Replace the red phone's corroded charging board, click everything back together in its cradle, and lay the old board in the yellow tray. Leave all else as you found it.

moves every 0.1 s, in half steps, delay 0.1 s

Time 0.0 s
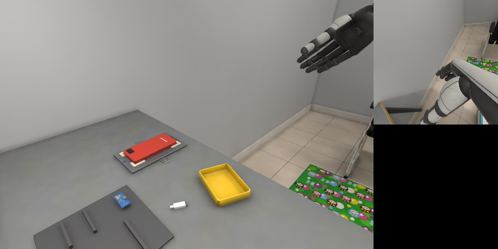C527 R594529427421560513542536584136t521485675i530648677m506649678r482650673l460647646e700439323

hold
B501498502
B503493507
B505486514
B508479522
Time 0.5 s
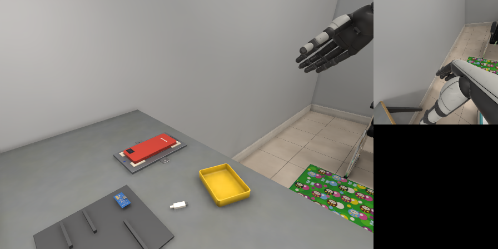C527 R592529428421560512540536584136t521484675i530648677m506649678r482650673l460647646e700440326

B511473529
B513467535
B516461541
B518455547
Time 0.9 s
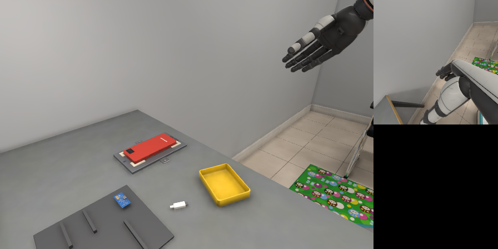C527 R580529431420560503531536588136t521484675i530648677m506649678r482650673l460647646e698439341

B521450554
B523446558
B525443562
B526440564
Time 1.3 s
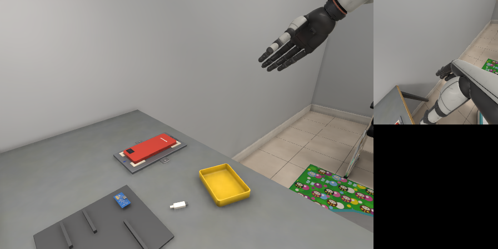C527 R560529434421560490515536592136t521484675i530649677m506649678r482650673l460647646e692439365

B527437568
B528435570
B527434570
B527432571
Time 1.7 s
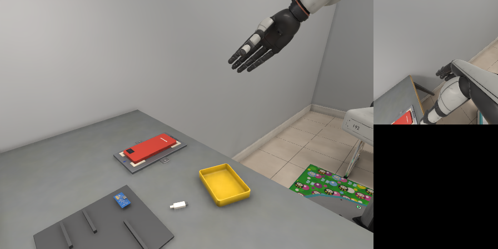C527 R535529430425561473495536593136t521484675i530649677m506649678r482650673l460647646e679440392

B526434570
B527435569
B527437567
B526440565
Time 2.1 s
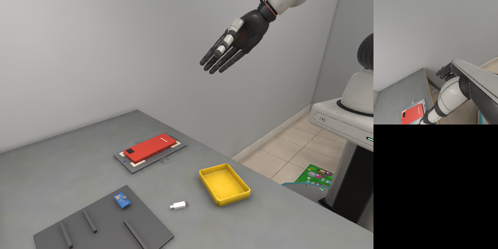C527 R513529425432560458476536590136t521484675i530649677m506649678r482650673l460647646e661440416

B525445560
B524447558
B523451553
B520456547
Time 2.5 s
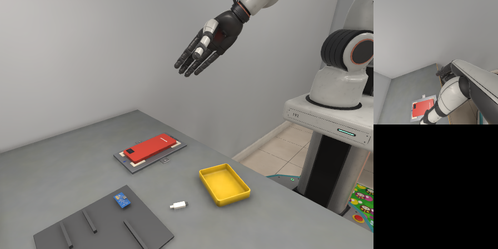C527 R494529416441560447461536585136t521484675i530649677m506649678r482650673l460647646e642439433

B516462541
B513469534
B511474529
B508481520
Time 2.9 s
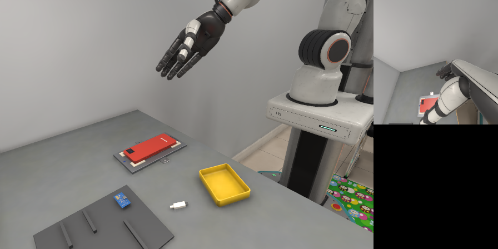C527 R484530408447560441452536580136t521484675i530649677m506649678r482650673l460647646e629439441

B505487514
B502494506
hold
hold
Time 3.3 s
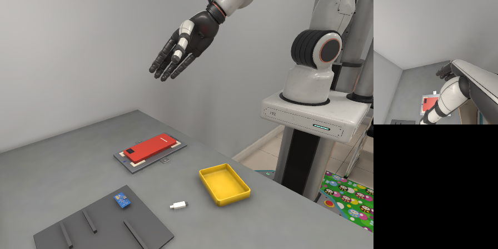C527 R482529406448560439450536579136t521484675i530649677m506649678r482650673l460647646e626439443

hold
hold
R500502500
R500510500e500512500
R500526500e500528500
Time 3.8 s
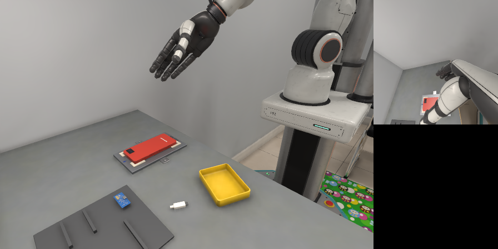C527 R482531406448560439450536579136t521484675i530649677m506649678r482650673l460647646e626440443

R500540500e500540500
R500550500e496542499
R500552500e496540499
R500544500e498540499
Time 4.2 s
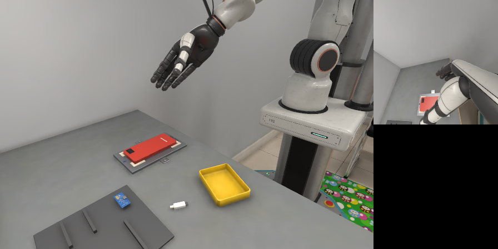C527 R482541406448560439450536579136t521484675i530649677m506649678r482650673l460647646e625449443

R502538501e502540501
R502538501e500540500
R500540500e500540500
R500536500e500540500
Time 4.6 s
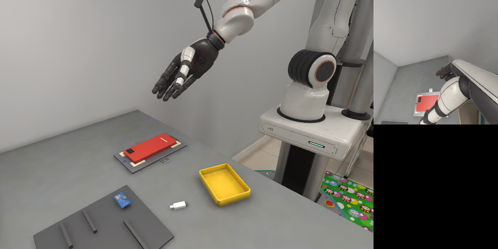C527 R482551406448560439450536579136t521484675i530649677m506649678r482650673l460647646e625458443

R500536500e502540501
R500536500e502542501
R500530500e506544502
R500516500e506530502
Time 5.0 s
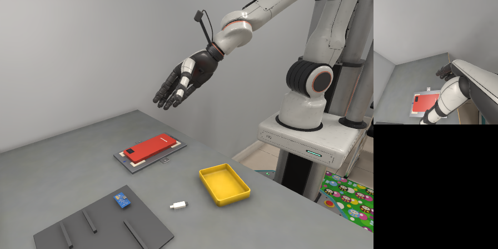C527 R482558406448560439450536579136t521484675i530649677m506649678r482650673l460647646e626467443

hold
hold
hold
hold
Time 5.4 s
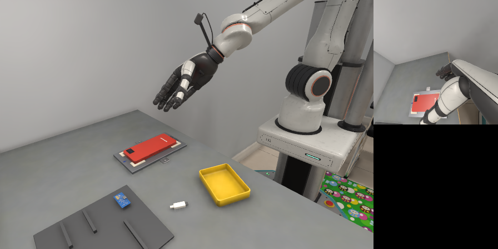C527 R482558406448560439450536579136t521484675i530649677m506649678r482650673l460647646e626468443

hold
Ri499500500m500497500
Ri497500500m500473498r500485502l500497502
Ri494500500m500439479r501441491l502469509
Ri493500499m502423446r502416458l509424494
Rm503444439r503429424l511413455
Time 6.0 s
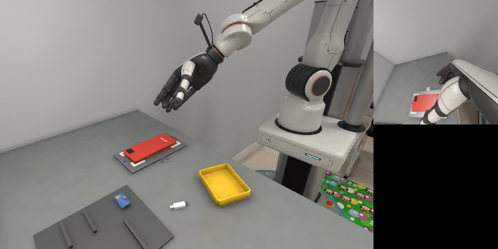C527 R482558406448560439450536579111t521484675i524647677m506586655r483590662l464610655e626468443

Rm503476456r501467433l506445433
Rm501495483r501493470l502484451
Rm500498491l501501481
Ri499501500m500499494r501501496l501501493
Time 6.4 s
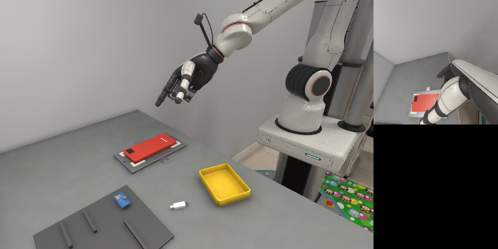C527 R482558406448560439450536579097t521484675i522643678m508562609r485556600l470554590e626468443

R497504498502498501500t500506501i500496500
R491508492506498502500t500511501i500490500l500501496
R487512487509496501500t500513501i500488500r500500499
R485512486509496501500t500513500i500489500
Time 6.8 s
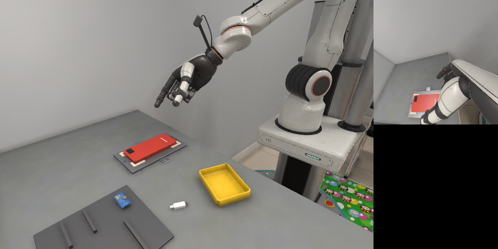C527 R480560405449563441448533579081t522495677i522633678m509562606r486557594l470555585e623468442

R486512488509496501500t500512500i500488500
R488512490508496503500t500513500i500488500
R487512487508496503500t500513500i500489500
R485510486508496503500t500512500i500488500
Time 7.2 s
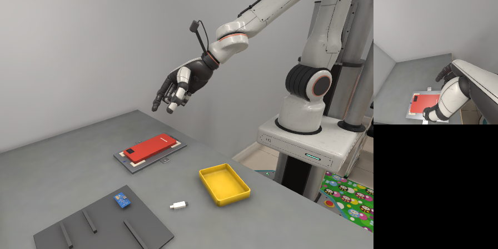C527 R477563402450566443445527579058t522511677i522619678m509562606r486557594l470555585e617467441

R487510487509498501500t500511500i500489500
R487512487507498500500t500510500i500495500
R487512487508496503500t500499500i500499500m500500499
R486512488508496503500t500511499i501486498m500500497r500500498l501500498
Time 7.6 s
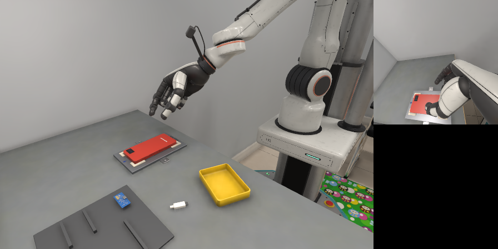C527 R474566399451569447443520579044t522521677i522610678m509562606r486557594l470555585e611466440

R486510488508496503500t500501500i500499500m500500499r501500500l501500500
R487512487509496501500t500511499i500491499r500500499l500500499
R487512487509496501500t500498501i499507501m500500502r500500501l500500501
R487512487508496503500
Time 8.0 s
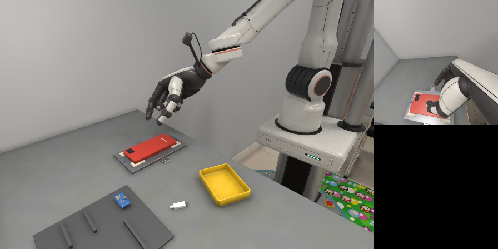C527 R471569396452572450440515579034t522527677i522605678m509561605r486557593l470555584e606466437

R487510487508496503500
R487510487509496501500t500498500
R489512488507496500500
R488512490508498503500
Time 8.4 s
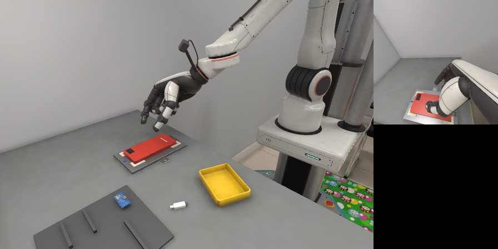C527 R468572393453575453438509577039t522524677i521608678m509561606r486557594l470555585e601467435

R486510488508498503500
R487512487508496503500
R489512488508496503500
R487512487508496503500
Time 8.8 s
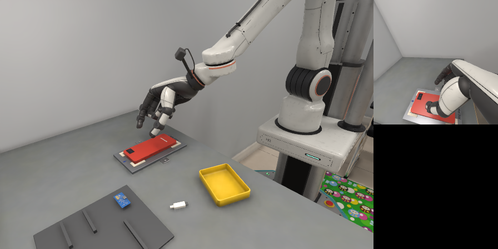C527 R465575391453577456436504576039t522524677i521608678m509561606r486557594l470555585e596467432

R489510488507496500500
R491508492504498501500
R494504494503498502500
R496504495
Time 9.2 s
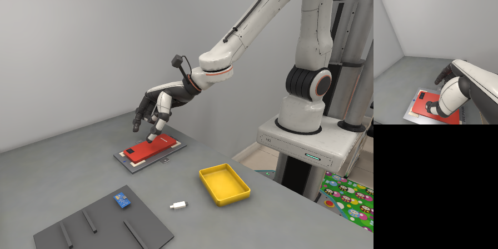C527 R463577389454578459434500575039t522524677i521608678m509561606r486557594l470555585e592468430

R498500496502500501500
R498500499503500499500
hold
hold
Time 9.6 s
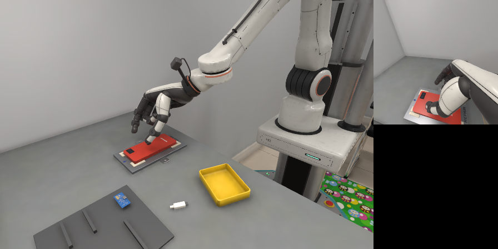C527 R463577388454579460434499575039t522524677i521608678m509561606r486557594l470555585e591468430

R502500501
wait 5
R502498501
hold
hold
hold
R503500499
R508500498
R511500498499498502500
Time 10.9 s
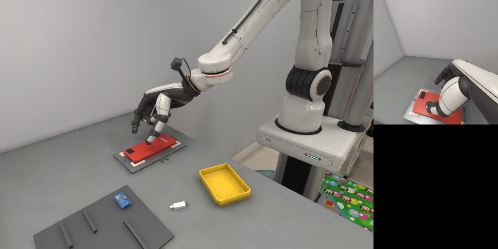C527 R464578388454579460434499575039t522524677i521608678m509561606r486557594l470555585e591468430

R511502498
R511502498
R511502498
R511502498
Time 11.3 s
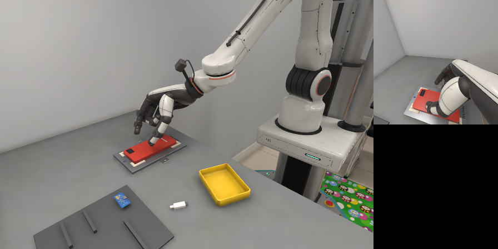C527 R466578387453578459433499574039t522524677i521608678m509561606r486557594l470555585e592468430

R511504498
R511504498
R511504498
R508504498
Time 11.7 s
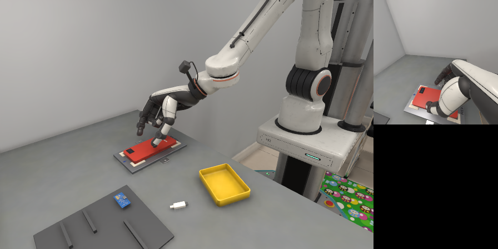C527 R468579387453578459433499574039t522524677i521608678m509561606r486557594l470555585e593468430

R507506500
R504506501
R503504499
R503504499
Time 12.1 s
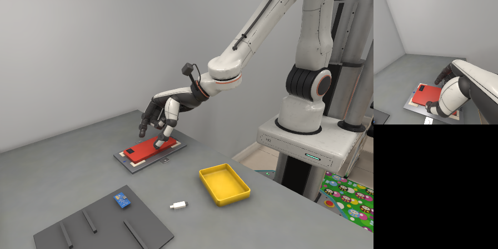C527 R469581386454579459433499574039t522524677i521608678m509561606r486557594l470555585e593468430

R502506501
R500506500
R500506500
R502504501
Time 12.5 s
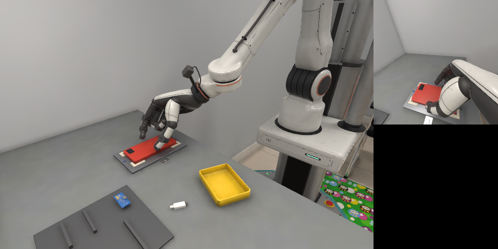C527 R469582386454579459433499574039t522524677i521608678m509561606r486557594l470555585e592468429

R501506503
R501506503
R500506500
R500506500
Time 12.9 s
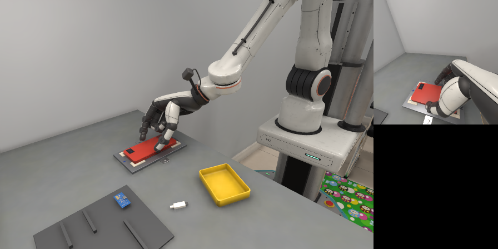C527 R469584386454579459433499574039t522524677i521608678m509561606r486557594l470555585e591468429

R502506501
R502506501
R500498500
hold
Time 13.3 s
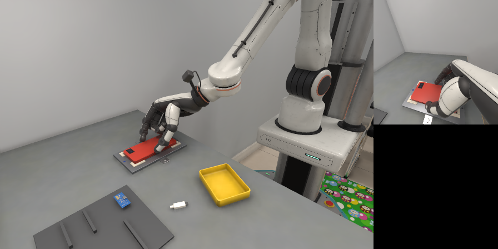C527 R469585386454578459433499574039t523524677i522609678m509561606r486557594l470555585e591469428

Rt499501500
Rt499501500
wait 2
R503498502t499501499
hold
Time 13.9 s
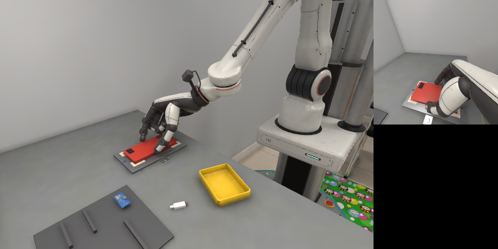C527 R469584386454579459433499574039t521525676i521609678m509561606r486557594l470555585e591468429

R503498502500502500500
Rt499503500i500497500
Rt500508501i500491500
Rt500511501i500488500
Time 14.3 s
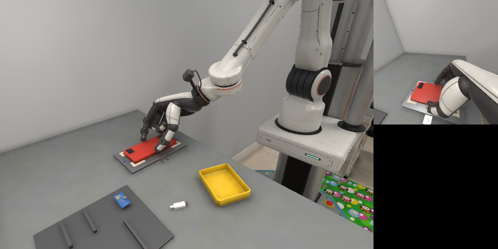C527 R469584387453579459434499575033t521528677i522604678m509561606r486557594l470555585e591468429

Rt500512500i500487500
Rt500508500i500498500
Rt500510497i501487497m500500498r500500498l500500498
Rt501522494i503475493m500499495r500500496l501500496
Rt502532490i504466489r500500496l501501496
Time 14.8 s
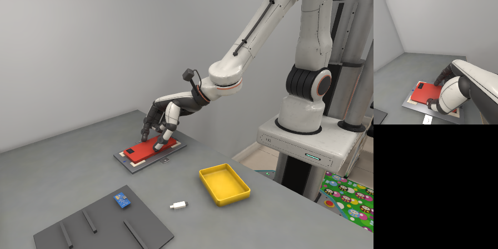C527 R469584387453578459434499575028t522532677i521602679m509561602r486557591l470555582e591468429

Rm500500495r500500496l501501496
Rm500500495r500500496l501501496
Rr500500496
Rm500500496r500501496l501501497
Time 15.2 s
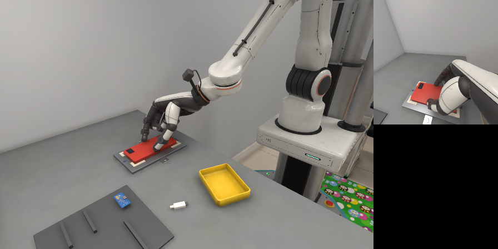C527 R469584387453578459434499575028t522532677i521602679m509561597r486557587l470557578e591468429

Rm500500496r500501496l500501497
hold
R502498501m500501496r499501496l500501497
R501496503
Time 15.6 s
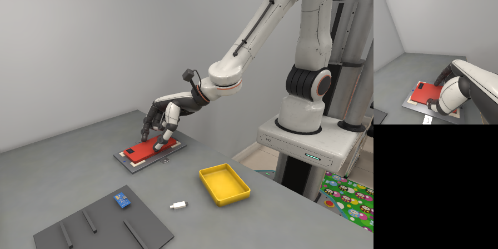C527 R469584387453579459433499575028t522532677i521601679m509562592r486558582l470558574e591468429

R501494503
R502492501m500502498r500502499l500501499
R502488501500500500500
R502486501
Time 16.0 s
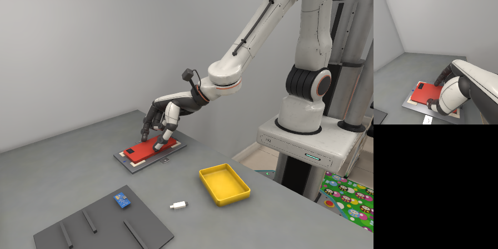C527 R469583387453579459433499574029t522532677i520601678m509563590r486560580l469559573e592468429

R502488501r499502499
R499488502
R499482502
R502476501
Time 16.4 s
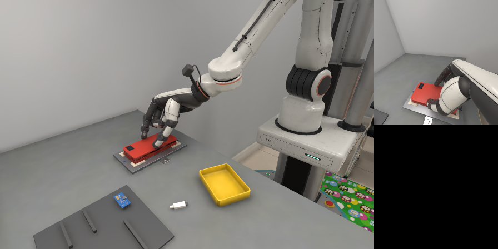C527 R469580387454579459433499575029t522532677i520601678m509564589r485561580l469559572e594468430

R502472501
R502476501
R500484500
hold
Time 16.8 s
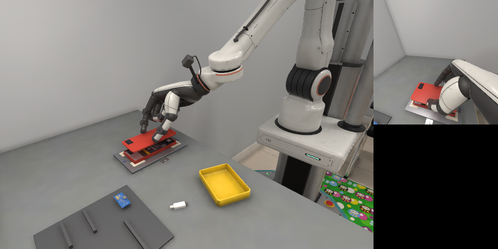C527 R469575387453579459433499575029t522532677i520601678m509564589r485561580l469559572e596467432

hold
hold
R474500478t502527493i505472492m500500499
R447500453t501523494i504476494
R432500436t501520495i503479495
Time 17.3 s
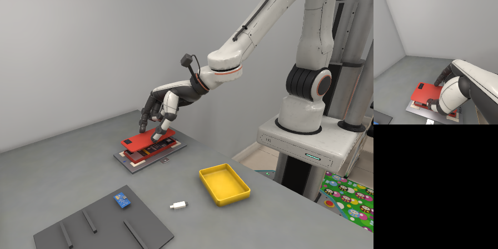C527 R464575382454579459433499574029t522532677i522601679m509564589r485561580l469559572e591469428

R426498430t501518496i502481496
R423498428t501517496i502483496
R421500427t501516497i502484496
R423504428t501515497
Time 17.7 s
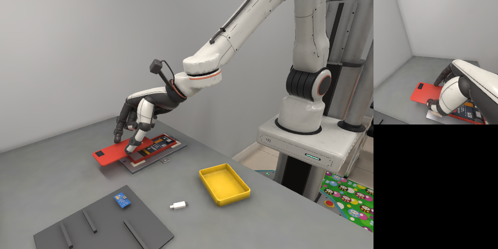C527 R447576366454579460433499575030t522531677i522601678m509564589r485561580l469559572e576475418

R427512433t501514497i502485497
R445532449i501486497
R466550471
R484544485
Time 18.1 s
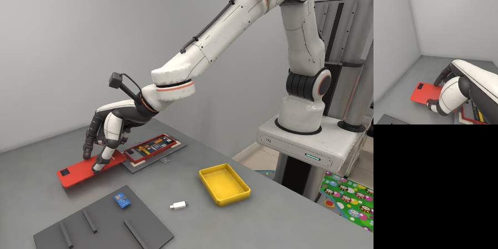C527 R435581355455579460433500575030t522531677i522601678m509564589r485561580l469559572e563484409

R493528493
R499514497t501514497i502487497
R500508500t501513497
Rt500509498i501492498m500499504r500499502l501499502
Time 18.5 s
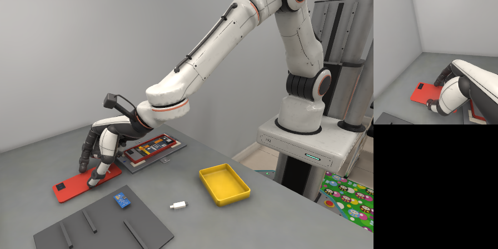C527 R433588354454579459433499574030t522531677i522601678m509564589r485561580l469559572e561486407

R502502501t500499500i500501500m500497510r500499505l502497508
Rt500494500i500508500m500500512r500497512l501498506
Rt499492500i500509500m500501510r500498507l501498509
Rt499491500i500510500m500500508r500499503
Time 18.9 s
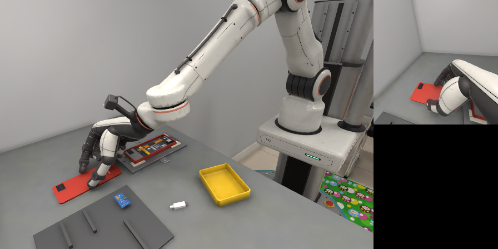C527 R433588354454579459433499574035t523528676i522607678m509563601r486558590l470557580e561486407

Rt498492500i500503500m500499505r500500503l501498504
Rt498494500l500500502
R502494501r500500503l500500501
R506476506r500499502
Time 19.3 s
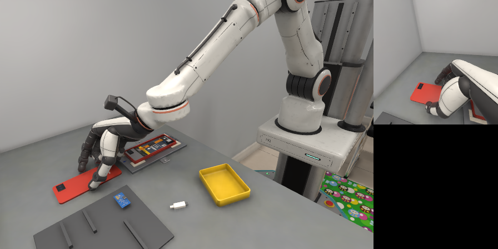C527 R433588354454579459433499574042t522522676i522610678m509562606r486558592l470555584e561486407

R515454514t499503500i500497500
R536446533t500511500i499492500
R557458552504500498500t501513500i500488500
R570478565506500494500t501512500i500488500
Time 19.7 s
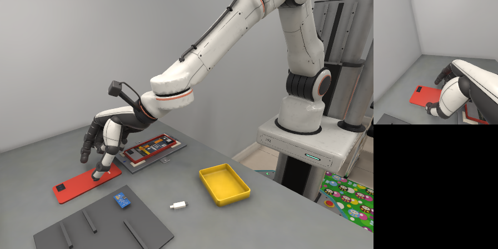C527 R439579359453579460433499575036t521526676i521605678m509562606r486557594l470555585e570479413

R576492571504500493500t500509500i500494500
R581500574504500493500t500502500i500496500
R581502574506500494500t500503500
R579502573507500493500t500501499i500495499m500500499
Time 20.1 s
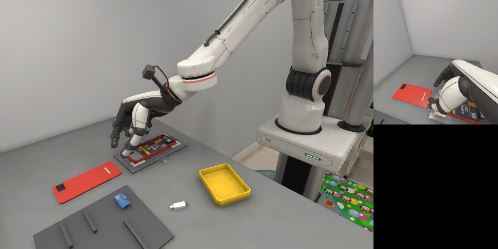C527 R456578374456582462433498575022t521536676i522596678m509562606r486557594l470555585e583471423

R579502573505500492500t500501500i500499500m499500500
R577500572505500492500t500501500
R572500569507502493500m500500501
R552502548
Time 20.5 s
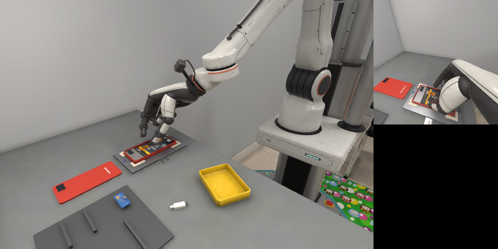C527 R472578390459585466433498575020t521537676i522595678m508562605r486557594l470555585e598467433

R532502531502500497500
R518502519502500497500
R513500513502500497500
R511500509
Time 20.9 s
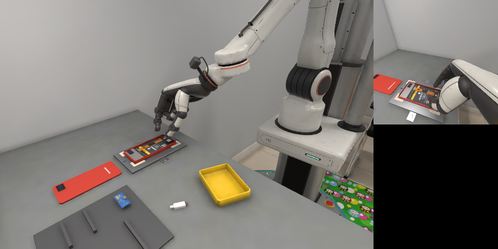C527 R479579396461586467434498575019t522538676i522595678m509561606r486557594l470555585e603466436

R506500506
R502500504
hold
R502498501
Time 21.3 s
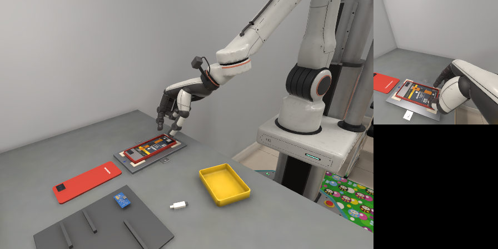C527 R480579397461586468434498575019t522538676i522595678m509561606r486557594l470555585e604466436

hold
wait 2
R500516500i500498499
R500530500t500505499i500494498m500500498r500500499l501500499
R500528500t500501500i500499500m500501500r500501500l501500500
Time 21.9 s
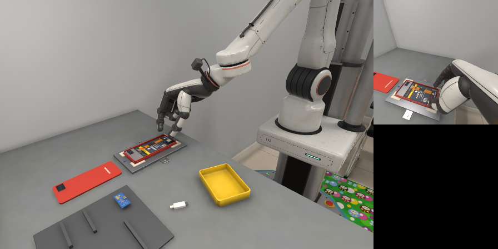C527 R480582397462587468434498575017t522538676i522593677m509561605r486557593l470555585e602467435

R502514501t500504499i500496499m500500498r500501499l500500499
Rt501507499i501493499m500500496r500500496l500500496
R502502501t501510498i501489498r500500496l501500496
Ri501492498m500500495r500500496l501501496
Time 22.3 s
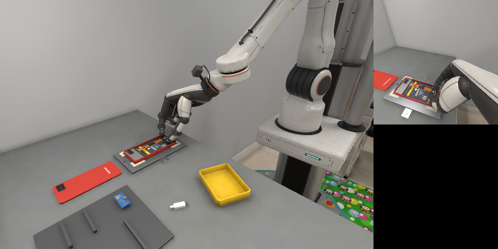C527 R480584397461586468434498575008t522544675i523587677m509561601r486557590l470556581e601467434

Rt499494501i498507501m500500503r500500503l500500503
Rt499497501i499504501m499500505r500500505
R500500500t500502500i500499500m499500503r500500502l500500502
Rt500506499i500494499m500501497r500501497l501501497
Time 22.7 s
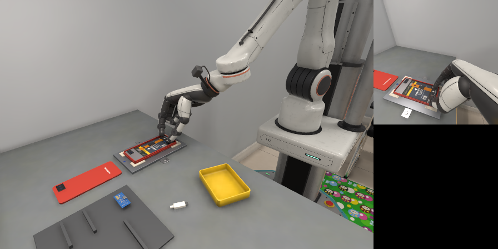C527 R480584397462586468434498575013t522542676i522591678m509561604r486557593l469556584e601467434

Rt500507499i500493499m500500495r500500496
Rt500505499i500494499m500500495r500500496l501501496
Ri501495499m500500496r500500496l501501497
Rm500500496r500501496l500501497
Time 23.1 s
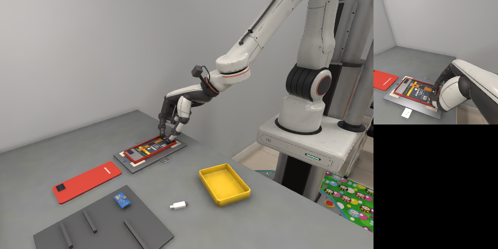C527 R480584397462586468434498575008t522545676i522587677m509562597r486557587l470557578e601467434

Rm500500496r500501496l500501497
Rm500500496r499501496l500501497
Rm500500496r499501496l500501497
Rm500501496r499501496l500501497
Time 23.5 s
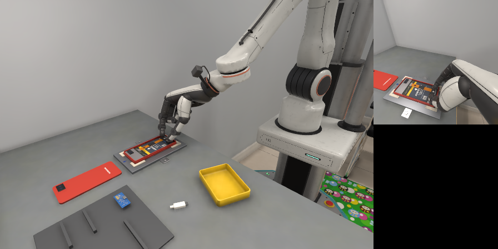C527 R480584397462586468434498575008t522545676i523587677m509562593r486558583l469559575e601467434

Rm500501497r500501497
Rm500502498r500502498
Rl500500499
Rm500501499r500502499
R500498500
R500496500
R500494500
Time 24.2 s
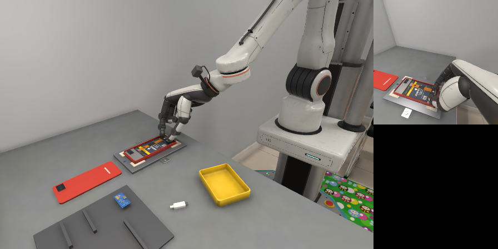C527 R480584397462587468434498575009t522545676i522587677m509564589r486561579l469559572e601467434

R500492500t500506498
R500492500t500507498i500494498
R502490501t501508498i500494498
R501488503t501507499i501494499
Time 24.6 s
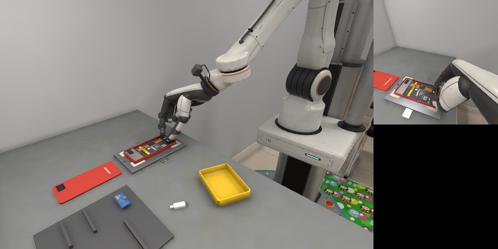C527 R480582397461586468434498575001t522551674i523582676m509564589r486561579l469559572e602467435

R501484503
R500486500t499494503i499507503m499498517r500496515l502496512
Rt499496503i499504503
Rt499499502
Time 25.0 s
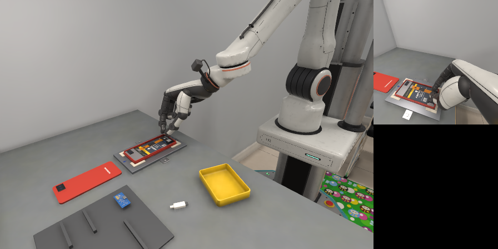C527 R480580397461586468434498575000t522551676i523583677m509562598r486558587l470556578e603466436

Rt500505500i500496500l500500503
Rt500506500i500494500
R500498500t500497500i499502500
R500494500t500489500i499510500
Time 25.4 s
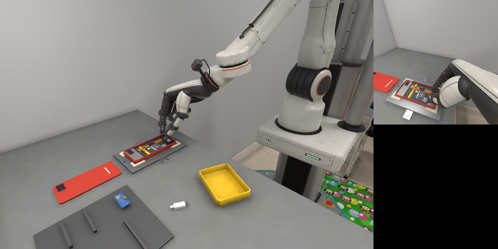C527 R480580397462586468434498575000t521554677i523580678m508562606r486557594l470555584e603466436

R502492501t500484500i499516500
R502492501
Ri499507500
R500496500
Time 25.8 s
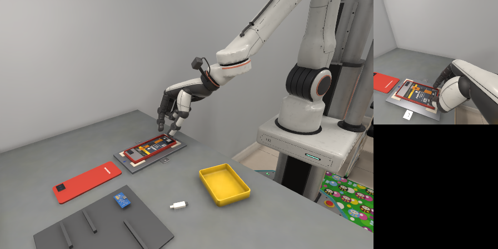C527 R480579397462586468434498575018t521539677i522594678m508562606r486557594l470555584e604466436

hold
hold
hold
R499516502t500502500i500499500
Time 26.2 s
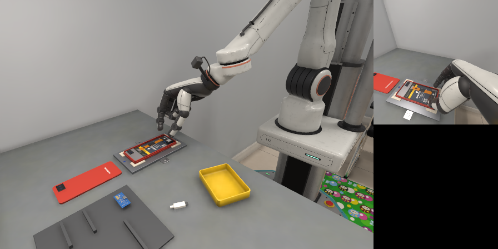C527 R480579397462586468434498575020t521538677i522595678m508562606r486557594l470555584e604466436

R499530502
R501528503t500501500
R502512501
R502506501m499500500
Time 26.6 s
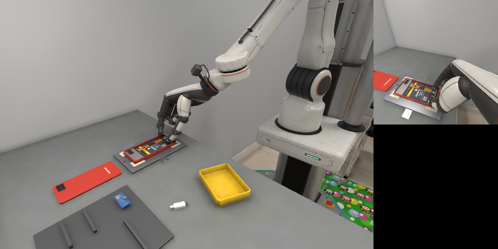C527 R480584397462586468433498575017t522539677i522594678m508562606r486557594l470555584e601467434

hold
hold
Ri501500500
Rt500505500i501495500
hold
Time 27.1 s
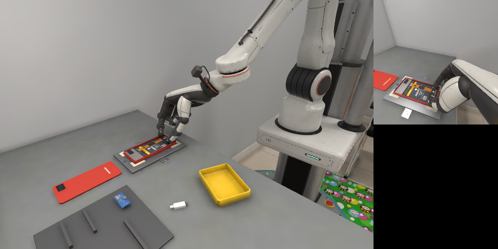C527 R480584397462586468434498575015t522541677i523592678m508562606r486557594l470555584e600467434

Rt500505500m499500500
Rt500506500i501495500
Rt499501500i500499500
Rt499506498i501494498m499500498r500500498l500500499
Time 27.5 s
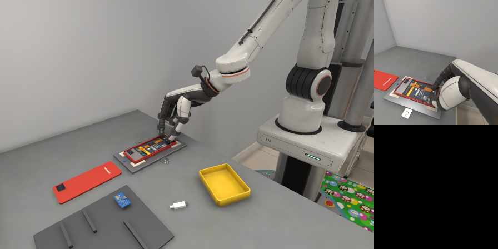C527 R480584397462586468433498575009t522545677i524587678m507562606r486557594l470555584e601467434

Rt500512496i502488496m500499495r500500496l501501497
Rt501519495i503483495r500500496l501501496
Rm500500495r500500496l501501496
Rt500516496i500486496m501500496r500500496l501501496
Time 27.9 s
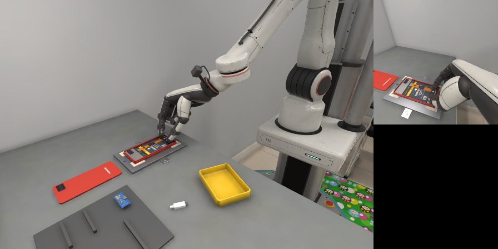C527 R480584397462586468434498575006t522546677i527586678m507562600r486557589l470556580e600467434

Rt500510497i498491497m501500496r500500496
Rt500511496i498489496m501500496r500501496l500501497
Rt501513496i500487496m501500496r500501496l500501497
Rt502515496i501485495m501500496r500501496l500501497
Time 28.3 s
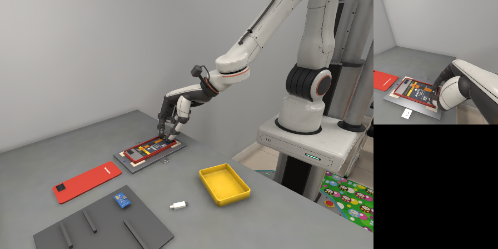C527 R480584397461586468434498575007t521545676i524586678m508562595r486558585l470558576e600467434

Rt502517495i502484494m500500496r499501496l500501497
Rt502518495i501483494m501500496l500501497
Rm500501497r499502497
Rm500502498l500501499
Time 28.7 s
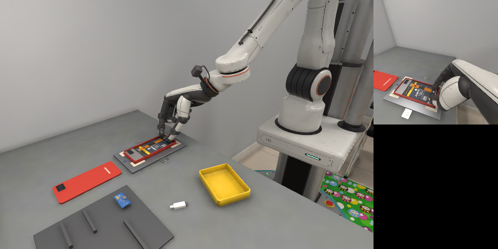C527 R480584397461586468434498575008t521545677i523586678m509562591r486559581l469559573e600467434

R502500501
R502498501m500501499r500502499
hold
R500496500t502516496i502486496
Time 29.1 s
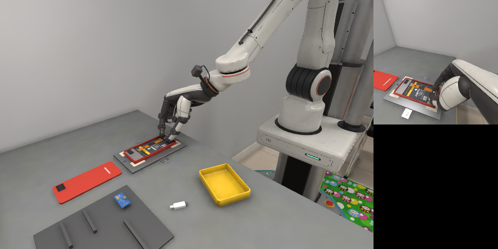C527 R480584397461586468433498575009t521545677i523586678m509564589r486561579l469560572e601467434

R500494500t501511497i501491497
R502492501t500508498i500493498
R499490502
R499484502
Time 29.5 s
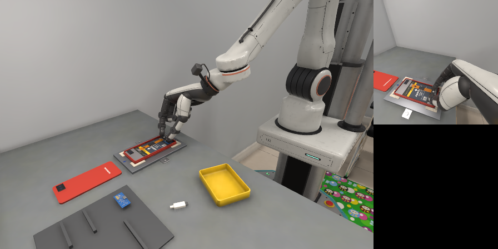C527 R480582397461586468434498575008t521545677i522586678m509564589r486561579l469560572e601467435

R500478500t501508498
R502474501
R500474500
R500480500
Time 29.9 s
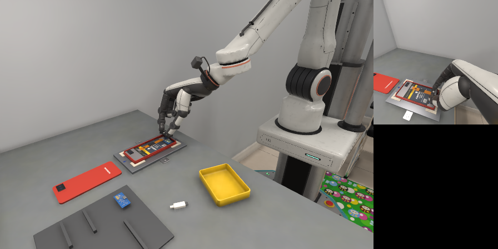C527 R480577398461586468433498575008t521545677i522586678m509564589r486561579l469560572e605466436

hold
hold
hold
hold
R520498480
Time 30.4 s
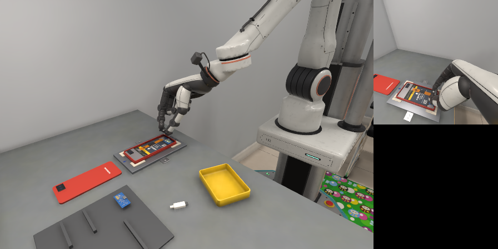C527 R480576397461586468434498575008t521545677i522586678m509564589r486561579l469560572e605466437

R541496455t501507498i501494498
R555494441t501508498i501493498
R559498436i501492498
R557514439t501509498i501491498
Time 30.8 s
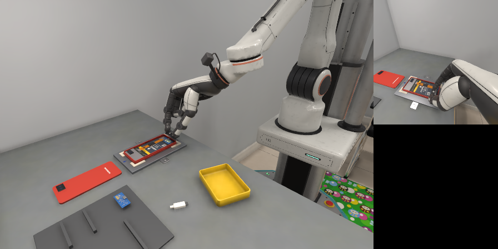C527 R491575386461586468434498575008t521545677i522587678m509564589r486561579l469560572e608466438

R549530446t501510497i501490497
R534542463t501511497
R519544479i502489497
R510536492498498499500
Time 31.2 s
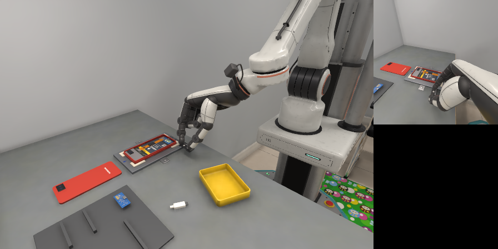C527 R498583377461586468434498575008t521545677i522586678m509564589r486561579l469560572e604466434

R507522497t501507498i501493498
R503510499t501506498i501494498m500500501
R500506500t500504499i500496499m500500502r500499501l501499501
Rt500502499i500499499m500500503r500498503l501499502
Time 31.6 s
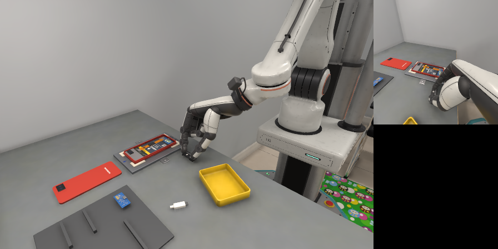C527 R499587377461586468433498575008t521545676i523586678m509564589r486561579l469560572e602467432

Rt500496500i499505500m500498509r500498505l501497507
Rt500492500i499509500m500496510r500497511l500498507
Rt500491500i499509500m500499511r500498507l500498505
Rl500500502
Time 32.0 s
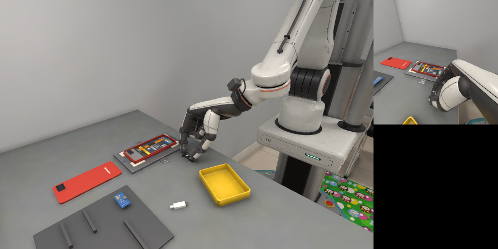C527 R499587377461586467433498575017t521539676i522594678m509560601r486557590l469557580e602467432

Rt500498500i500502500m499502505r500500503l501500502
Rl501500502
R499496502m500500502r500500503l500500502
R501478503r500500502l500500502
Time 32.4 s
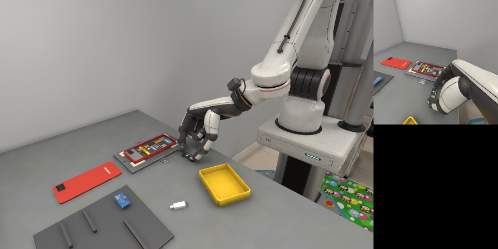C527 R499587377461586468433498575021t521537676i522597678m509562605r486557592l470556582e602467432

R498456503
R480442509500498500500
R459442519499496497500l501499501
R445458526
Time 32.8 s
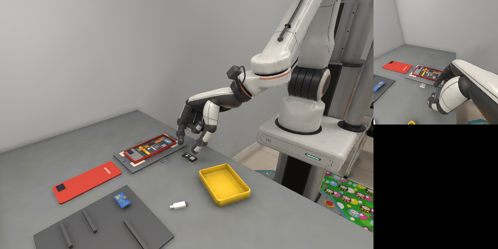C527 R495576379462587467432499573021t521537676i522597678m509562606r486557594l469556584e607466437

R444476528498498499500
R462490518498498499500
R487496508
hold
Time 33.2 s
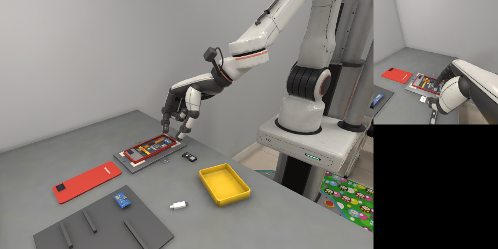C527 R487573382465587465431501572021t521537676i522597678m509562606r486557594l470555584e606466437

hold
hold
Rt500495502i499507502
Rt500479503i499524503
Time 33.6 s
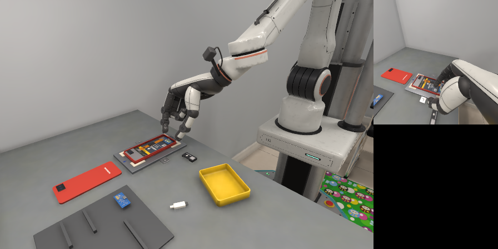C527 R487573382464587465431500572021t521537676i522597678m509562606r486557594l470555584e606466437

Rt500463502i499538501
Rt501460498i501538497
Rt501467496i501528495
Rt500482496
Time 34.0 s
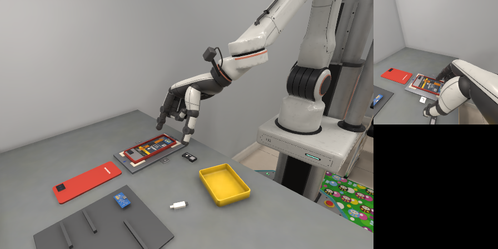C527 R487573382464587465431500573087t522492677i522640679m509562606r486557594l470555584e606466437

hold
hold
hold
hold
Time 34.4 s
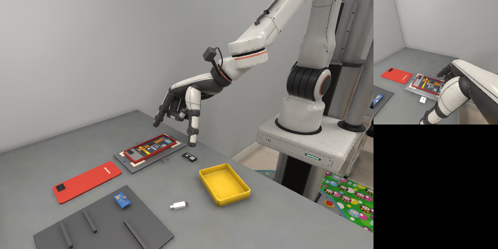C527 R487573382464587465431500573098t521484675i522646677m509562606r486557594l470555584e606466437

R496502502503500499500t500509501i500495501
R493502503504500498500t500514501i500490501
R491502503503500495500t500516501i500488501
R491502503503500495500t500513500i500492499
R491502503504500498500t500513500i500492499
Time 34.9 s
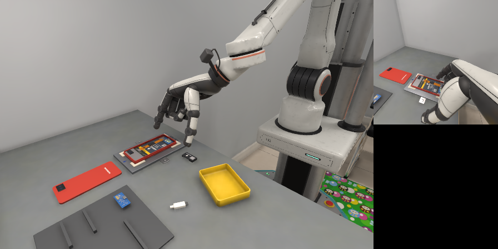C527 R485574383466589468431500573074t521502677i522633679m509562606r486557594l470555584e604466435

R491502503504500498500t500514500i500490499
R491502503505500496500t500514500i500488500
R492502505505500496500t500511498i499487500
R492502505504500498500t500509494i499487494
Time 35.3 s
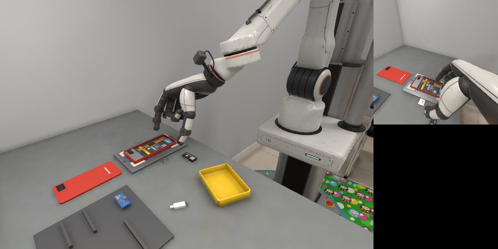C527 R483574384468590471431499572053t521517676i522621678m509562606r486557594l470555584e602467434

R491502503504500498500t500509487i500488488
R491502503505500496500t501508485i502488481
R492502505t500503492i502489485
R492502505502502497500t501505490i502490491
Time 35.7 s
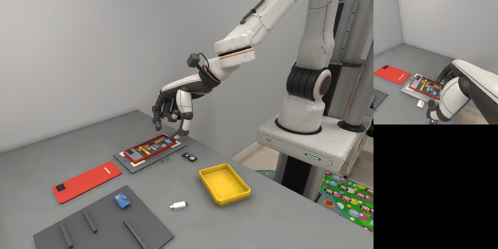C527 R482575384471592474431499572032t522529662i522603662m509562606r486557594l470555584e599467432

R491502503505502496500t502510493i502490497
R491502503505500496500t502512494i501490499
R492502505504500498500
R492502505504500498500t501505500i501495500
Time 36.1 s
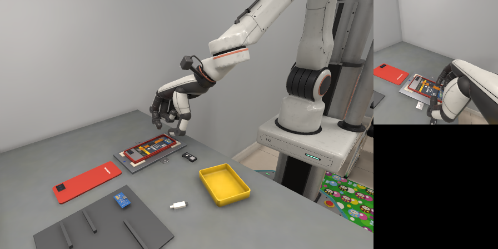C527 R480576385473593476431499573016t524539655i525590656m509562606r486557594l470555584e597467430

R491504503505500496500t500505500i500496500
R491502503503500495500t500498500i500499500
R492502505502500497500t500504498i501493497m500500498r500500498l500500499
R492502505504500498500t500501500i500498500m499500500r499500500l500500501
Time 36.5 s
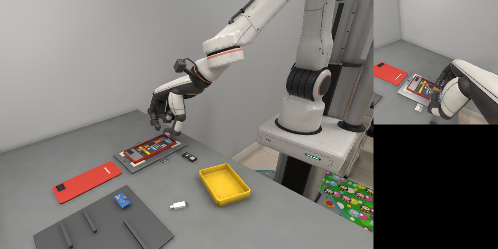C527 R478577386476595479431499573010t524542654i525586656m509562605r486557594l470555584e594468429

R492502502505500496500t500505501r500500501l500500501
R492502502505500496500t500501500m500500501r500500501
R492502505504500498500t501510496i502491496m500500498r500501498l501500498
R492502505504500498500t500502500i500501500m500500501r500500499l501500500
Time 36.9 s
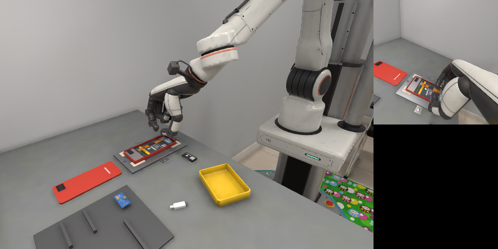C527 R476578387479596482431498573006t524546654i525585656m509561605r486557594l470555585e591469427

R492502505505500496500t500504499i500497498m500501500r500500499l500500499
R492502505t500497502i499505502m500501502r500500501l500500501
R491502503502500497500
R491502503505500496500
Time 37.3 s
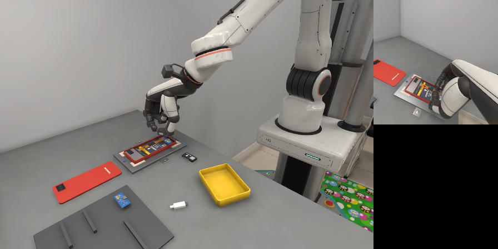C527 R474578388481597485431498572002t525549654i526583655m509562605r486557593l470555584e588469426

R492502505505502496500
R492502505504500498500
R492504505504500498500
R491502503504500498500
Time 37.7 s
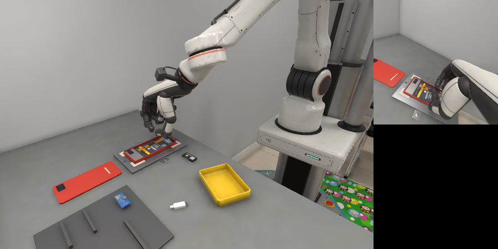C527 R472580389484598489431497573004t525548654i526585656m509562606r486557594l470555585e586470424

R491500503505500496500
R492502505505500496500
R493502503504500498500
R493502503504500498500
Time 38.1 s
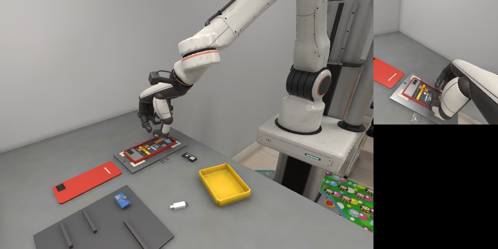C527 R470580389487599492431496572004t525548654i526585656m509562606r486557594l470555585e583471423

R492502505503500495500
R492502505502500497500
R493500503503500499500
R497500501503500499500
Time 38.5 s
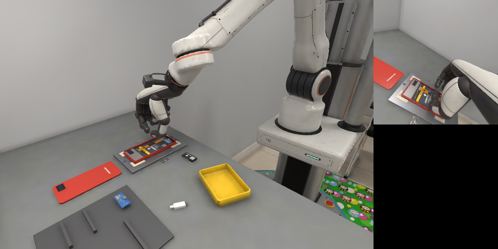C527 R469581390489599494431497573004t525548654i526585656m509562606r486557594l470555585e580472421

R499500502
R499500502
hold
hold
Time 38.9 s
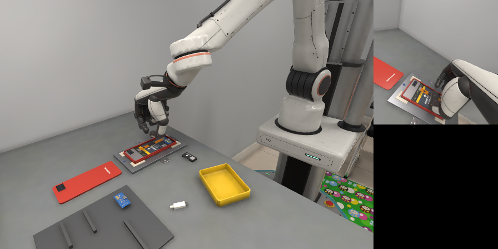C527 R468581390489599495431496572004t525548654i526585656m509562606r486557594l470555585e580473421

hold
R502514501t500502500i500499500
R503530499502502501500
R503534499
R501526498502500501500
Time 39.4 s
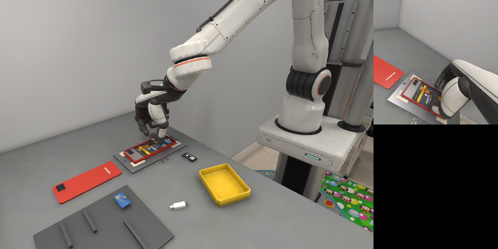C527 R468586390489599496432495573002t525550654i526584656m509562606r486557594l470555585e577474419

R502518501
R502510501
R502504501
R502502501
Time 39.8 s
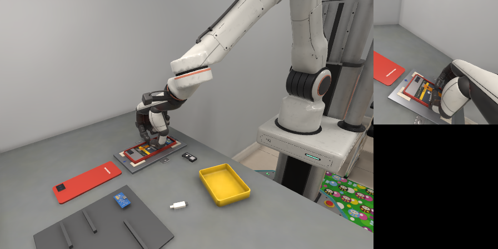C527 R468589390489599497432495573002t525550654i526584656m509562606r486557594l470555585e576475418

hold
R502500501t500502500i500498500
Rt499504500i500496500
hold
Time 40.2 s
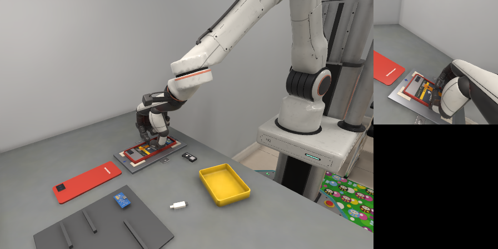C527 R468590390489599497432495573000t525551654i526583656m509562606r486557594l470555585e576475418

Rt499499500i500496500
Rt500498500i500496500
Ri500495500
Rt501500500i500499500
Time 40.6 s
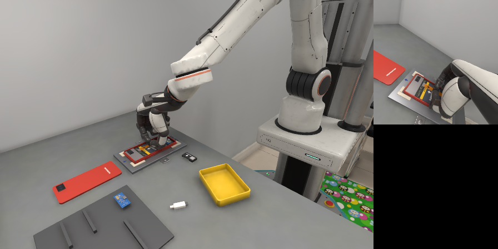C527 R468590390489599497432495573000t524550655i526579657m509562605r486557594l470555585e576475418

Rt500503499i500498498m500500498r500500499l500500499
Rt501505498i501497497m500499495r500500496l501500496
Rl501501496
Rt501505499i501496498m500500495r500500496l501501496
Rm500500495r500500496l501501496
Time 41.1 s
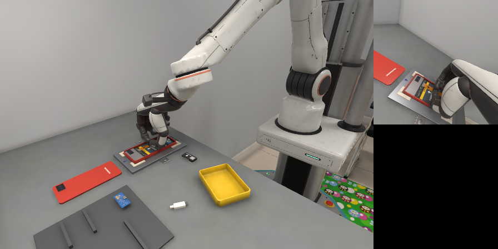C527 R468590390489599497432495573000t525552654i526579657m509561601r486557590l470556581e576475418

Rr500500496
Rt500504498m500500496r500501496l500501497
Rm500500496r500501496l500501497
Rt500505498i501494497m500500496r500501496l500501497
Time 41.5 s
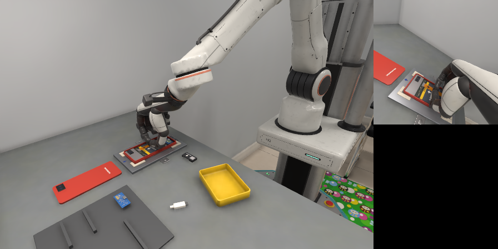C527 R468590390489599497432495573000t525552655i526580657m509562595r486557585l470557577e576475418

Rt501508496i502491495m500501496l500501497
Rt501509496i502490495m500501497r499501497
R500496500t501510496m500501497r499502498l500501498
R502494501m500501498
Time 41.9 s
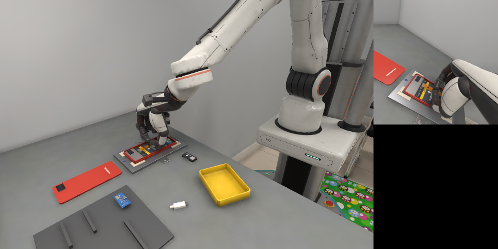C527 R468590390489599497432495573000t524552655i527579657m509563591r486558581l469559573e576475418

R502494501r500502499
R502496501t502510495r500502499
R502496501
R502494501
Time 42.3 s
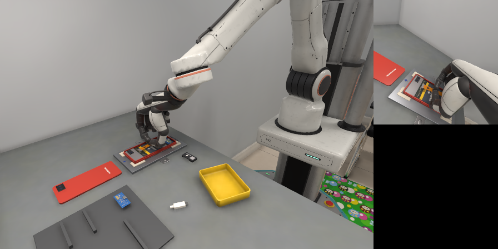C527 R468589390489599497432495573000t524552655i527579657m509564589r486561580l469559572e576474419

R502494501
R502492501
R500490500
R500488500
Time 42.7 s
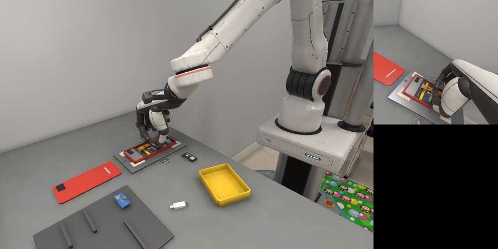C527 R468588390489599497432495573000t524552655i527579657m509564589r486561580l469559572e577474419

R502484501
R501480503
R501478503
R502482501
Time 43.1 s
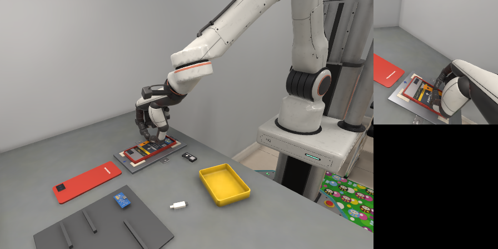C527 R468584390489599497432495573000t524552655i527579657m509564589r486561580l469559572e578473420

hold
R500496500
hold
hold
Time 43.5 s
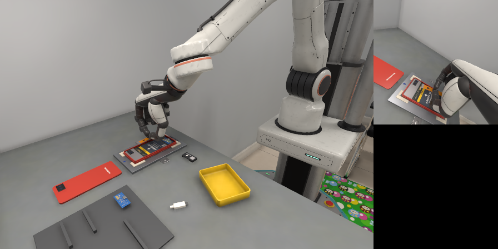C527 R468583390489599497432495573000t524552655i527579657m509564589r486561580l469559572e579473420

R477496528t503509495i501492496
R451494556t503508496
R436496575i500494497
R436502575t501507497
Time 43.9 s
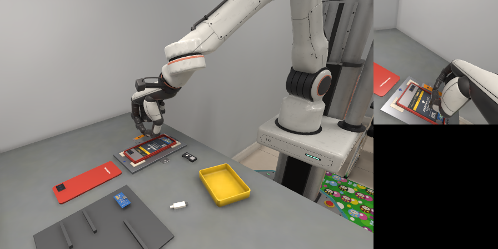C527 R461582398489599497432495573000t525552655i527579657m509564589r486561580l469559572e575474422

R449526560t500506497
R468550539i501495498
R483550522
R493532510501500503500
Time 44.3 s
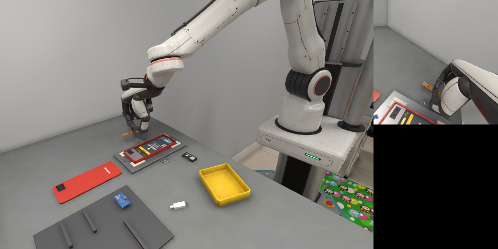C527 R451589409490599496432496573000t525552655i526579657m509564589r486561580l469559572e567478423

R499516504
R501508503t500504498i500496498
Rt500501499i500499499
Rt500499500i500501500
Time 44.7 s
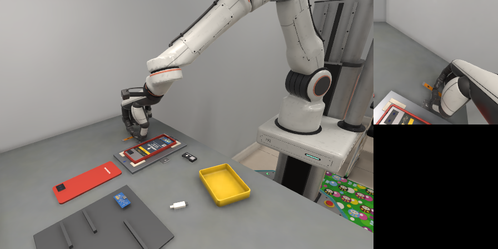C527 R450593410489599496432495573000t525552655i526579657m509564589r486561580l469559572e566478423

Rt500499500i500502500
Rt500498500i500503500
Rt500495500i500506500m500499504r500499502l500499502
Rt499497500i499504500m500499508r500498506l501496504
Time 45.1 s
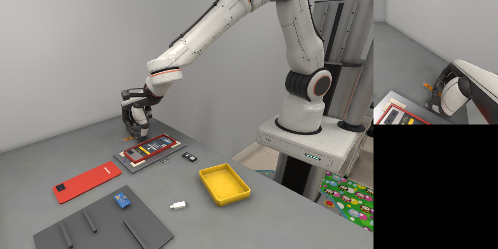C527 R450593410489599497432495573001t525551655i526582657m509564589r486561580l469559572e566478423

Rm500499508r500498505l501497507
R503496499m500500509r500498509l501499504
R508480498i500500499m500500503l501500503
R515460495t500501500i500499499m500500503r500499507l500500502
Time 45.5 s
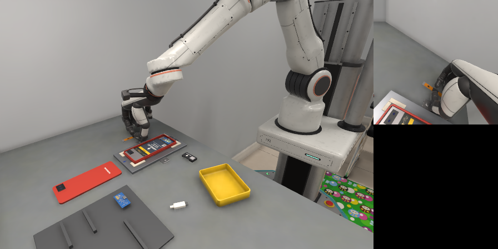C527 R450593409489599497432495573004t524548655i525585657m509562600r486558588l469556579e567478423

R532448487m500500503r500500503l500500502
R552452479497502501500r500500503l500500502
R571468472497504501500m499500503l501500502
R583488468496504499500m499500503l501500502
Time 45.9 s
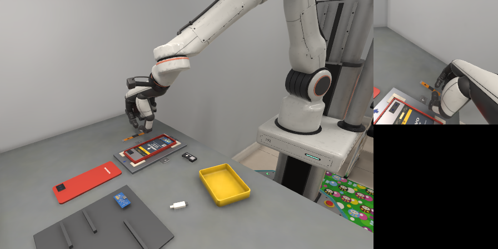C527 R459583406488599495432495574003t525549655i525585657m509562603r486557593l469556581e578473425

R584500466496504499500l500500503
R579502470496504499500m500500502l500500502
R556506480l500500502
R532510487
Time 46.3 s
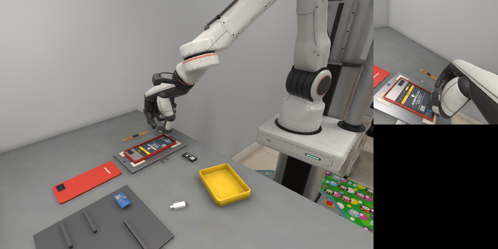C527 R477583399486599493435496576003t525549655i525585657m509561605r486557594l469556584e588469426

R519510493
R514508497
R509504497
R507502497
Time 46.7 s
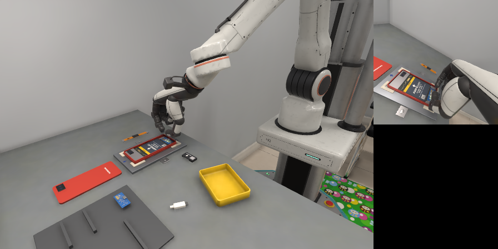C527 R480585397487599493434497575003t525549655i525585657m509561605r486557594l469556585e588469426

hold
hold
hold
R503510499
R503520499500502500500
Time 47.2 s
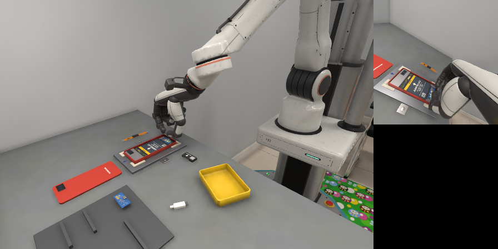C527 R480585397488599493434497575003t525549655i525585657m509561605r486557594l469556585e588469426

R503522499
R502518501i501500500
R502512501
R502506501
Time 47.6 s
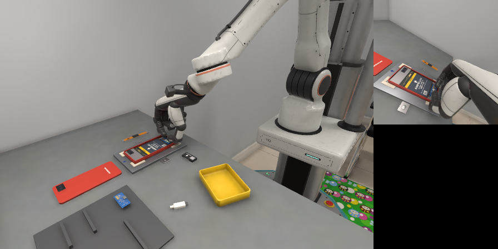C527 R481590397488599493435497576003t525549654i526585657m509561605r486557594l469556585e586470425

R502504501i499499500
R502506501
Rt500502501i500497500
Rt500504501i501495500
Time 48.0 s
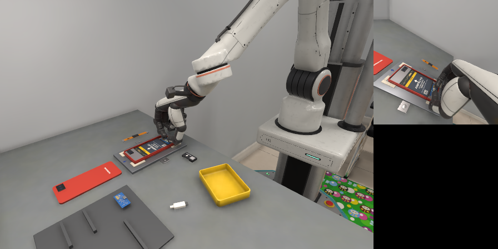C527 R481590397488599493435498576001t525550654i525585657m509561605r486557594l469556585e586470425

Ri501495500
Rt499503501i500495500
Rt499503500i500495500
Rt500503500i500499499
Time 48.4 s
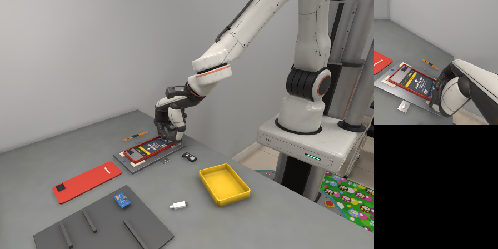C527 R481590397488599493435498576000t525554655i526580658m509561605r486557594l469556585e586470425

Rt500504500i500500499
Rt500499500i500498499
Rt500501499i500495498m500500498r500500497l501500498
Rm500499495r500500496l501500496
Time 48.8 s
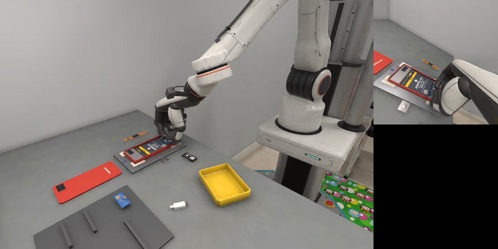C527 R481590397488599493435498576000t524555654i526580657m509561605r486557594l470556584e586470425

Ri501495498r500500496
R502500501m500500495r500500496l501501496
R502498501i501496498m500500495r500500496l500501496
R500496500r500500496
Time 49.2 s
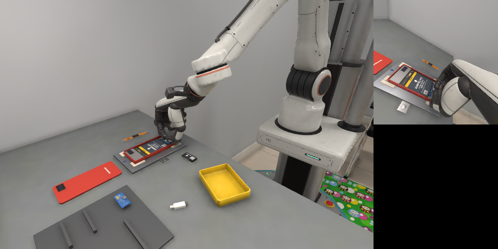C527 R481590397488599493435498576000t525554654i526579657m509561598r486557587l470557578e586470425

R500494500m500501496r499501497l500501497
R500492500
R502490501r499502498
R502488501
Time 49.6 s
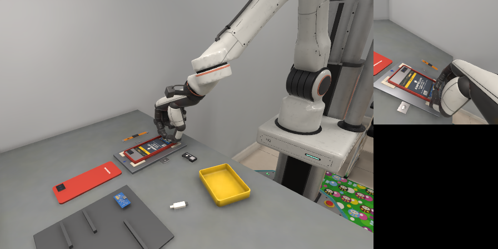C527 R480589397488599493435497576000t524554655i526578657m509562595r486558585l469558576e587470425

R502486501
R500484500
R500482500
R502484501
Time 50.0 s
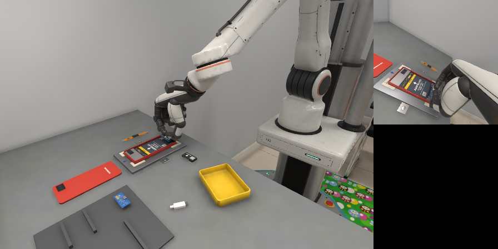C527 R481586397488599493435497576000t524554655i526578657m509562595r486559584l469558576e588469426

R502486501
R500490500
R500494500
Rt501504498i500497499m500500499
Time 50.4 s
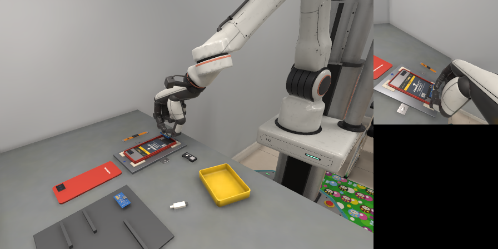C527 R481584397488599493435497576000t524554655i526578657m509562595r486559584l469558576e589469426

hold
hold
R518480483497502505500
R535462461492506509500
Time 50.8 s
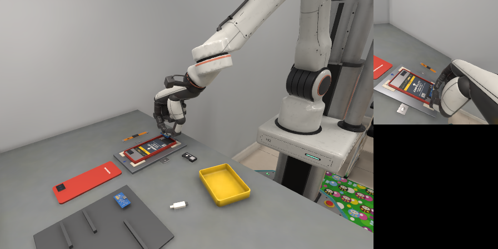C527 R482583395486599492436497576000t525554654i526579657m509562594r486559584l469558576e590469427

R549466446487510516500
R558486440483514522500
R563496433481516526500
R565496430480516523500
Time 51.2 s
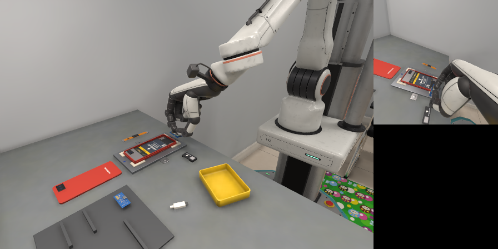C527 R493578382470594483444497583000t525554654i526579657m509562594r486559584l469558576e599467429

R565498426485518516500
R566500421489518510500
R565504416496518502500
R565508416502520494500
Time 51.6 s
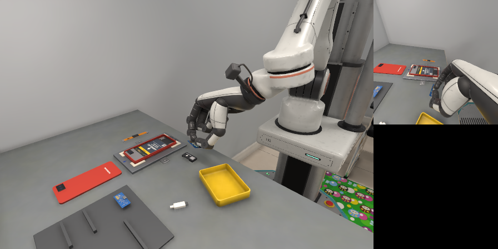C527 R509577362458589483459498591000t525554654i526579657m509562594r486559584l469558576e598468422

R562510416505520489500
R556510422506518487500
R541512445502510489500
R525514469
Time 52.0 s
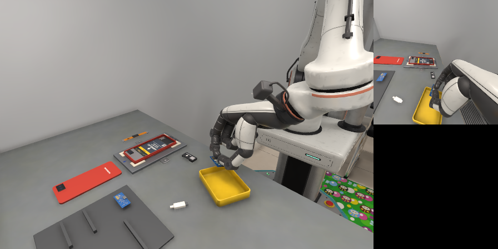C527 R519579349462592491469496595000t525554654i526579657m509562594r486559584l469558576e594473407

R513512484499500497500
R509508489
R507506493
R505502496498500499500
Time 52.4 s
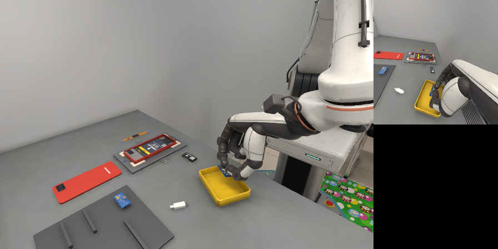C527 R522582346463592491469497595000t525554654i526579657m509562594r486559584l469558576e594474404

hold
R502500501
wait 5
R499498502
R498498503
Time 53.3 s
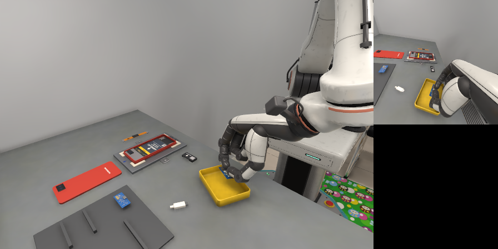C527 R522582346463593491469497595000t525554654i526579657m509562594r486559584l469558576e594474404

hold
hold
hold
R492516505
R483534508
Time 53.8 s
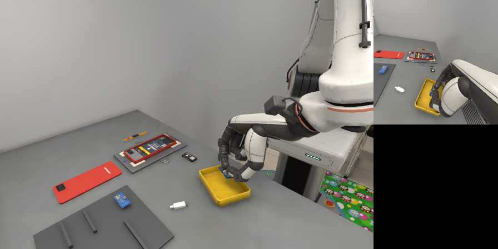C527 R521583346463593491469497595000t525554654i526579657m509562594r486559584l469558576e593475404

R483540508
R491534506
R498522503
R501510503
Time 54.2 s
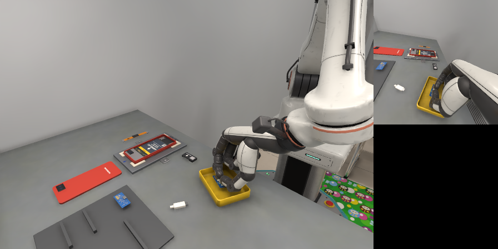C527 R518591347463593491469497595000t525554654i526579657m509562594r486559584l469558576e591477400

R501502503
R501502503t500502499i501498499
Rt500501500i500499500
Rt500499500i500501500
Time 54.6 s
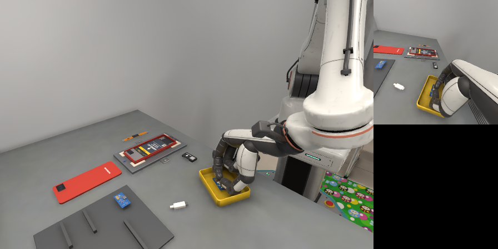C527 R519592347463593491469497595000t525554654i526579657m509562594r486559584l469558576e591477400

Rt500498500i499502500
Rt500497500i500503500
Rt500494500i499506500m500500503r500500503l500499502
Rt500494500m500498505r500501504l501497504
Rt500493501i499505500m500497506r500500505l501498504
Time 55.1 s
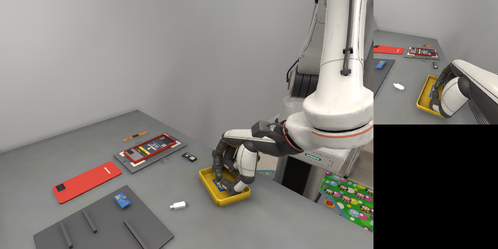C527 R518592347463593491469497595000t525552653i526581656m509562596r486559587l469556578e591477400

Ri499505500m500498505l501498504
Rt499492502i499506501m500500503r500500503
Rt499492502i499506501m500501503r500500503l500500503
Rt499491502i499507502m500501503
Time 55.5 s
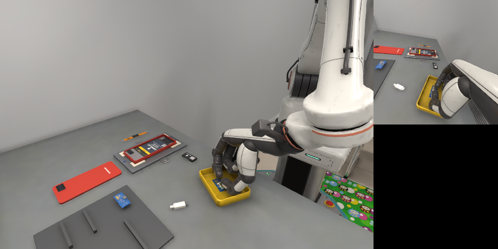C527 R518591347463593491469497595000t525551653i526583655m509560602r486559591l469555583e591476400

R500502500r500499502
R500498500t499490503i499507503m500501502l501501501
R500492500t498490503m499501502r500499501
R502484501m499501502r500499501
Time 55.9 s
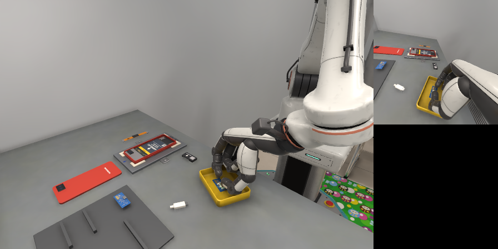C527 R518590347463593491469498595008t525545655i525588657m509561604r486558593l470556584e591476401

R499476502i499501501
R493462500t500503500i500497499
R481454497501498498500t501507499i500496499
R453460491502494497500
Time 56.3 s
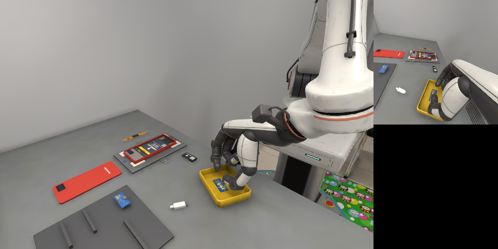C527 R517583346464593491468497595009t524544656i525588657m508561605r486557594l470556584e592475404

R426470485504488493500
R409484481505482489500
R402492479505478489500
R400498478507476490500
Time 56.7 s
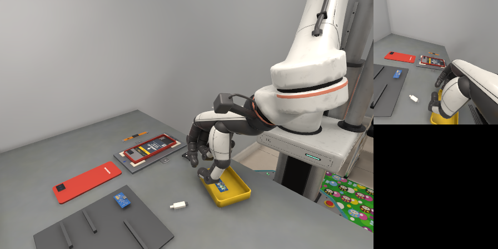C527 R499579342473596491457496590005t524547655i525587657m508561605r486557594l470556584e585478400

R398498477507476490500t500501500
R399498475505478489500
R401500476504478491500
R406504479503478492500
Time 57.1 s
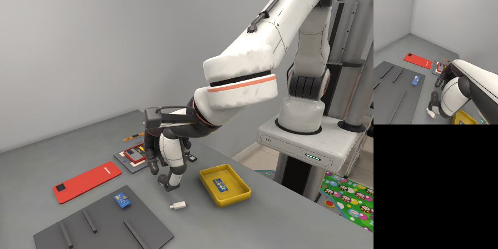C527 R475579336485599493440497580004t525548655i525587657m508561605r486557594l470556584e573487394

R415510480502482494500
R441516485502488497500
R469520492
R488516497i501498500
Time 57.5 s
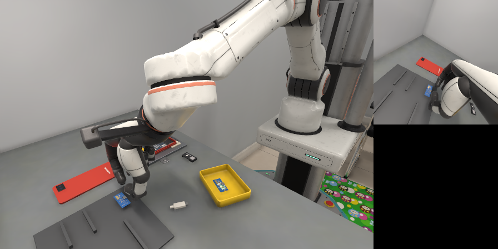C527 R464582333489599494435497576004t525548655i525587657m508561605r486557594l470556584e564495390

R494512498
R496508499i501499499
R496506499i500500499
hold
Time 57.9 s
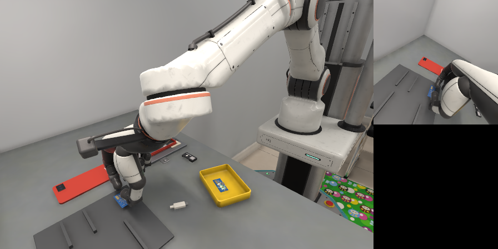C527 R463585333488599493435497576004t525548655i526586656m508561605r486557594l470556584e563496389

Ri499500500
R501500503
hold
hold
R502498501
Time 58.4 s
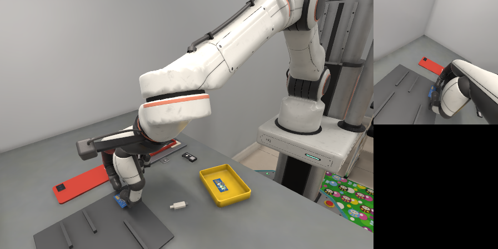C527 R463585333488599493435497576004t525548655i525586657m508561605r486557594l470556584e563496389

hold
hold
R502498501
hold
R502498501
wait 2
R501500503
R497502505i501499500
R495504508
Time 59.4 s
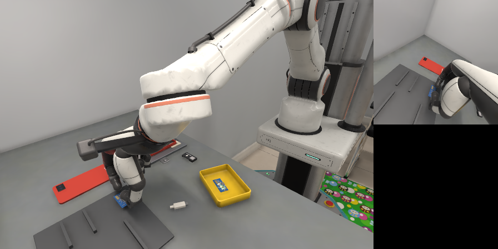C527 R462586333488599493435497576004t525548655i526586657m508561605r486557594l470556584e563496389

R493506510
R497506508i499500500
R499508504
R499508502
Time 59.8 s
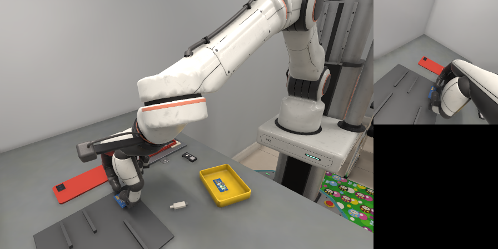C527 R461588334488599493435497576003t525548655i525585657m508561605r486557594l470556584e562497389

R499508502
R501504503
R501504503
hold
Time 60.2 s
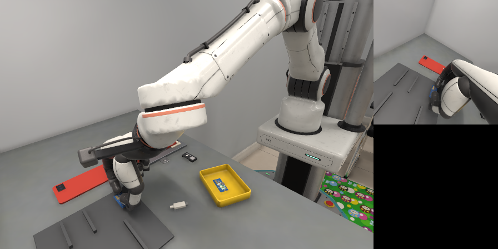C527 R461589334488599493435497576004t525548655i525585657m508561605r486557594l470556584e562497389

R502502501
R502502501
R502504501
hold
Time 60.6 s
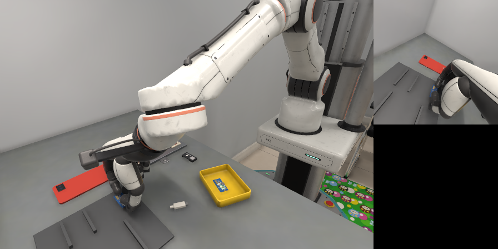C527 R461590334488599493435497576003t525549655i525585657m508561605r486557594l470556584e562497389

R501498503
hold
hold
Rt500499500i501500500
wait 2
R502496501
Rt500503500i499497500
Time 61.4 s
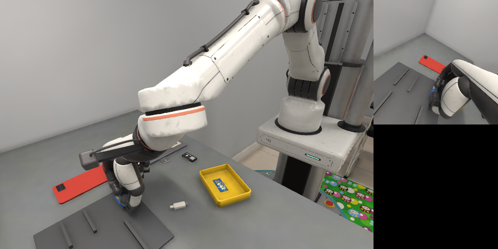C527 R461590334488599493435497576004t524548655i526585657m508561605r486557594l470556584e562497389

R500496500t500505500i499495500
Rt500505500i500495500
Rt500504500i501494500
Rt500503500i501494500
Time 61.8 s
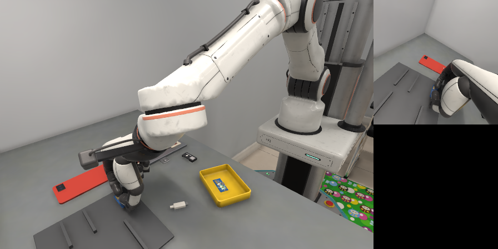C527 R461590334488599493435497576000t525553655i526581657m508561605r486557594l470556584e562497389

Rt500503500i500494500
Rt500504500i500495500
Rt500501499i500497498m500501499r500500499
Rt501502498i501497497m500500496r500500496l500500497
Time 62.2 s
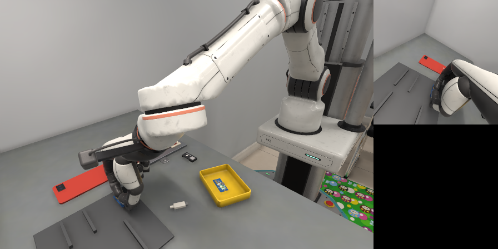C527 R461590334488599493435497576000t524554656i526578659m509561605r486557594l470556584e562497389

R501496503m500500495
R501492503t501505498i501495498m500500495r500500496l501500496
R502488501m500500495r500500496l501501496
R502486501
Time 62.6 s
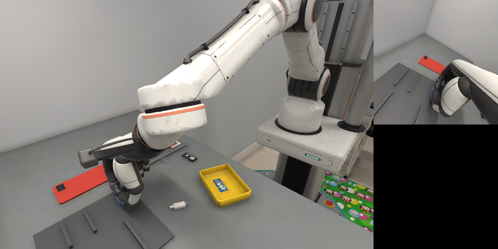C527 R461588334488599493435497576000t525553655i527577658m509562599r486557589l470556580e562497389

R502482501m500500496r500501496l500501497
R501480503
R501480503
R501482503m500501499r499502498l500501499
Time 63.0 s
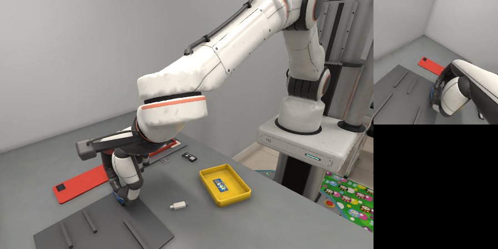C527 R461585334488599493435497576000t525553656i527577658m509562595r486558585l470557577e563496390

hold
R500496500
R500498500
hold
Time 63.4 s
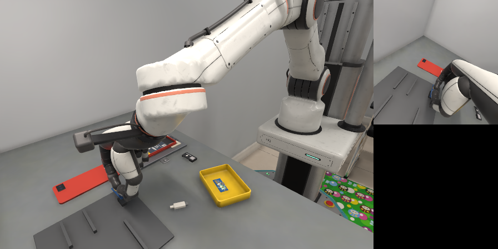C527 R461584334488599493435497576000t525553656i527577658m509563594r485559584l469558576e563496390

hold
R512488537494500506500
R523478570487500513500
R530476586482502520500
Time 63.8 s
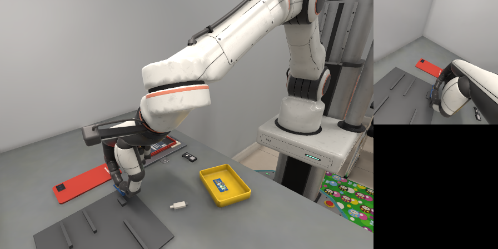C527 R464581343481597487435498576000t525553656i527577658m509563594r485559584l469558576e568488397

R531488585481504521500
R532496590481504518500
R535496600486504515500
R536496605493504507500
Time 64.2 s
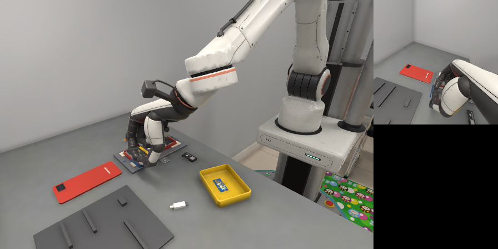C527 R470580363468591475437499577000t524553656i527577658m509563594r485559584l469558576e581474414

R534498606502506497500
R530502603513506487500
R526504596523506476500
R524512587525506473500
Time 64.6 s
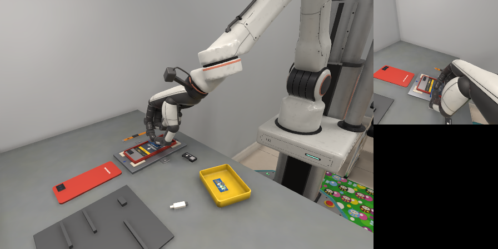C527 R477580385477596485439499580000t524553656i527577658m509563594r485559584l469558576e588470423

R522524579521504475500
R517530559515504484500
R509526534508502491500
R505520515
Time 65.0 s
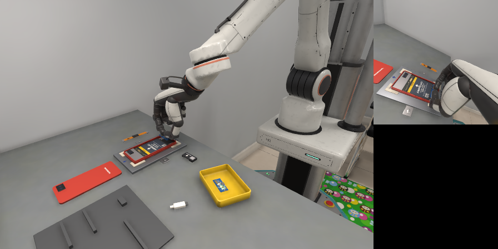C527 R480586396487599493440498580000t524553656i527577658m509563594r485559584l469558576e586470424

R505514508
R504508505
R502504504
R501504503
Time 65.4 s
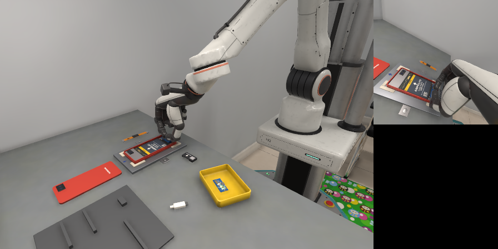C527 R480588397487599493441498580000t524553656i527577658m509563594r485559584l469558576e585470424

hold
hold
hold
R500502500499498502500
R500506500
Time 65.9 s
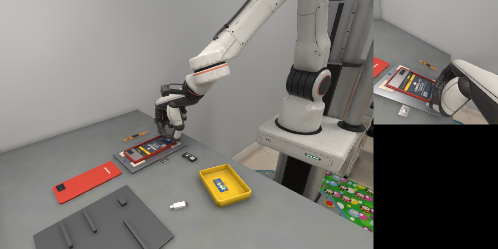C527 R480589397487599493440498580000t524553656i527577658m509563594r485559584l469558576e585470424

R502506501499498502500
R501504503
R498502503500496500500
R498502503501496498500
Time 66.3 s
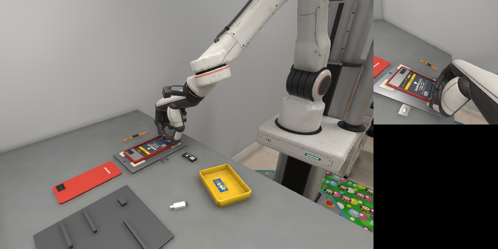C527 R480590397487599493438498579000t524553655i527577658m509563594r485559584l469558576e585470424

R503500499501502498500
R507500497503508499500
R504500498503504499500
R501502503502498497500
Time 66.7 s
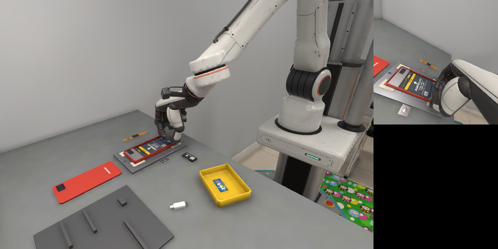C527 R480590397487599494440497580000t524554655i526578658m509563594r485559584l469558576e584471423

R502502504504498493500
R503502502507500493500
R502502501
R500502500t500504498i500496498
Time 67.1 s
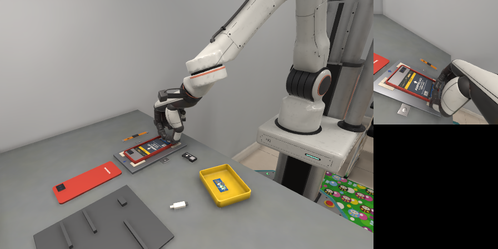C527 R480590397491600498439496580000t525554655i527577658m509563594r485559584l469558576e583472422

Rt500501499i500499499
Rt500499500i500501500
Rt500498500
Rt500497500i500502500
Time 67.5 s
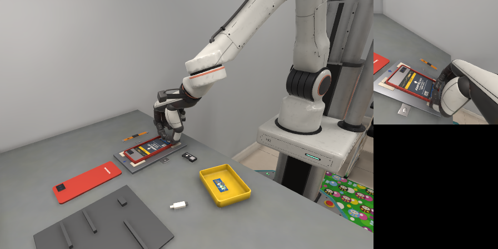C527 R480590397491600498440497580000t525553655i527578657m509563594r485559584l469558576e582472422

R502500501t501496500i500503500
Rt500494501i499507500m500500502r500499502l500499501
Rt500494501m500500503r500499503l501498504
Ri499503500m500502505r500501505l501498505
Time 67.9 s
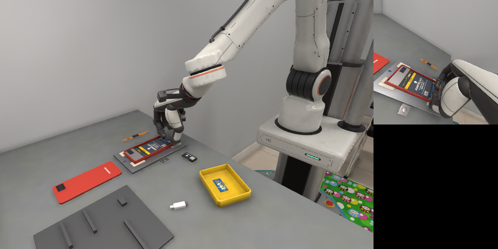C527 R480590397491600498440497580002t525550654i526584657m509563596r486558585l469557577e583472422

Ri500500499m500502505r500501505l501499505
Rt499496500i500499499m500500503r500501504l501499504
R503498499t499496501m500500503r500500503
R503496499i500499500m500500503r500499502l501500502
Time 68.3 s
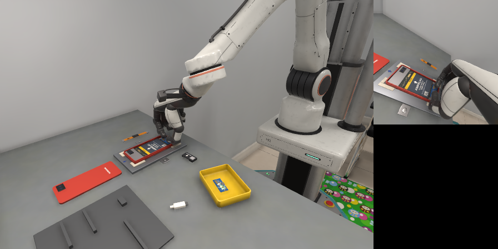C527 R480590397491600498440497580005t525548654i526584657m509563601r486559591l470556583e583472422

R502490501m500500503
R500486500r500499501l500500501
R500484500t500502500m500499502r500499501
R500484500t500504500r500499502
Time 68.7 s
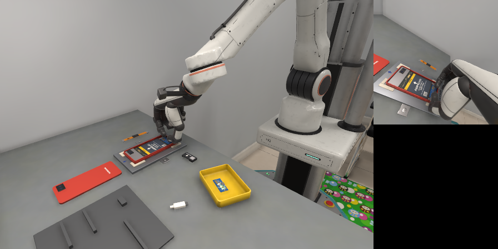C527 R480588397491600498440496580006t524546655i526584657m509563604r486558592l469555584e584471423

R501486503m500499502
R501488503t500503500
hold
R500496500
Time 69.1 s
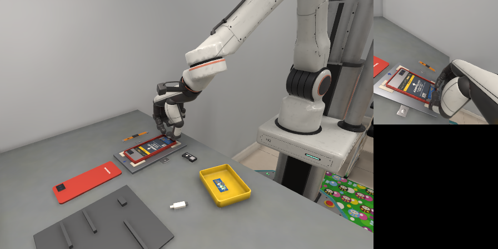C527 R480586397491600498440496580001t524550655i526584657m509562605r486557594l469555585e585471423

hold
hold
hold
R475488512500498500500t500498500i499502500
R445478526500494500500
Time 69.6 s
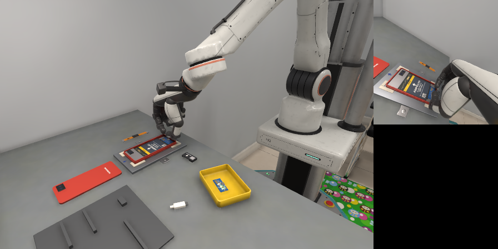C527 R476584399491600498439496579002t524549655i525585657m509562605r486557594l469555585e584471423

R425484535497492501500
R413494539498490503500
R413502541498490503500
R417504539498490503500
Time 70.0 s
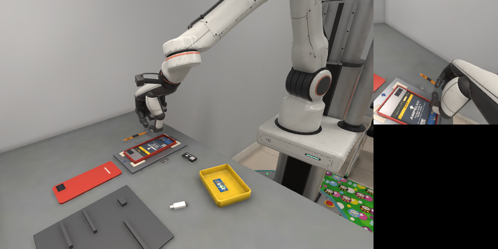C527 R460583405492600496434498575004t524548655i525585657m509562605r486557594l469555585e575474424

R444510528
R472514513
R487514506
R490510505501498503500
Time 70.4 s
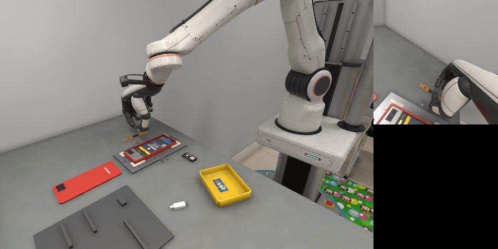C527 R451586409491599495432497573004t524548655i525585657m509562605r486557594l469555585e569476424

R493506503
R498504503501500503500
R501502503
hold
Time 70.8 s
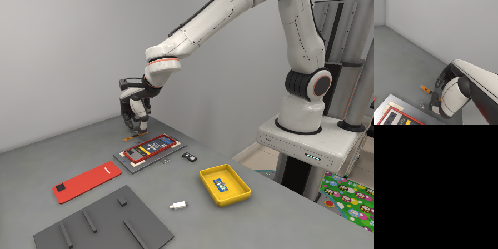C527 R450588410490599495431497573004t524548655i525585657m509562605r486557594l469555585e568477424

R500498500
hold
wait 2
R502508501500504500500
R502516501500510500500
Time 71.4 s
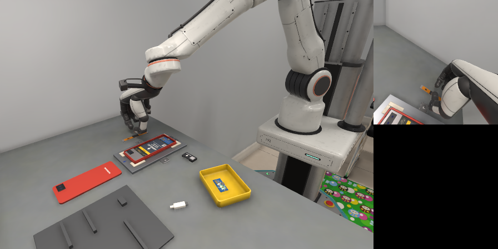C527 R450588410490599495432497573004t524548655i525585657m509562605r486557594l469555585e568477423

R500518500500510500500
R500516500500508500500
R502512501500506500500
R503508499
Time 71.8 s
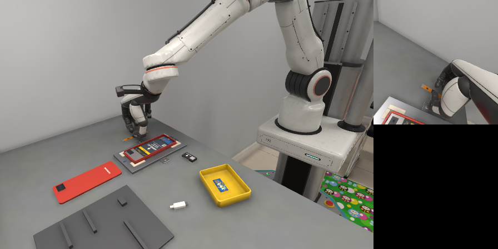C527 R450593410490599496437497578004t524548655i525585657m509562605r486557594l469555585e565479422

R501502498
R502502501
hold
R502498501
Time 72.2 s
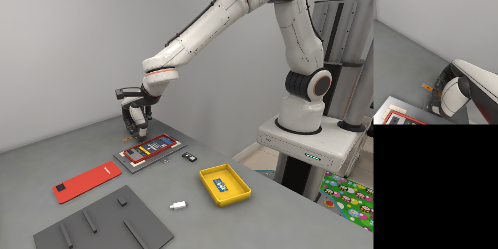C527 R450593410490599496437497578004t524548655i525585657m509562605r486557594l469555585e564480422

hold
Rt500506500i501495500
hold
Ri501495500
Rt500504500i500494500
Rt500499499i500499499
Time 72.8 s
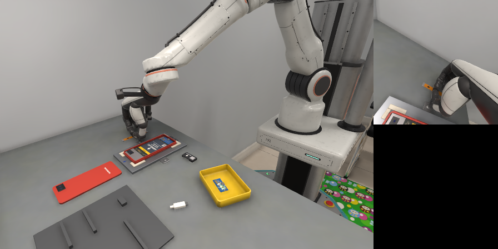C527 R450593410490599496437497578000t524553655i526581658m509562605r486557594l469555585e564479422

Rt500501498i500497498m500500498r500500498l501500499
Rt501503497i501496497m500499495r500500496l501501496
Rr500500496
R502496501t501505498i501496498m500500495r500500496l501501496
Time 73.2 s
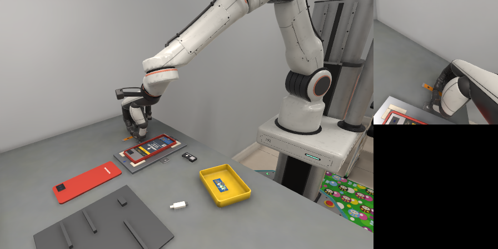C527 R450593410490599496437497578000t524552655i526580657m509562602r486557591l470556582e564479422

R502494501m500500495r500500496l501501496
R502490501r500500496
R502486501m500500496r500501496l500501497
R502482501m500500496r500501496l500501497
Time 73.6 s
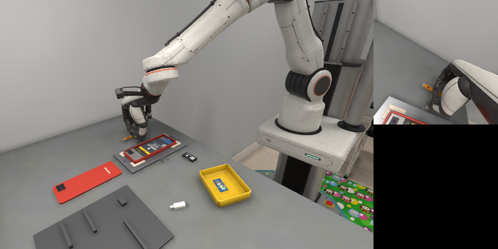C527 R450591410490599496437497578000t524553655i526580657m509561596r486558586l470557577e565479422

R502478501
R502478501m500500496r500501496l500501497
R502482501
R500488500m500501497r499501497l500501498
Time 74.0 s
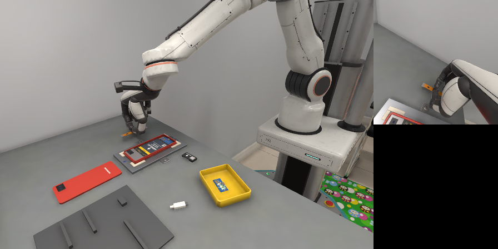C527 R450588410490599496437497578000t524553655i526580657m509562592r486559582l469559574e567478423

R500492500
Rm500502498r499502499
hold
hold
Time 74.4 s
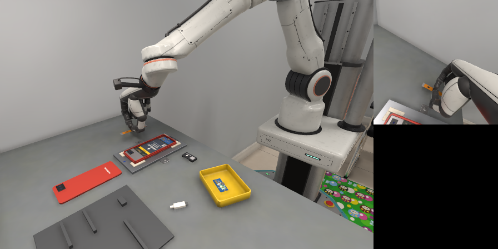C527 R449587410490599496437497578000t524553655i526580657m509564589r485560580l469559573e567478423

R523486479500498500500
R544478455
R560480437500496500500
R564494432500494500500
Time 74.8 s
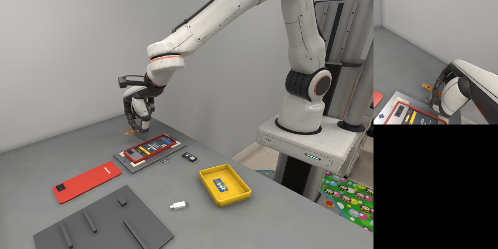C527 R457584401490599496436496577000t524553655i526580657m509564589r485560580l469559573e573475422

R558508437
R547518450499498497500
R531522470499498497500
R517518485
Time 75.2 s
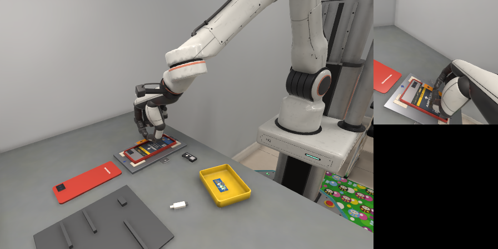C527 R468587390489599496434496575000t524553655i526580657m509564589r485560580l469559573e576474419

R508512495
R504508498
R502506501
R502504501t500504498i500497498r500501499
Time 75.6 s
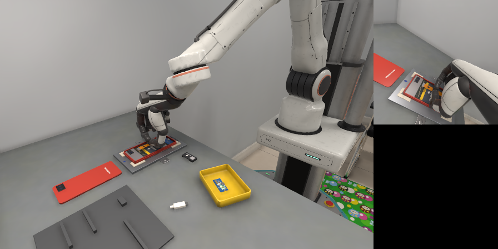C527 R468589390490599496434497575000t524553655i526580657m509564589r485560580l469559573e576475418

Rt500501499i500499499r500500499
Rt500499500i500501500r500499500
Rt500498500r500499500
Rt500497500i500502500
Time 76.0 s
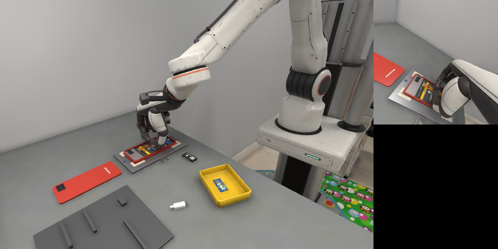C527 R468589390490599496434497575000t524552654i526581657m509564589r486560580l469559573e576475418

Rt500496500i499504500m500499505r500499502l500499502
Rm500497510r500498509l500499505
Rm500497511l500498506
Rm500500505r500499505l501499504
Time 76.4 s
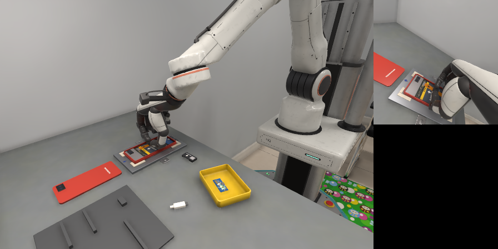C527 R468589390490599496434497575003t524549654i525585657m509561598r486557587l469558577e576475418

R500492500i500501500m500500503r500500503l500500502
R502488501m500501503r500500503l501500502
R506488499493496496500l500500502
R510494495489492491500m500500503r500500503l500500502
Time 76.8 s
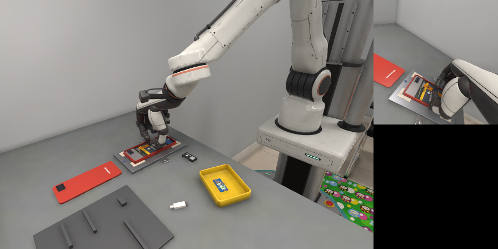C527 R469588389492599494433499574004t524548654i525586657m509561602r486557591l469557580e577474419

R513498492m499500503r500500503l500500502
R515502491497498498500m499500503
R510504495i500499500l501499502
R503504499
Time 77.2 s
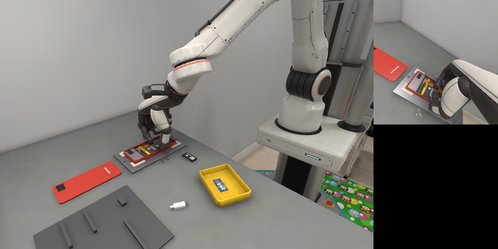C527 R471588387495599490431503573004t524548654i525586657m509561604r486557594l469557582e578474420

R502504501m500501501
R502504501l501499501
hold
R502504501
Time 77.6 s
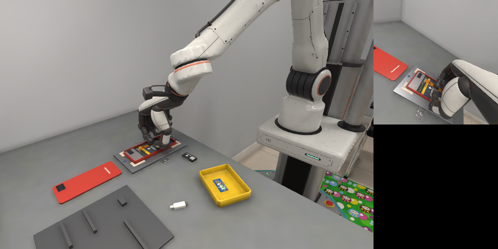C527 R471589387494599490431503572004t524548654i525585656m509562605r486557594l470556584e578474420

Rl500500501
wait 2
R503504502500494500500
R503504502500488500500
R503502502501490498500
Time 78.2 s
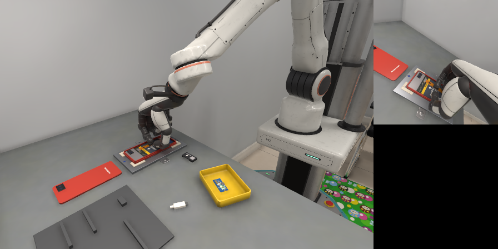C527 R471589387494599490428503569004t524548654i525585656m509562605r486557594l470556585e579473421

Ri499500501
R502502501498500499500
hold
hold
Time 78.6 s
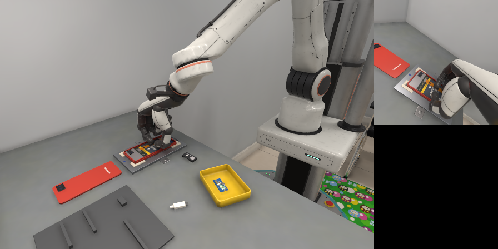C527 R471589387495599490427503568004t524548654i525585656m509562605r486557594l470556585e579473421

R502506501
R504508501
R504510501
R504514501i500500501
R504516501i500500502
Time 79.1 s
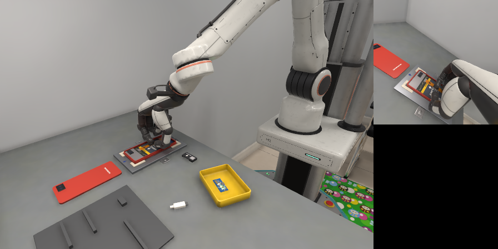C527 R471589387495599490427503568004t524548654i525585656m509562605r486557594l470556585e579473421

R504516501
R504516501m499500500
R506518499i499501503
hold
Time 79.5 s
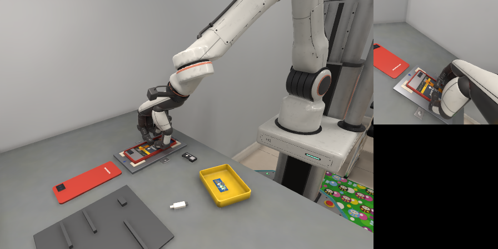C527 R471589388494599490427503568003t524548654i526584655m508562605r486557594l470556585e579473421

hold
R504508501i499502504
R502496501
R502482501
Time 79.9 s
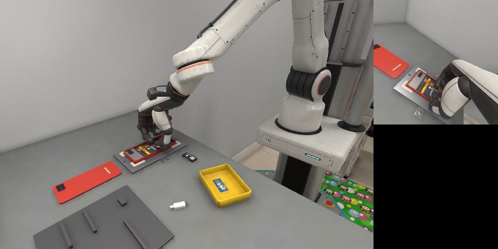C527 R471589387495599490427503568004t524548654i525585658m508561605r486557594l470556585e579473421

R502464501i500502502
R504438501499500502500i501500499m499500501
R513428499497502505500i501499498
R534446491490506512500i501499498
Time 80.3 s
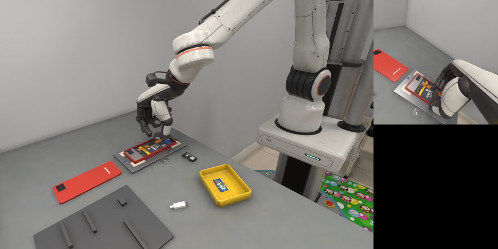C527 R472578387493599489427503569004t524548654i526586658m507561606r486557594l470556585e584471424

R550468485485508519500m499500500
R553484485486508522500i501500499
R544490488489506517500
R526496493493504507500
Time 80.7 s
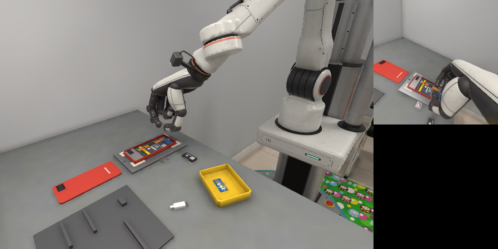C527 R483573383477595479431499573004t524548654i527585656m506561606r486557594l470556585e597467430

hold
hold
R499500502
hold
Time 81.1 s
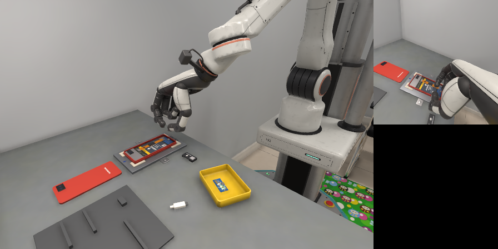C527 R483573383478595479432500573004t524548654i527585656m506561606r486557594l470556585e598467431

hold
Rt500499502i499502503
Rt500489512i497515514
Rt500471522i495538522
Rt500453520i496553516m501500500
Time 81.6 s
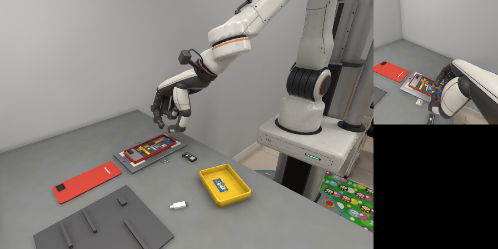C527 R483573383478595479432500573024t524536667i524603672m506561606r486557594l470556585e597467431

Rt500454510i498544505
Rt498467500i499523498m502501500
Rt497482497i499508498
hold
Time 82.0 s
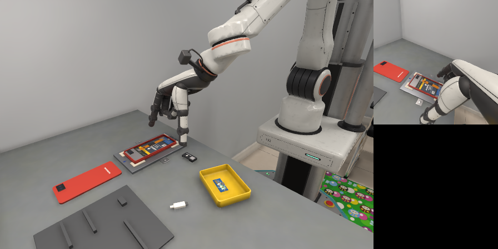C527 R483573383478595479432500573095t522488676i522647677m508562606r486557594l470556585e597467431

hold
R506500499498500503500t500508501i500496501
R511502498497500505500t500513501i500491501
R514504497497500505500t500515501i500488501
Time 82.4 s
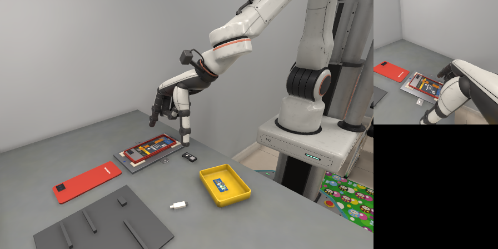C527 R483573383476594478432500573088t522493677i521641678m509562606r486557594l470556585e599467431

R514504497497500505500t500512500i500490500
R515504495497500505500t500512500i500491499
R514504497498500503500t500512500i500490500
R514504497498502503500t500512500i500490500
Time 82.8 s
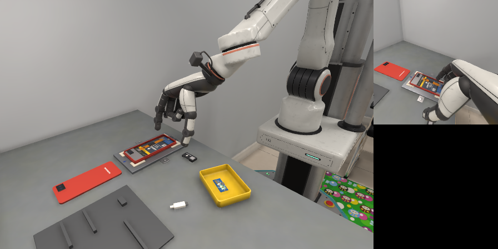C527 R487574382472593476432499573062t521510677i522625678m509562606r486557594l470556585e601467432

R514504497495502504500t500511500i500488500
R514504497495500504500t500510500i500489500
R514504497498500503500t500509500i500489500
R512502496497500505500t500509500i500488500
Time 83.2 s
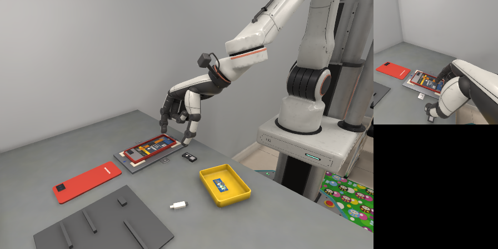C527 R489575381469591473432499574043t521523677i522611678m509562606r486557594l470556585e603467434

R512502496497500505500t500509500i500488500
R514504497495500504500t500509500i500487500
R514504497t500510500i500494500
R514504497498502503500t500503500i500494500
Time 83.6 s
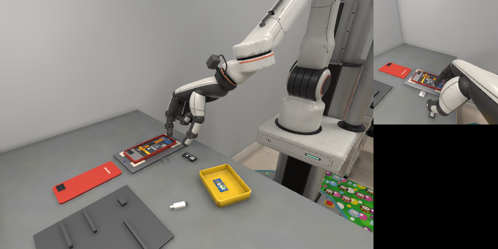C527 R492576380467590471432499574027t521533677i522599678m509562606r486557594l470556585e604466435

R512504496497502505500t500504500
R514504497497500505500t500503499i500494499m500500499
R514506497495500504500t501518496i502482495m500500496r500500497l501500497
R514506497t500502499i500497499m500499500r500499500l501500500
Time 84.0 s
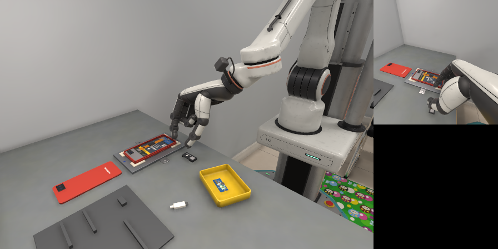C527 R495577379463587469433499574009t522544675i523587676m509562603r486557592l470556583e606466436

R514508497498500503500t501510498i501490498m500500498r500500498l500500498
R512508496t499492502i498510502m500500503r500500502l500500502
R512510496i498507502
R511512498m500500502
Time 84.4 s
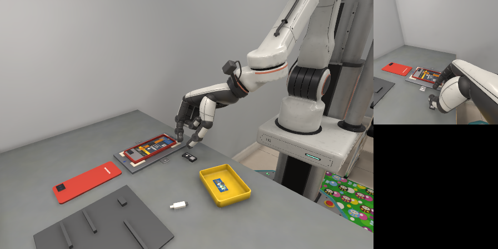C527 R497579378462587468433498574015t521540676i522592677m509562605r486557594l470556584e606466436

R509512497
R508510495i500501500
R507508497
R506504499
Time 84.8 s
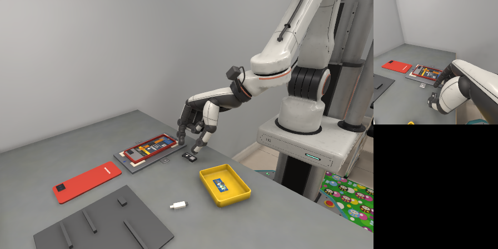C527 R499581377462587468433498574019t521537676i522595678m509562606r486557594l470556585e605466435

R504502501
hold
hold
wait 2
R499500502
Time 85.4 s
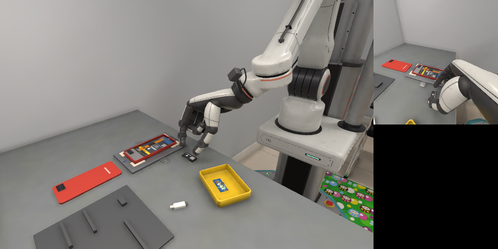C527 R499582377462587468433498574020t521537676i522595678m509562606r486557594l470556585e605466435

hold
hold
R500500500
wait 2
R499516502499496502500
R499530502499492502500
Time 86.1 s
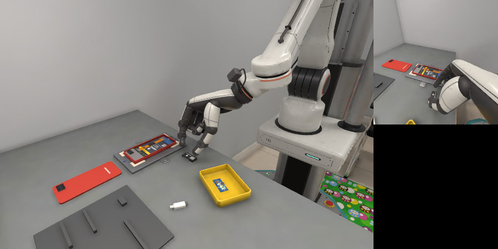C527 R499583377462587467432498574020t521537676i522595678m509562606r486557594l470556585e604466434

R499526502
R499512502
hold
R502502501
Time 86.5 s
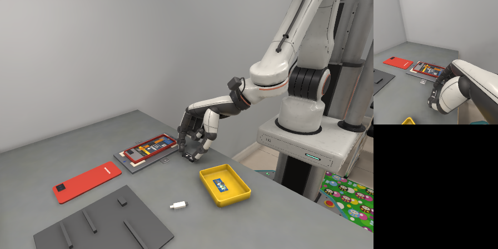C527 R499587377462586466431498572020t521537676i522595678m509562606r486557594l470556585e603467433

hold
Rt501505500i500495500
hold
Ri500494500
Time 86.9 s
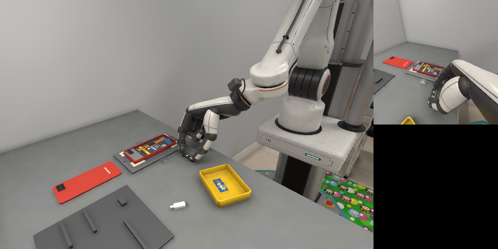C527 R499587377462586466431498572014t521541676i522592678m509562605r486557594l470556585e603467433

Rt500504500i500494500
Ri500494500
Rt499503500i500494500
Rt499504500i500498499
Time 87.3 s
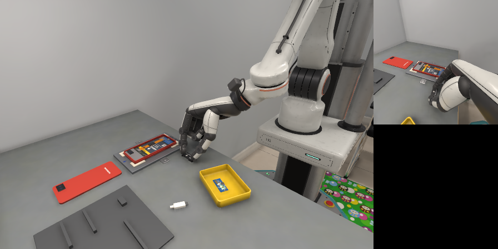C527 R499587377462586466431498572008t522544677i522586679m509562605r486557594l470556585e603467433

Rt499501500
Rt500503499i501494498m500500499r500500499l500500499
Rt500507498i501490498m500500496r500500496l500500496
Rm500499495l501500496
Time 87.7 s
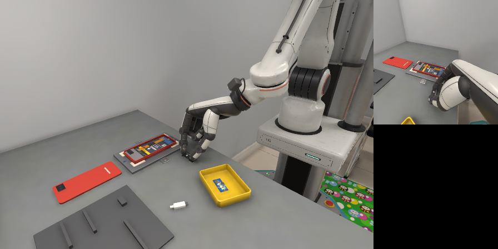C527 R499587377462586466431498572008t521544677i522585678m509562604r486557593l469556584e603467433

Rm500500495r500500496l501501496
Rm500500495r500500496l501501496
R500498500m500500496r500500496
R500492500m500500496r500501496l501501497
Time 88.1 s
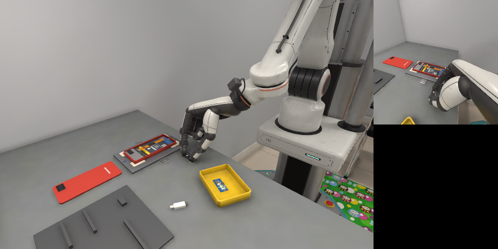C527 R499587377462586466431498572008t521544677i522584679m509562599r486557588l470557579e603467433

R500486500t501508498m500500496r500501496l500501497
R499482502m500500496r500501496l500501497
R499480502t501509498i502491497m500500496r499501496l500501497
R500480500m500500496r499501497l500501497
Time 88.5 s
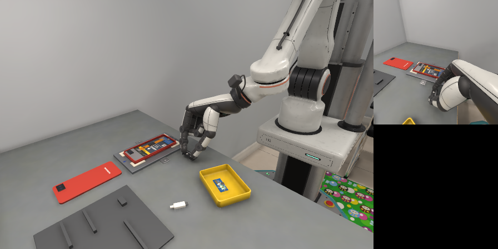C527 R499584377462586466431498572008t521544677i522584679m509562593r486558583l470558575e605466435

R500482500m500501496r499501497
R500486500i501491497r500502498
Rt501510497m500501498
Ri501490497m500501499r500502499
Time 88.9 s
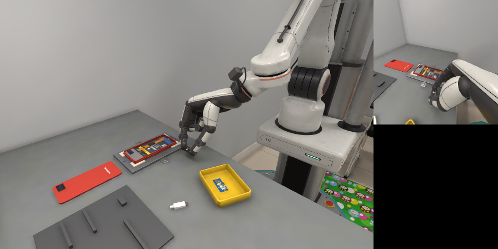C527 R499581377462586466431498572009t521543677i523584678m509563590r486559580l469559573e606466436

hold
hold
R480490523t501511497
R460484546500502500500
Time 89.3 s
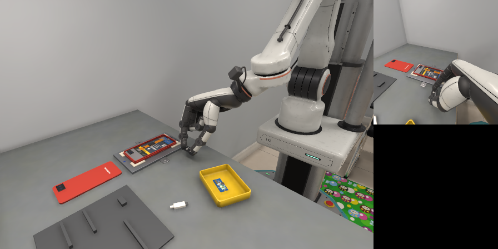C527 R497580378462586466431498572009t521543677i523584678m509564589r486560580l469559572e606466437

R448488562500506500500
R443496565500508500500
R443502565500508500500
R451506556501508503500
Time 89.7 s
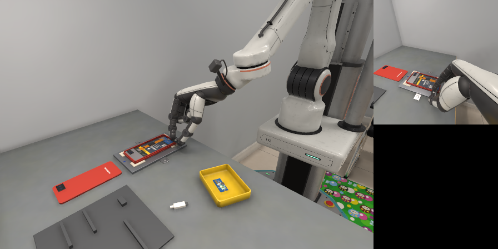C527 R487579390462587467433499574009t521543677i523584678m509564589r486560580l469559572e605466436

R465512542
R478516526
R491514513
R499508504
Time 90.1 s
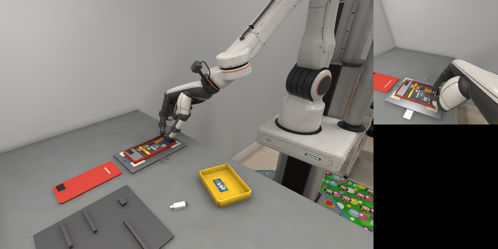C527 R480582398461586468435498576009t521543677i523584678m509564589r486560580l469559572e601467434

R502506501
R500506500
R500504500
R502504501
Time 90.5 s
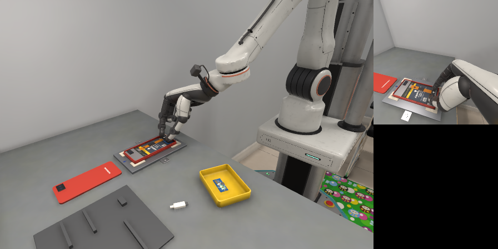C527 R479584398460586469435498576009t521544677i523584678m509564589r486560580l469559572e600467434

R502506501
R502508501
R502512501
R502514501
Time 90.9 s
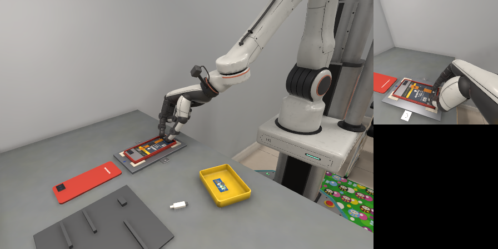C527 R480584398460586469435498576009t522544677i523584679m509564589r486560580l469559572e600467434

R502516501
R502520501
R502520501
R501520503
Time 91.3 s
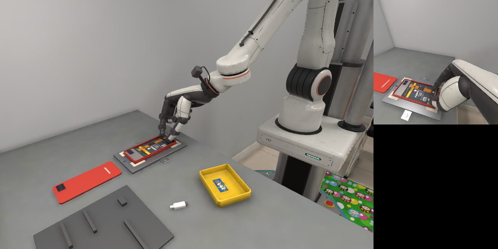C527 R480584398459586468435498576009t523543677i523583678m509564589r486560580l469559572e600467434

hold
hold
R500510500
R500500500
R500498500t499507498i500495498m500500503r500499502l501499502
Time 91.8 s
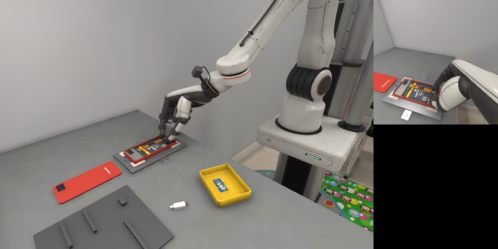C527 R480584398460586468435498576009t523543677i523583678m509564589r486560580l469559572e600467434

Rt499500499i499505499m500499506r500498505l501499505
Rt499494500i499512500m500496512r500497511l501497510
Rt499493500i499513500m499498512r500498507
Rt499493501i499509501
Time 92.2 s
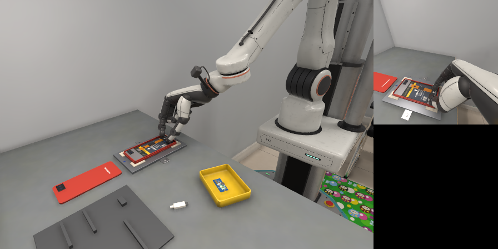C527 R480584398460586469435498576014t522541676i522591678m510561598r486558588l470556580e600467434

Rt499495501m499501505r500500503l500500503
Rt500498500
R500496500t500501500i499504500r500500503
R492480495r500500502
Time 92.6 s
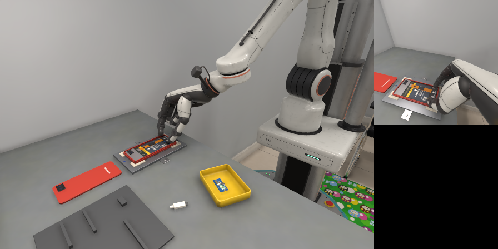C527 R480584398460586469435498576021t521536677i522595678m509562605r486557592l470556584e600467434

R479462484t500499500i499506500
R459466461497498501500t500492500i499508500
R439482443496498502500t500488500i500511500
R428496434495500504500i500508500
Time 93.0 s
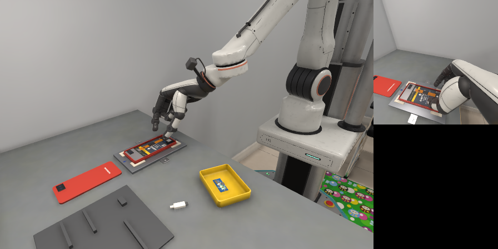C527 R471578390460585467435498576032t521530677i521604678m508562605r486557593l470556584e595467431

R424498429494500506500
R424498429496498507500
R424498429495498508500
R426500430493498507500
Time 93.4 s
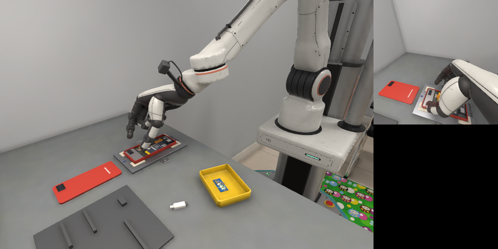C527 R456578376458584465435499576039t521525677i522608678m508562605r486557593l470556584e581472421

R424500429493498507500
R426500430493498507500
R432500436495498508500
R453506455
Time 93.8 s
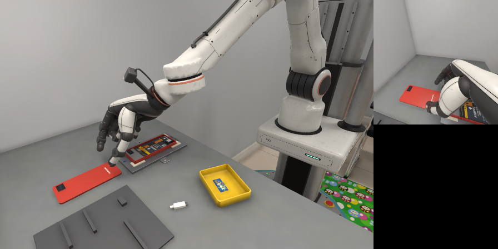C527 R440578360455580461434500575039t521525677i522608678m508562605r486557593l470556584e568480412

R473512473
R487510487
R491508492
R495506497
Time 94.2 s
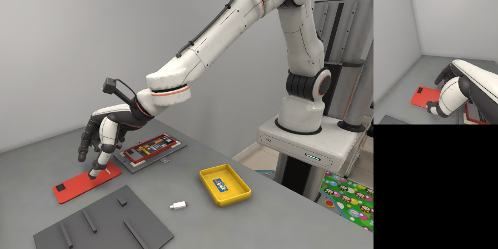C527 R434581354454579460434499575039t521525677i522608678m508562605r486557593l470556584e564484409

R497504498
R498500499
hold
hold
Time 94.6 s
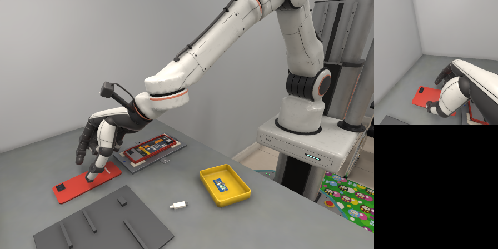C527 R433581354454579460433499575039t521525677i522608678m508562605r486557593l470556584e563485408

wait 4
R503498499
hold
hold
hold
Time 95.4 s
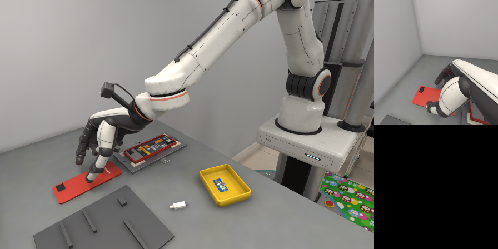C527 R433581354454579460434499575039t521525677i522608678m508562605r486557593l470556584e563485408

R501508503
R502520501498498499500
R500524500
R500520500
R502512501
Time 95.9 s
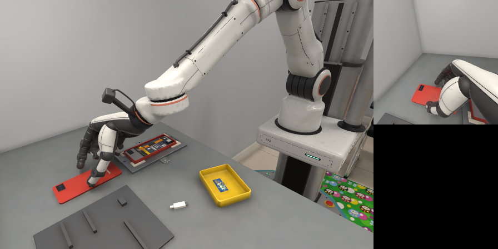C527 R433586353454579459433500574039t521525677i522608678m508562605r486557593l470556584e561486407

R502508501
R502504501
R502502501
hold
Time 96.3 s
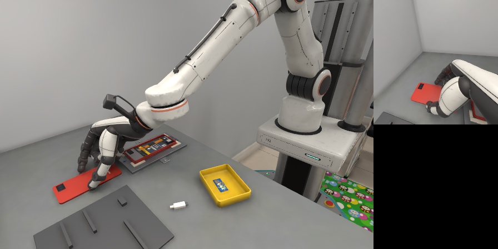C527 R433588353454579459433500574039t522525677i522608678m508562605r486557593l470556584e561487407

Rt500504500i500497500
Rt500507500i500495500
hold
Rt499506500i500495500
Rt499505500i500495500
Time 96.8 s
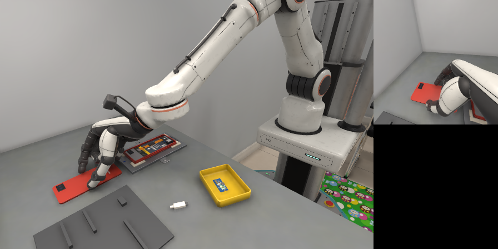C527 R433588353454579459433500574031t523531677i522604678m508562605r486557593l470556584e561486407

Rt499505500
Rt499500500i499495500
Rt499503499i500497499
Rt499508498i500493498m500500497r500500498l501500498
Rt500513497i501489497m501500495r500500496l501500496
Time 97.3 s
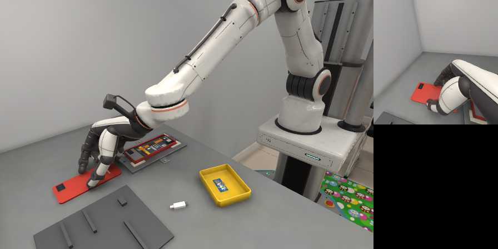C527 R433588353454579459433500574029t522531677i522601678m508562605r486557593l470556584e561487407

Rt500514497i501487497r500500496
R502498501i501487498m500500495r500500496l501501496
R502494501m500500496r500500496l501501496
R502488501m500500496r500501496
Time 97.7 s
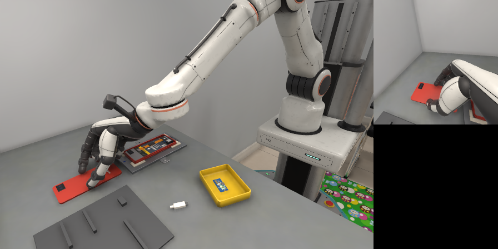C527 R433587353454579459433500574029t522532677i521602678m509562597r486557587l471557578e561486407

R502482501m500500496r500501496l500501497
R502478501m500500496r499501496l500500497
R500476500m500500496r499501496l500501497
R500478500m500501496r499501497l500501497
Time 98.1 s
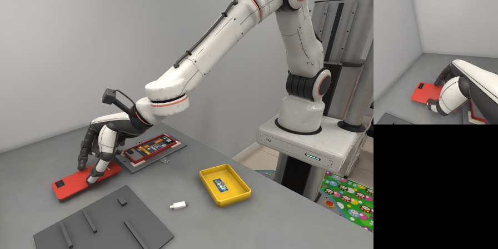C527 R433583353454579459433500574029t522532677i521602678m509562592r486558582l470558574e562485408

R502484501
R502490501m500502498r500502498l500501498
hold
hold
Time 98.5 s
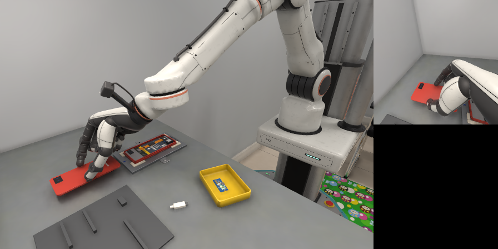C527 R433582353454579459433500574030t522532677i521602678m509564590r486560580l469559572e563485408

Rm500500499r499502499
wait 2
R520484518
R540472538
R558474554
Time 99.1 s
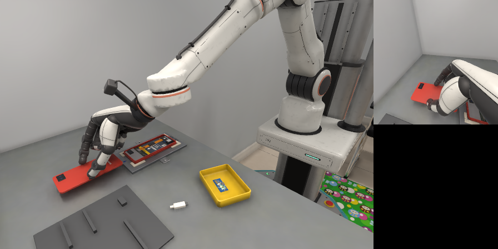C527 R437579357454579459433499574030t522532677i521602678m509564589r485561579l469559572e567481411

R568492561
R573500564
R572500566
R572500566501502498500
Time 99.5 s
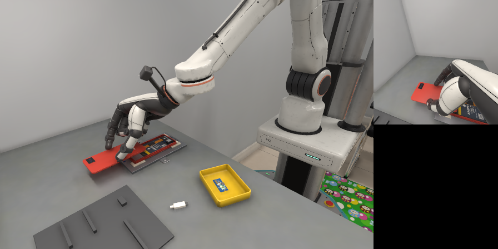C527 R452578371454578459433499574030t522532677i521602678m509564589r485561579l469559572e580473421

R569500562
R564504559
R556508553
R540514538
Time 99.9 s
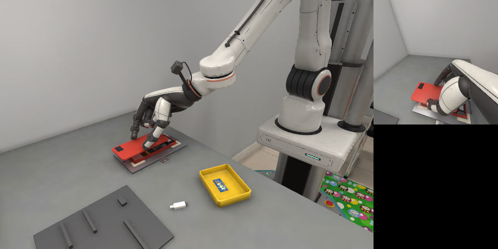C527 R466579383454579459433499575030t522532677i521602678m509564589r485561579l469559572e591468429

R525518524
R512518510
R504512505498502499500
R502508501
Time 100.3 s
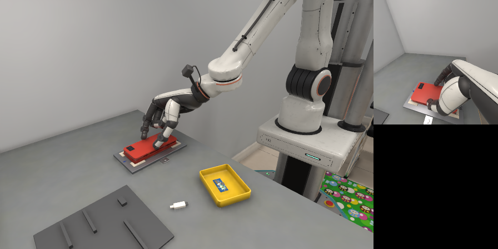C527 R469582386454579459434500575030t522532677i521602678m509564589r485561579l469559572e592468429

R500504500
R499502502
R499502502501498498500
R502502501500500500500
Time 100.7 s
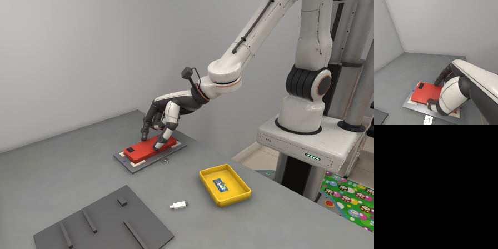C527 R469583386454579459433500575029t522532676i521602678m509564589r485561579l469559572e592468429

R504500501
R504500501
R502502501
R502504501
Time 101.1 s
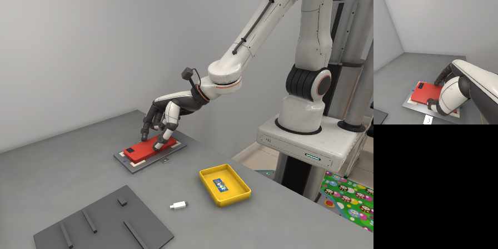C527 R469583386454579459434500575029t522532676i521602678m509564589r485561579l469559572e591468429

R502506501
R502512501
R503514502
R504518501501500498500
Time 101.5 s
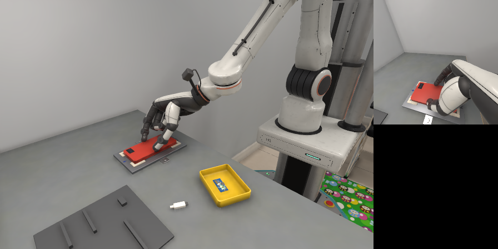C527 R469584387453578459434500575029t523532676i522602678m509564589r485561579l469559572e591468429

R504520501
R503522499
R502524501
hold
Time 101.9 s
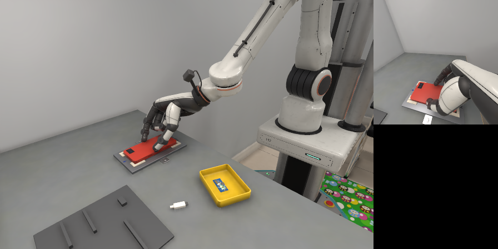C527 R469584387453578459434499575029t524532676i523602678m509564589r485561579l469559572e591468428

R503522499
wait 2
R502510501t499525495i502476494m500500502r500500501l501499501
R502500501t500532492i503469491m500500503r500499502l501499502
R502498501t499522495i501478494m500499505r500499502
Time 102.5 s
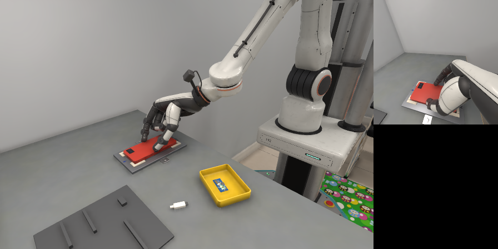C527 R469584387453579459434499575029t524532677i523602678m509564590r485561580l469559573e591469429

Rt498505498i500494498m500500508r500497509l501498508
Rt498492500i499506500m500500509r500498506l501498506
Rt498490500i499508500m500500509l500499504
Rt498489500i499509500m500499507r500500503l500500502
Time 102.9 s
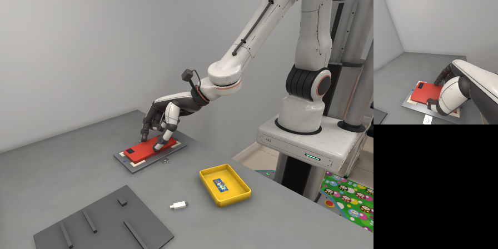C527 R470584387454579459434500575035t522528677i522606678m509563601r486558588l469556580e591468429

Rt498492500i499507500l500500502
Rt499498500i500501500r500500503l501500502
R500494500t500499500i500501500r500500503l501500502
R502474501t500494500i500506500r500500503l501500502
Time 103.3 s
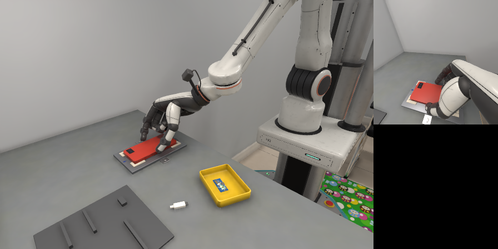C527 R470584387454579460434500575044t521521677i521611678m509562605r486558591l470556582e591468429

R506450506t500489500i500512500l500500502
R525434524t500484500i500516500r500499502l500499502
R545430544t500485500i500515500
R558432554
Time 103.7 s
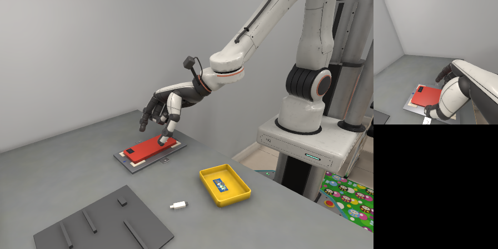C527 R475571392453579460434500575068t521505677i521628678m509562605r486557594l469555585e605466436

R556440553
R541456539
R525474524
R515488514t501500500
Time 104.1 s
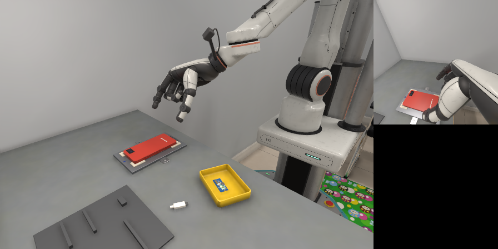C527 R484561400453579459434500575075t521501677i521632678m509562605r486557594l469555585e621468445

R510490511
R507492507
R506496506
hold
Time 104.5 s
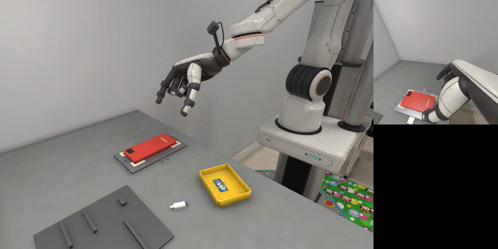C527 R486559402454579459434500575075t522501677i521632678m509562605r486557594l469555585e625468446

R502498501
hold
hold
hold
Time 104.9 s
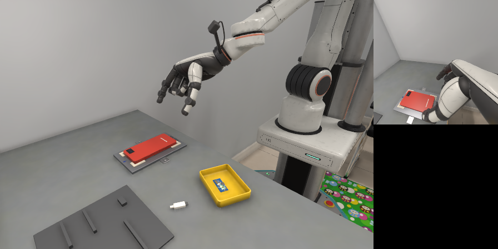C527 R486559402454579460434500575075t522501677i521632678m509562605r486557594l469555585e625468446

hold
hold
R497500501
hold
R500500500
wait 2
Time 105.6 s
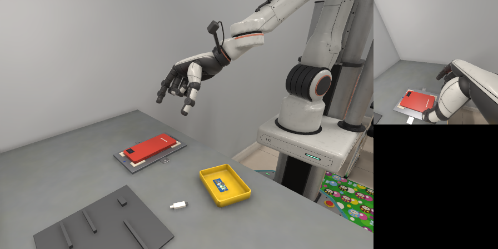C527 R486559402454579460434500575075t522501677i521632678m509562605r486557594l469555585e625468446

hold
hold
hold
hold
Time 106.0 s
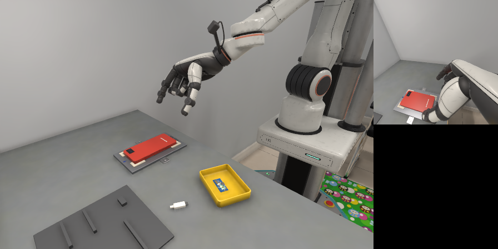C527 R486559402454579460434500575075t522501677i521632678m509562605r486557594l469555585e625468446

hold
hold
hold
hold
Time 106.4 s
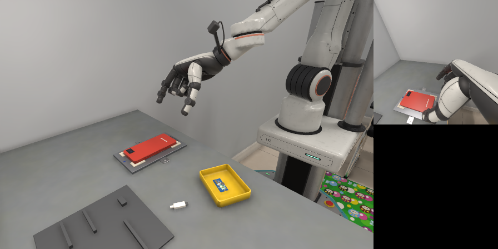C527 R486559402454579460434500575075t522501677i521632678m509562605r486557594l469555585e625468446

done
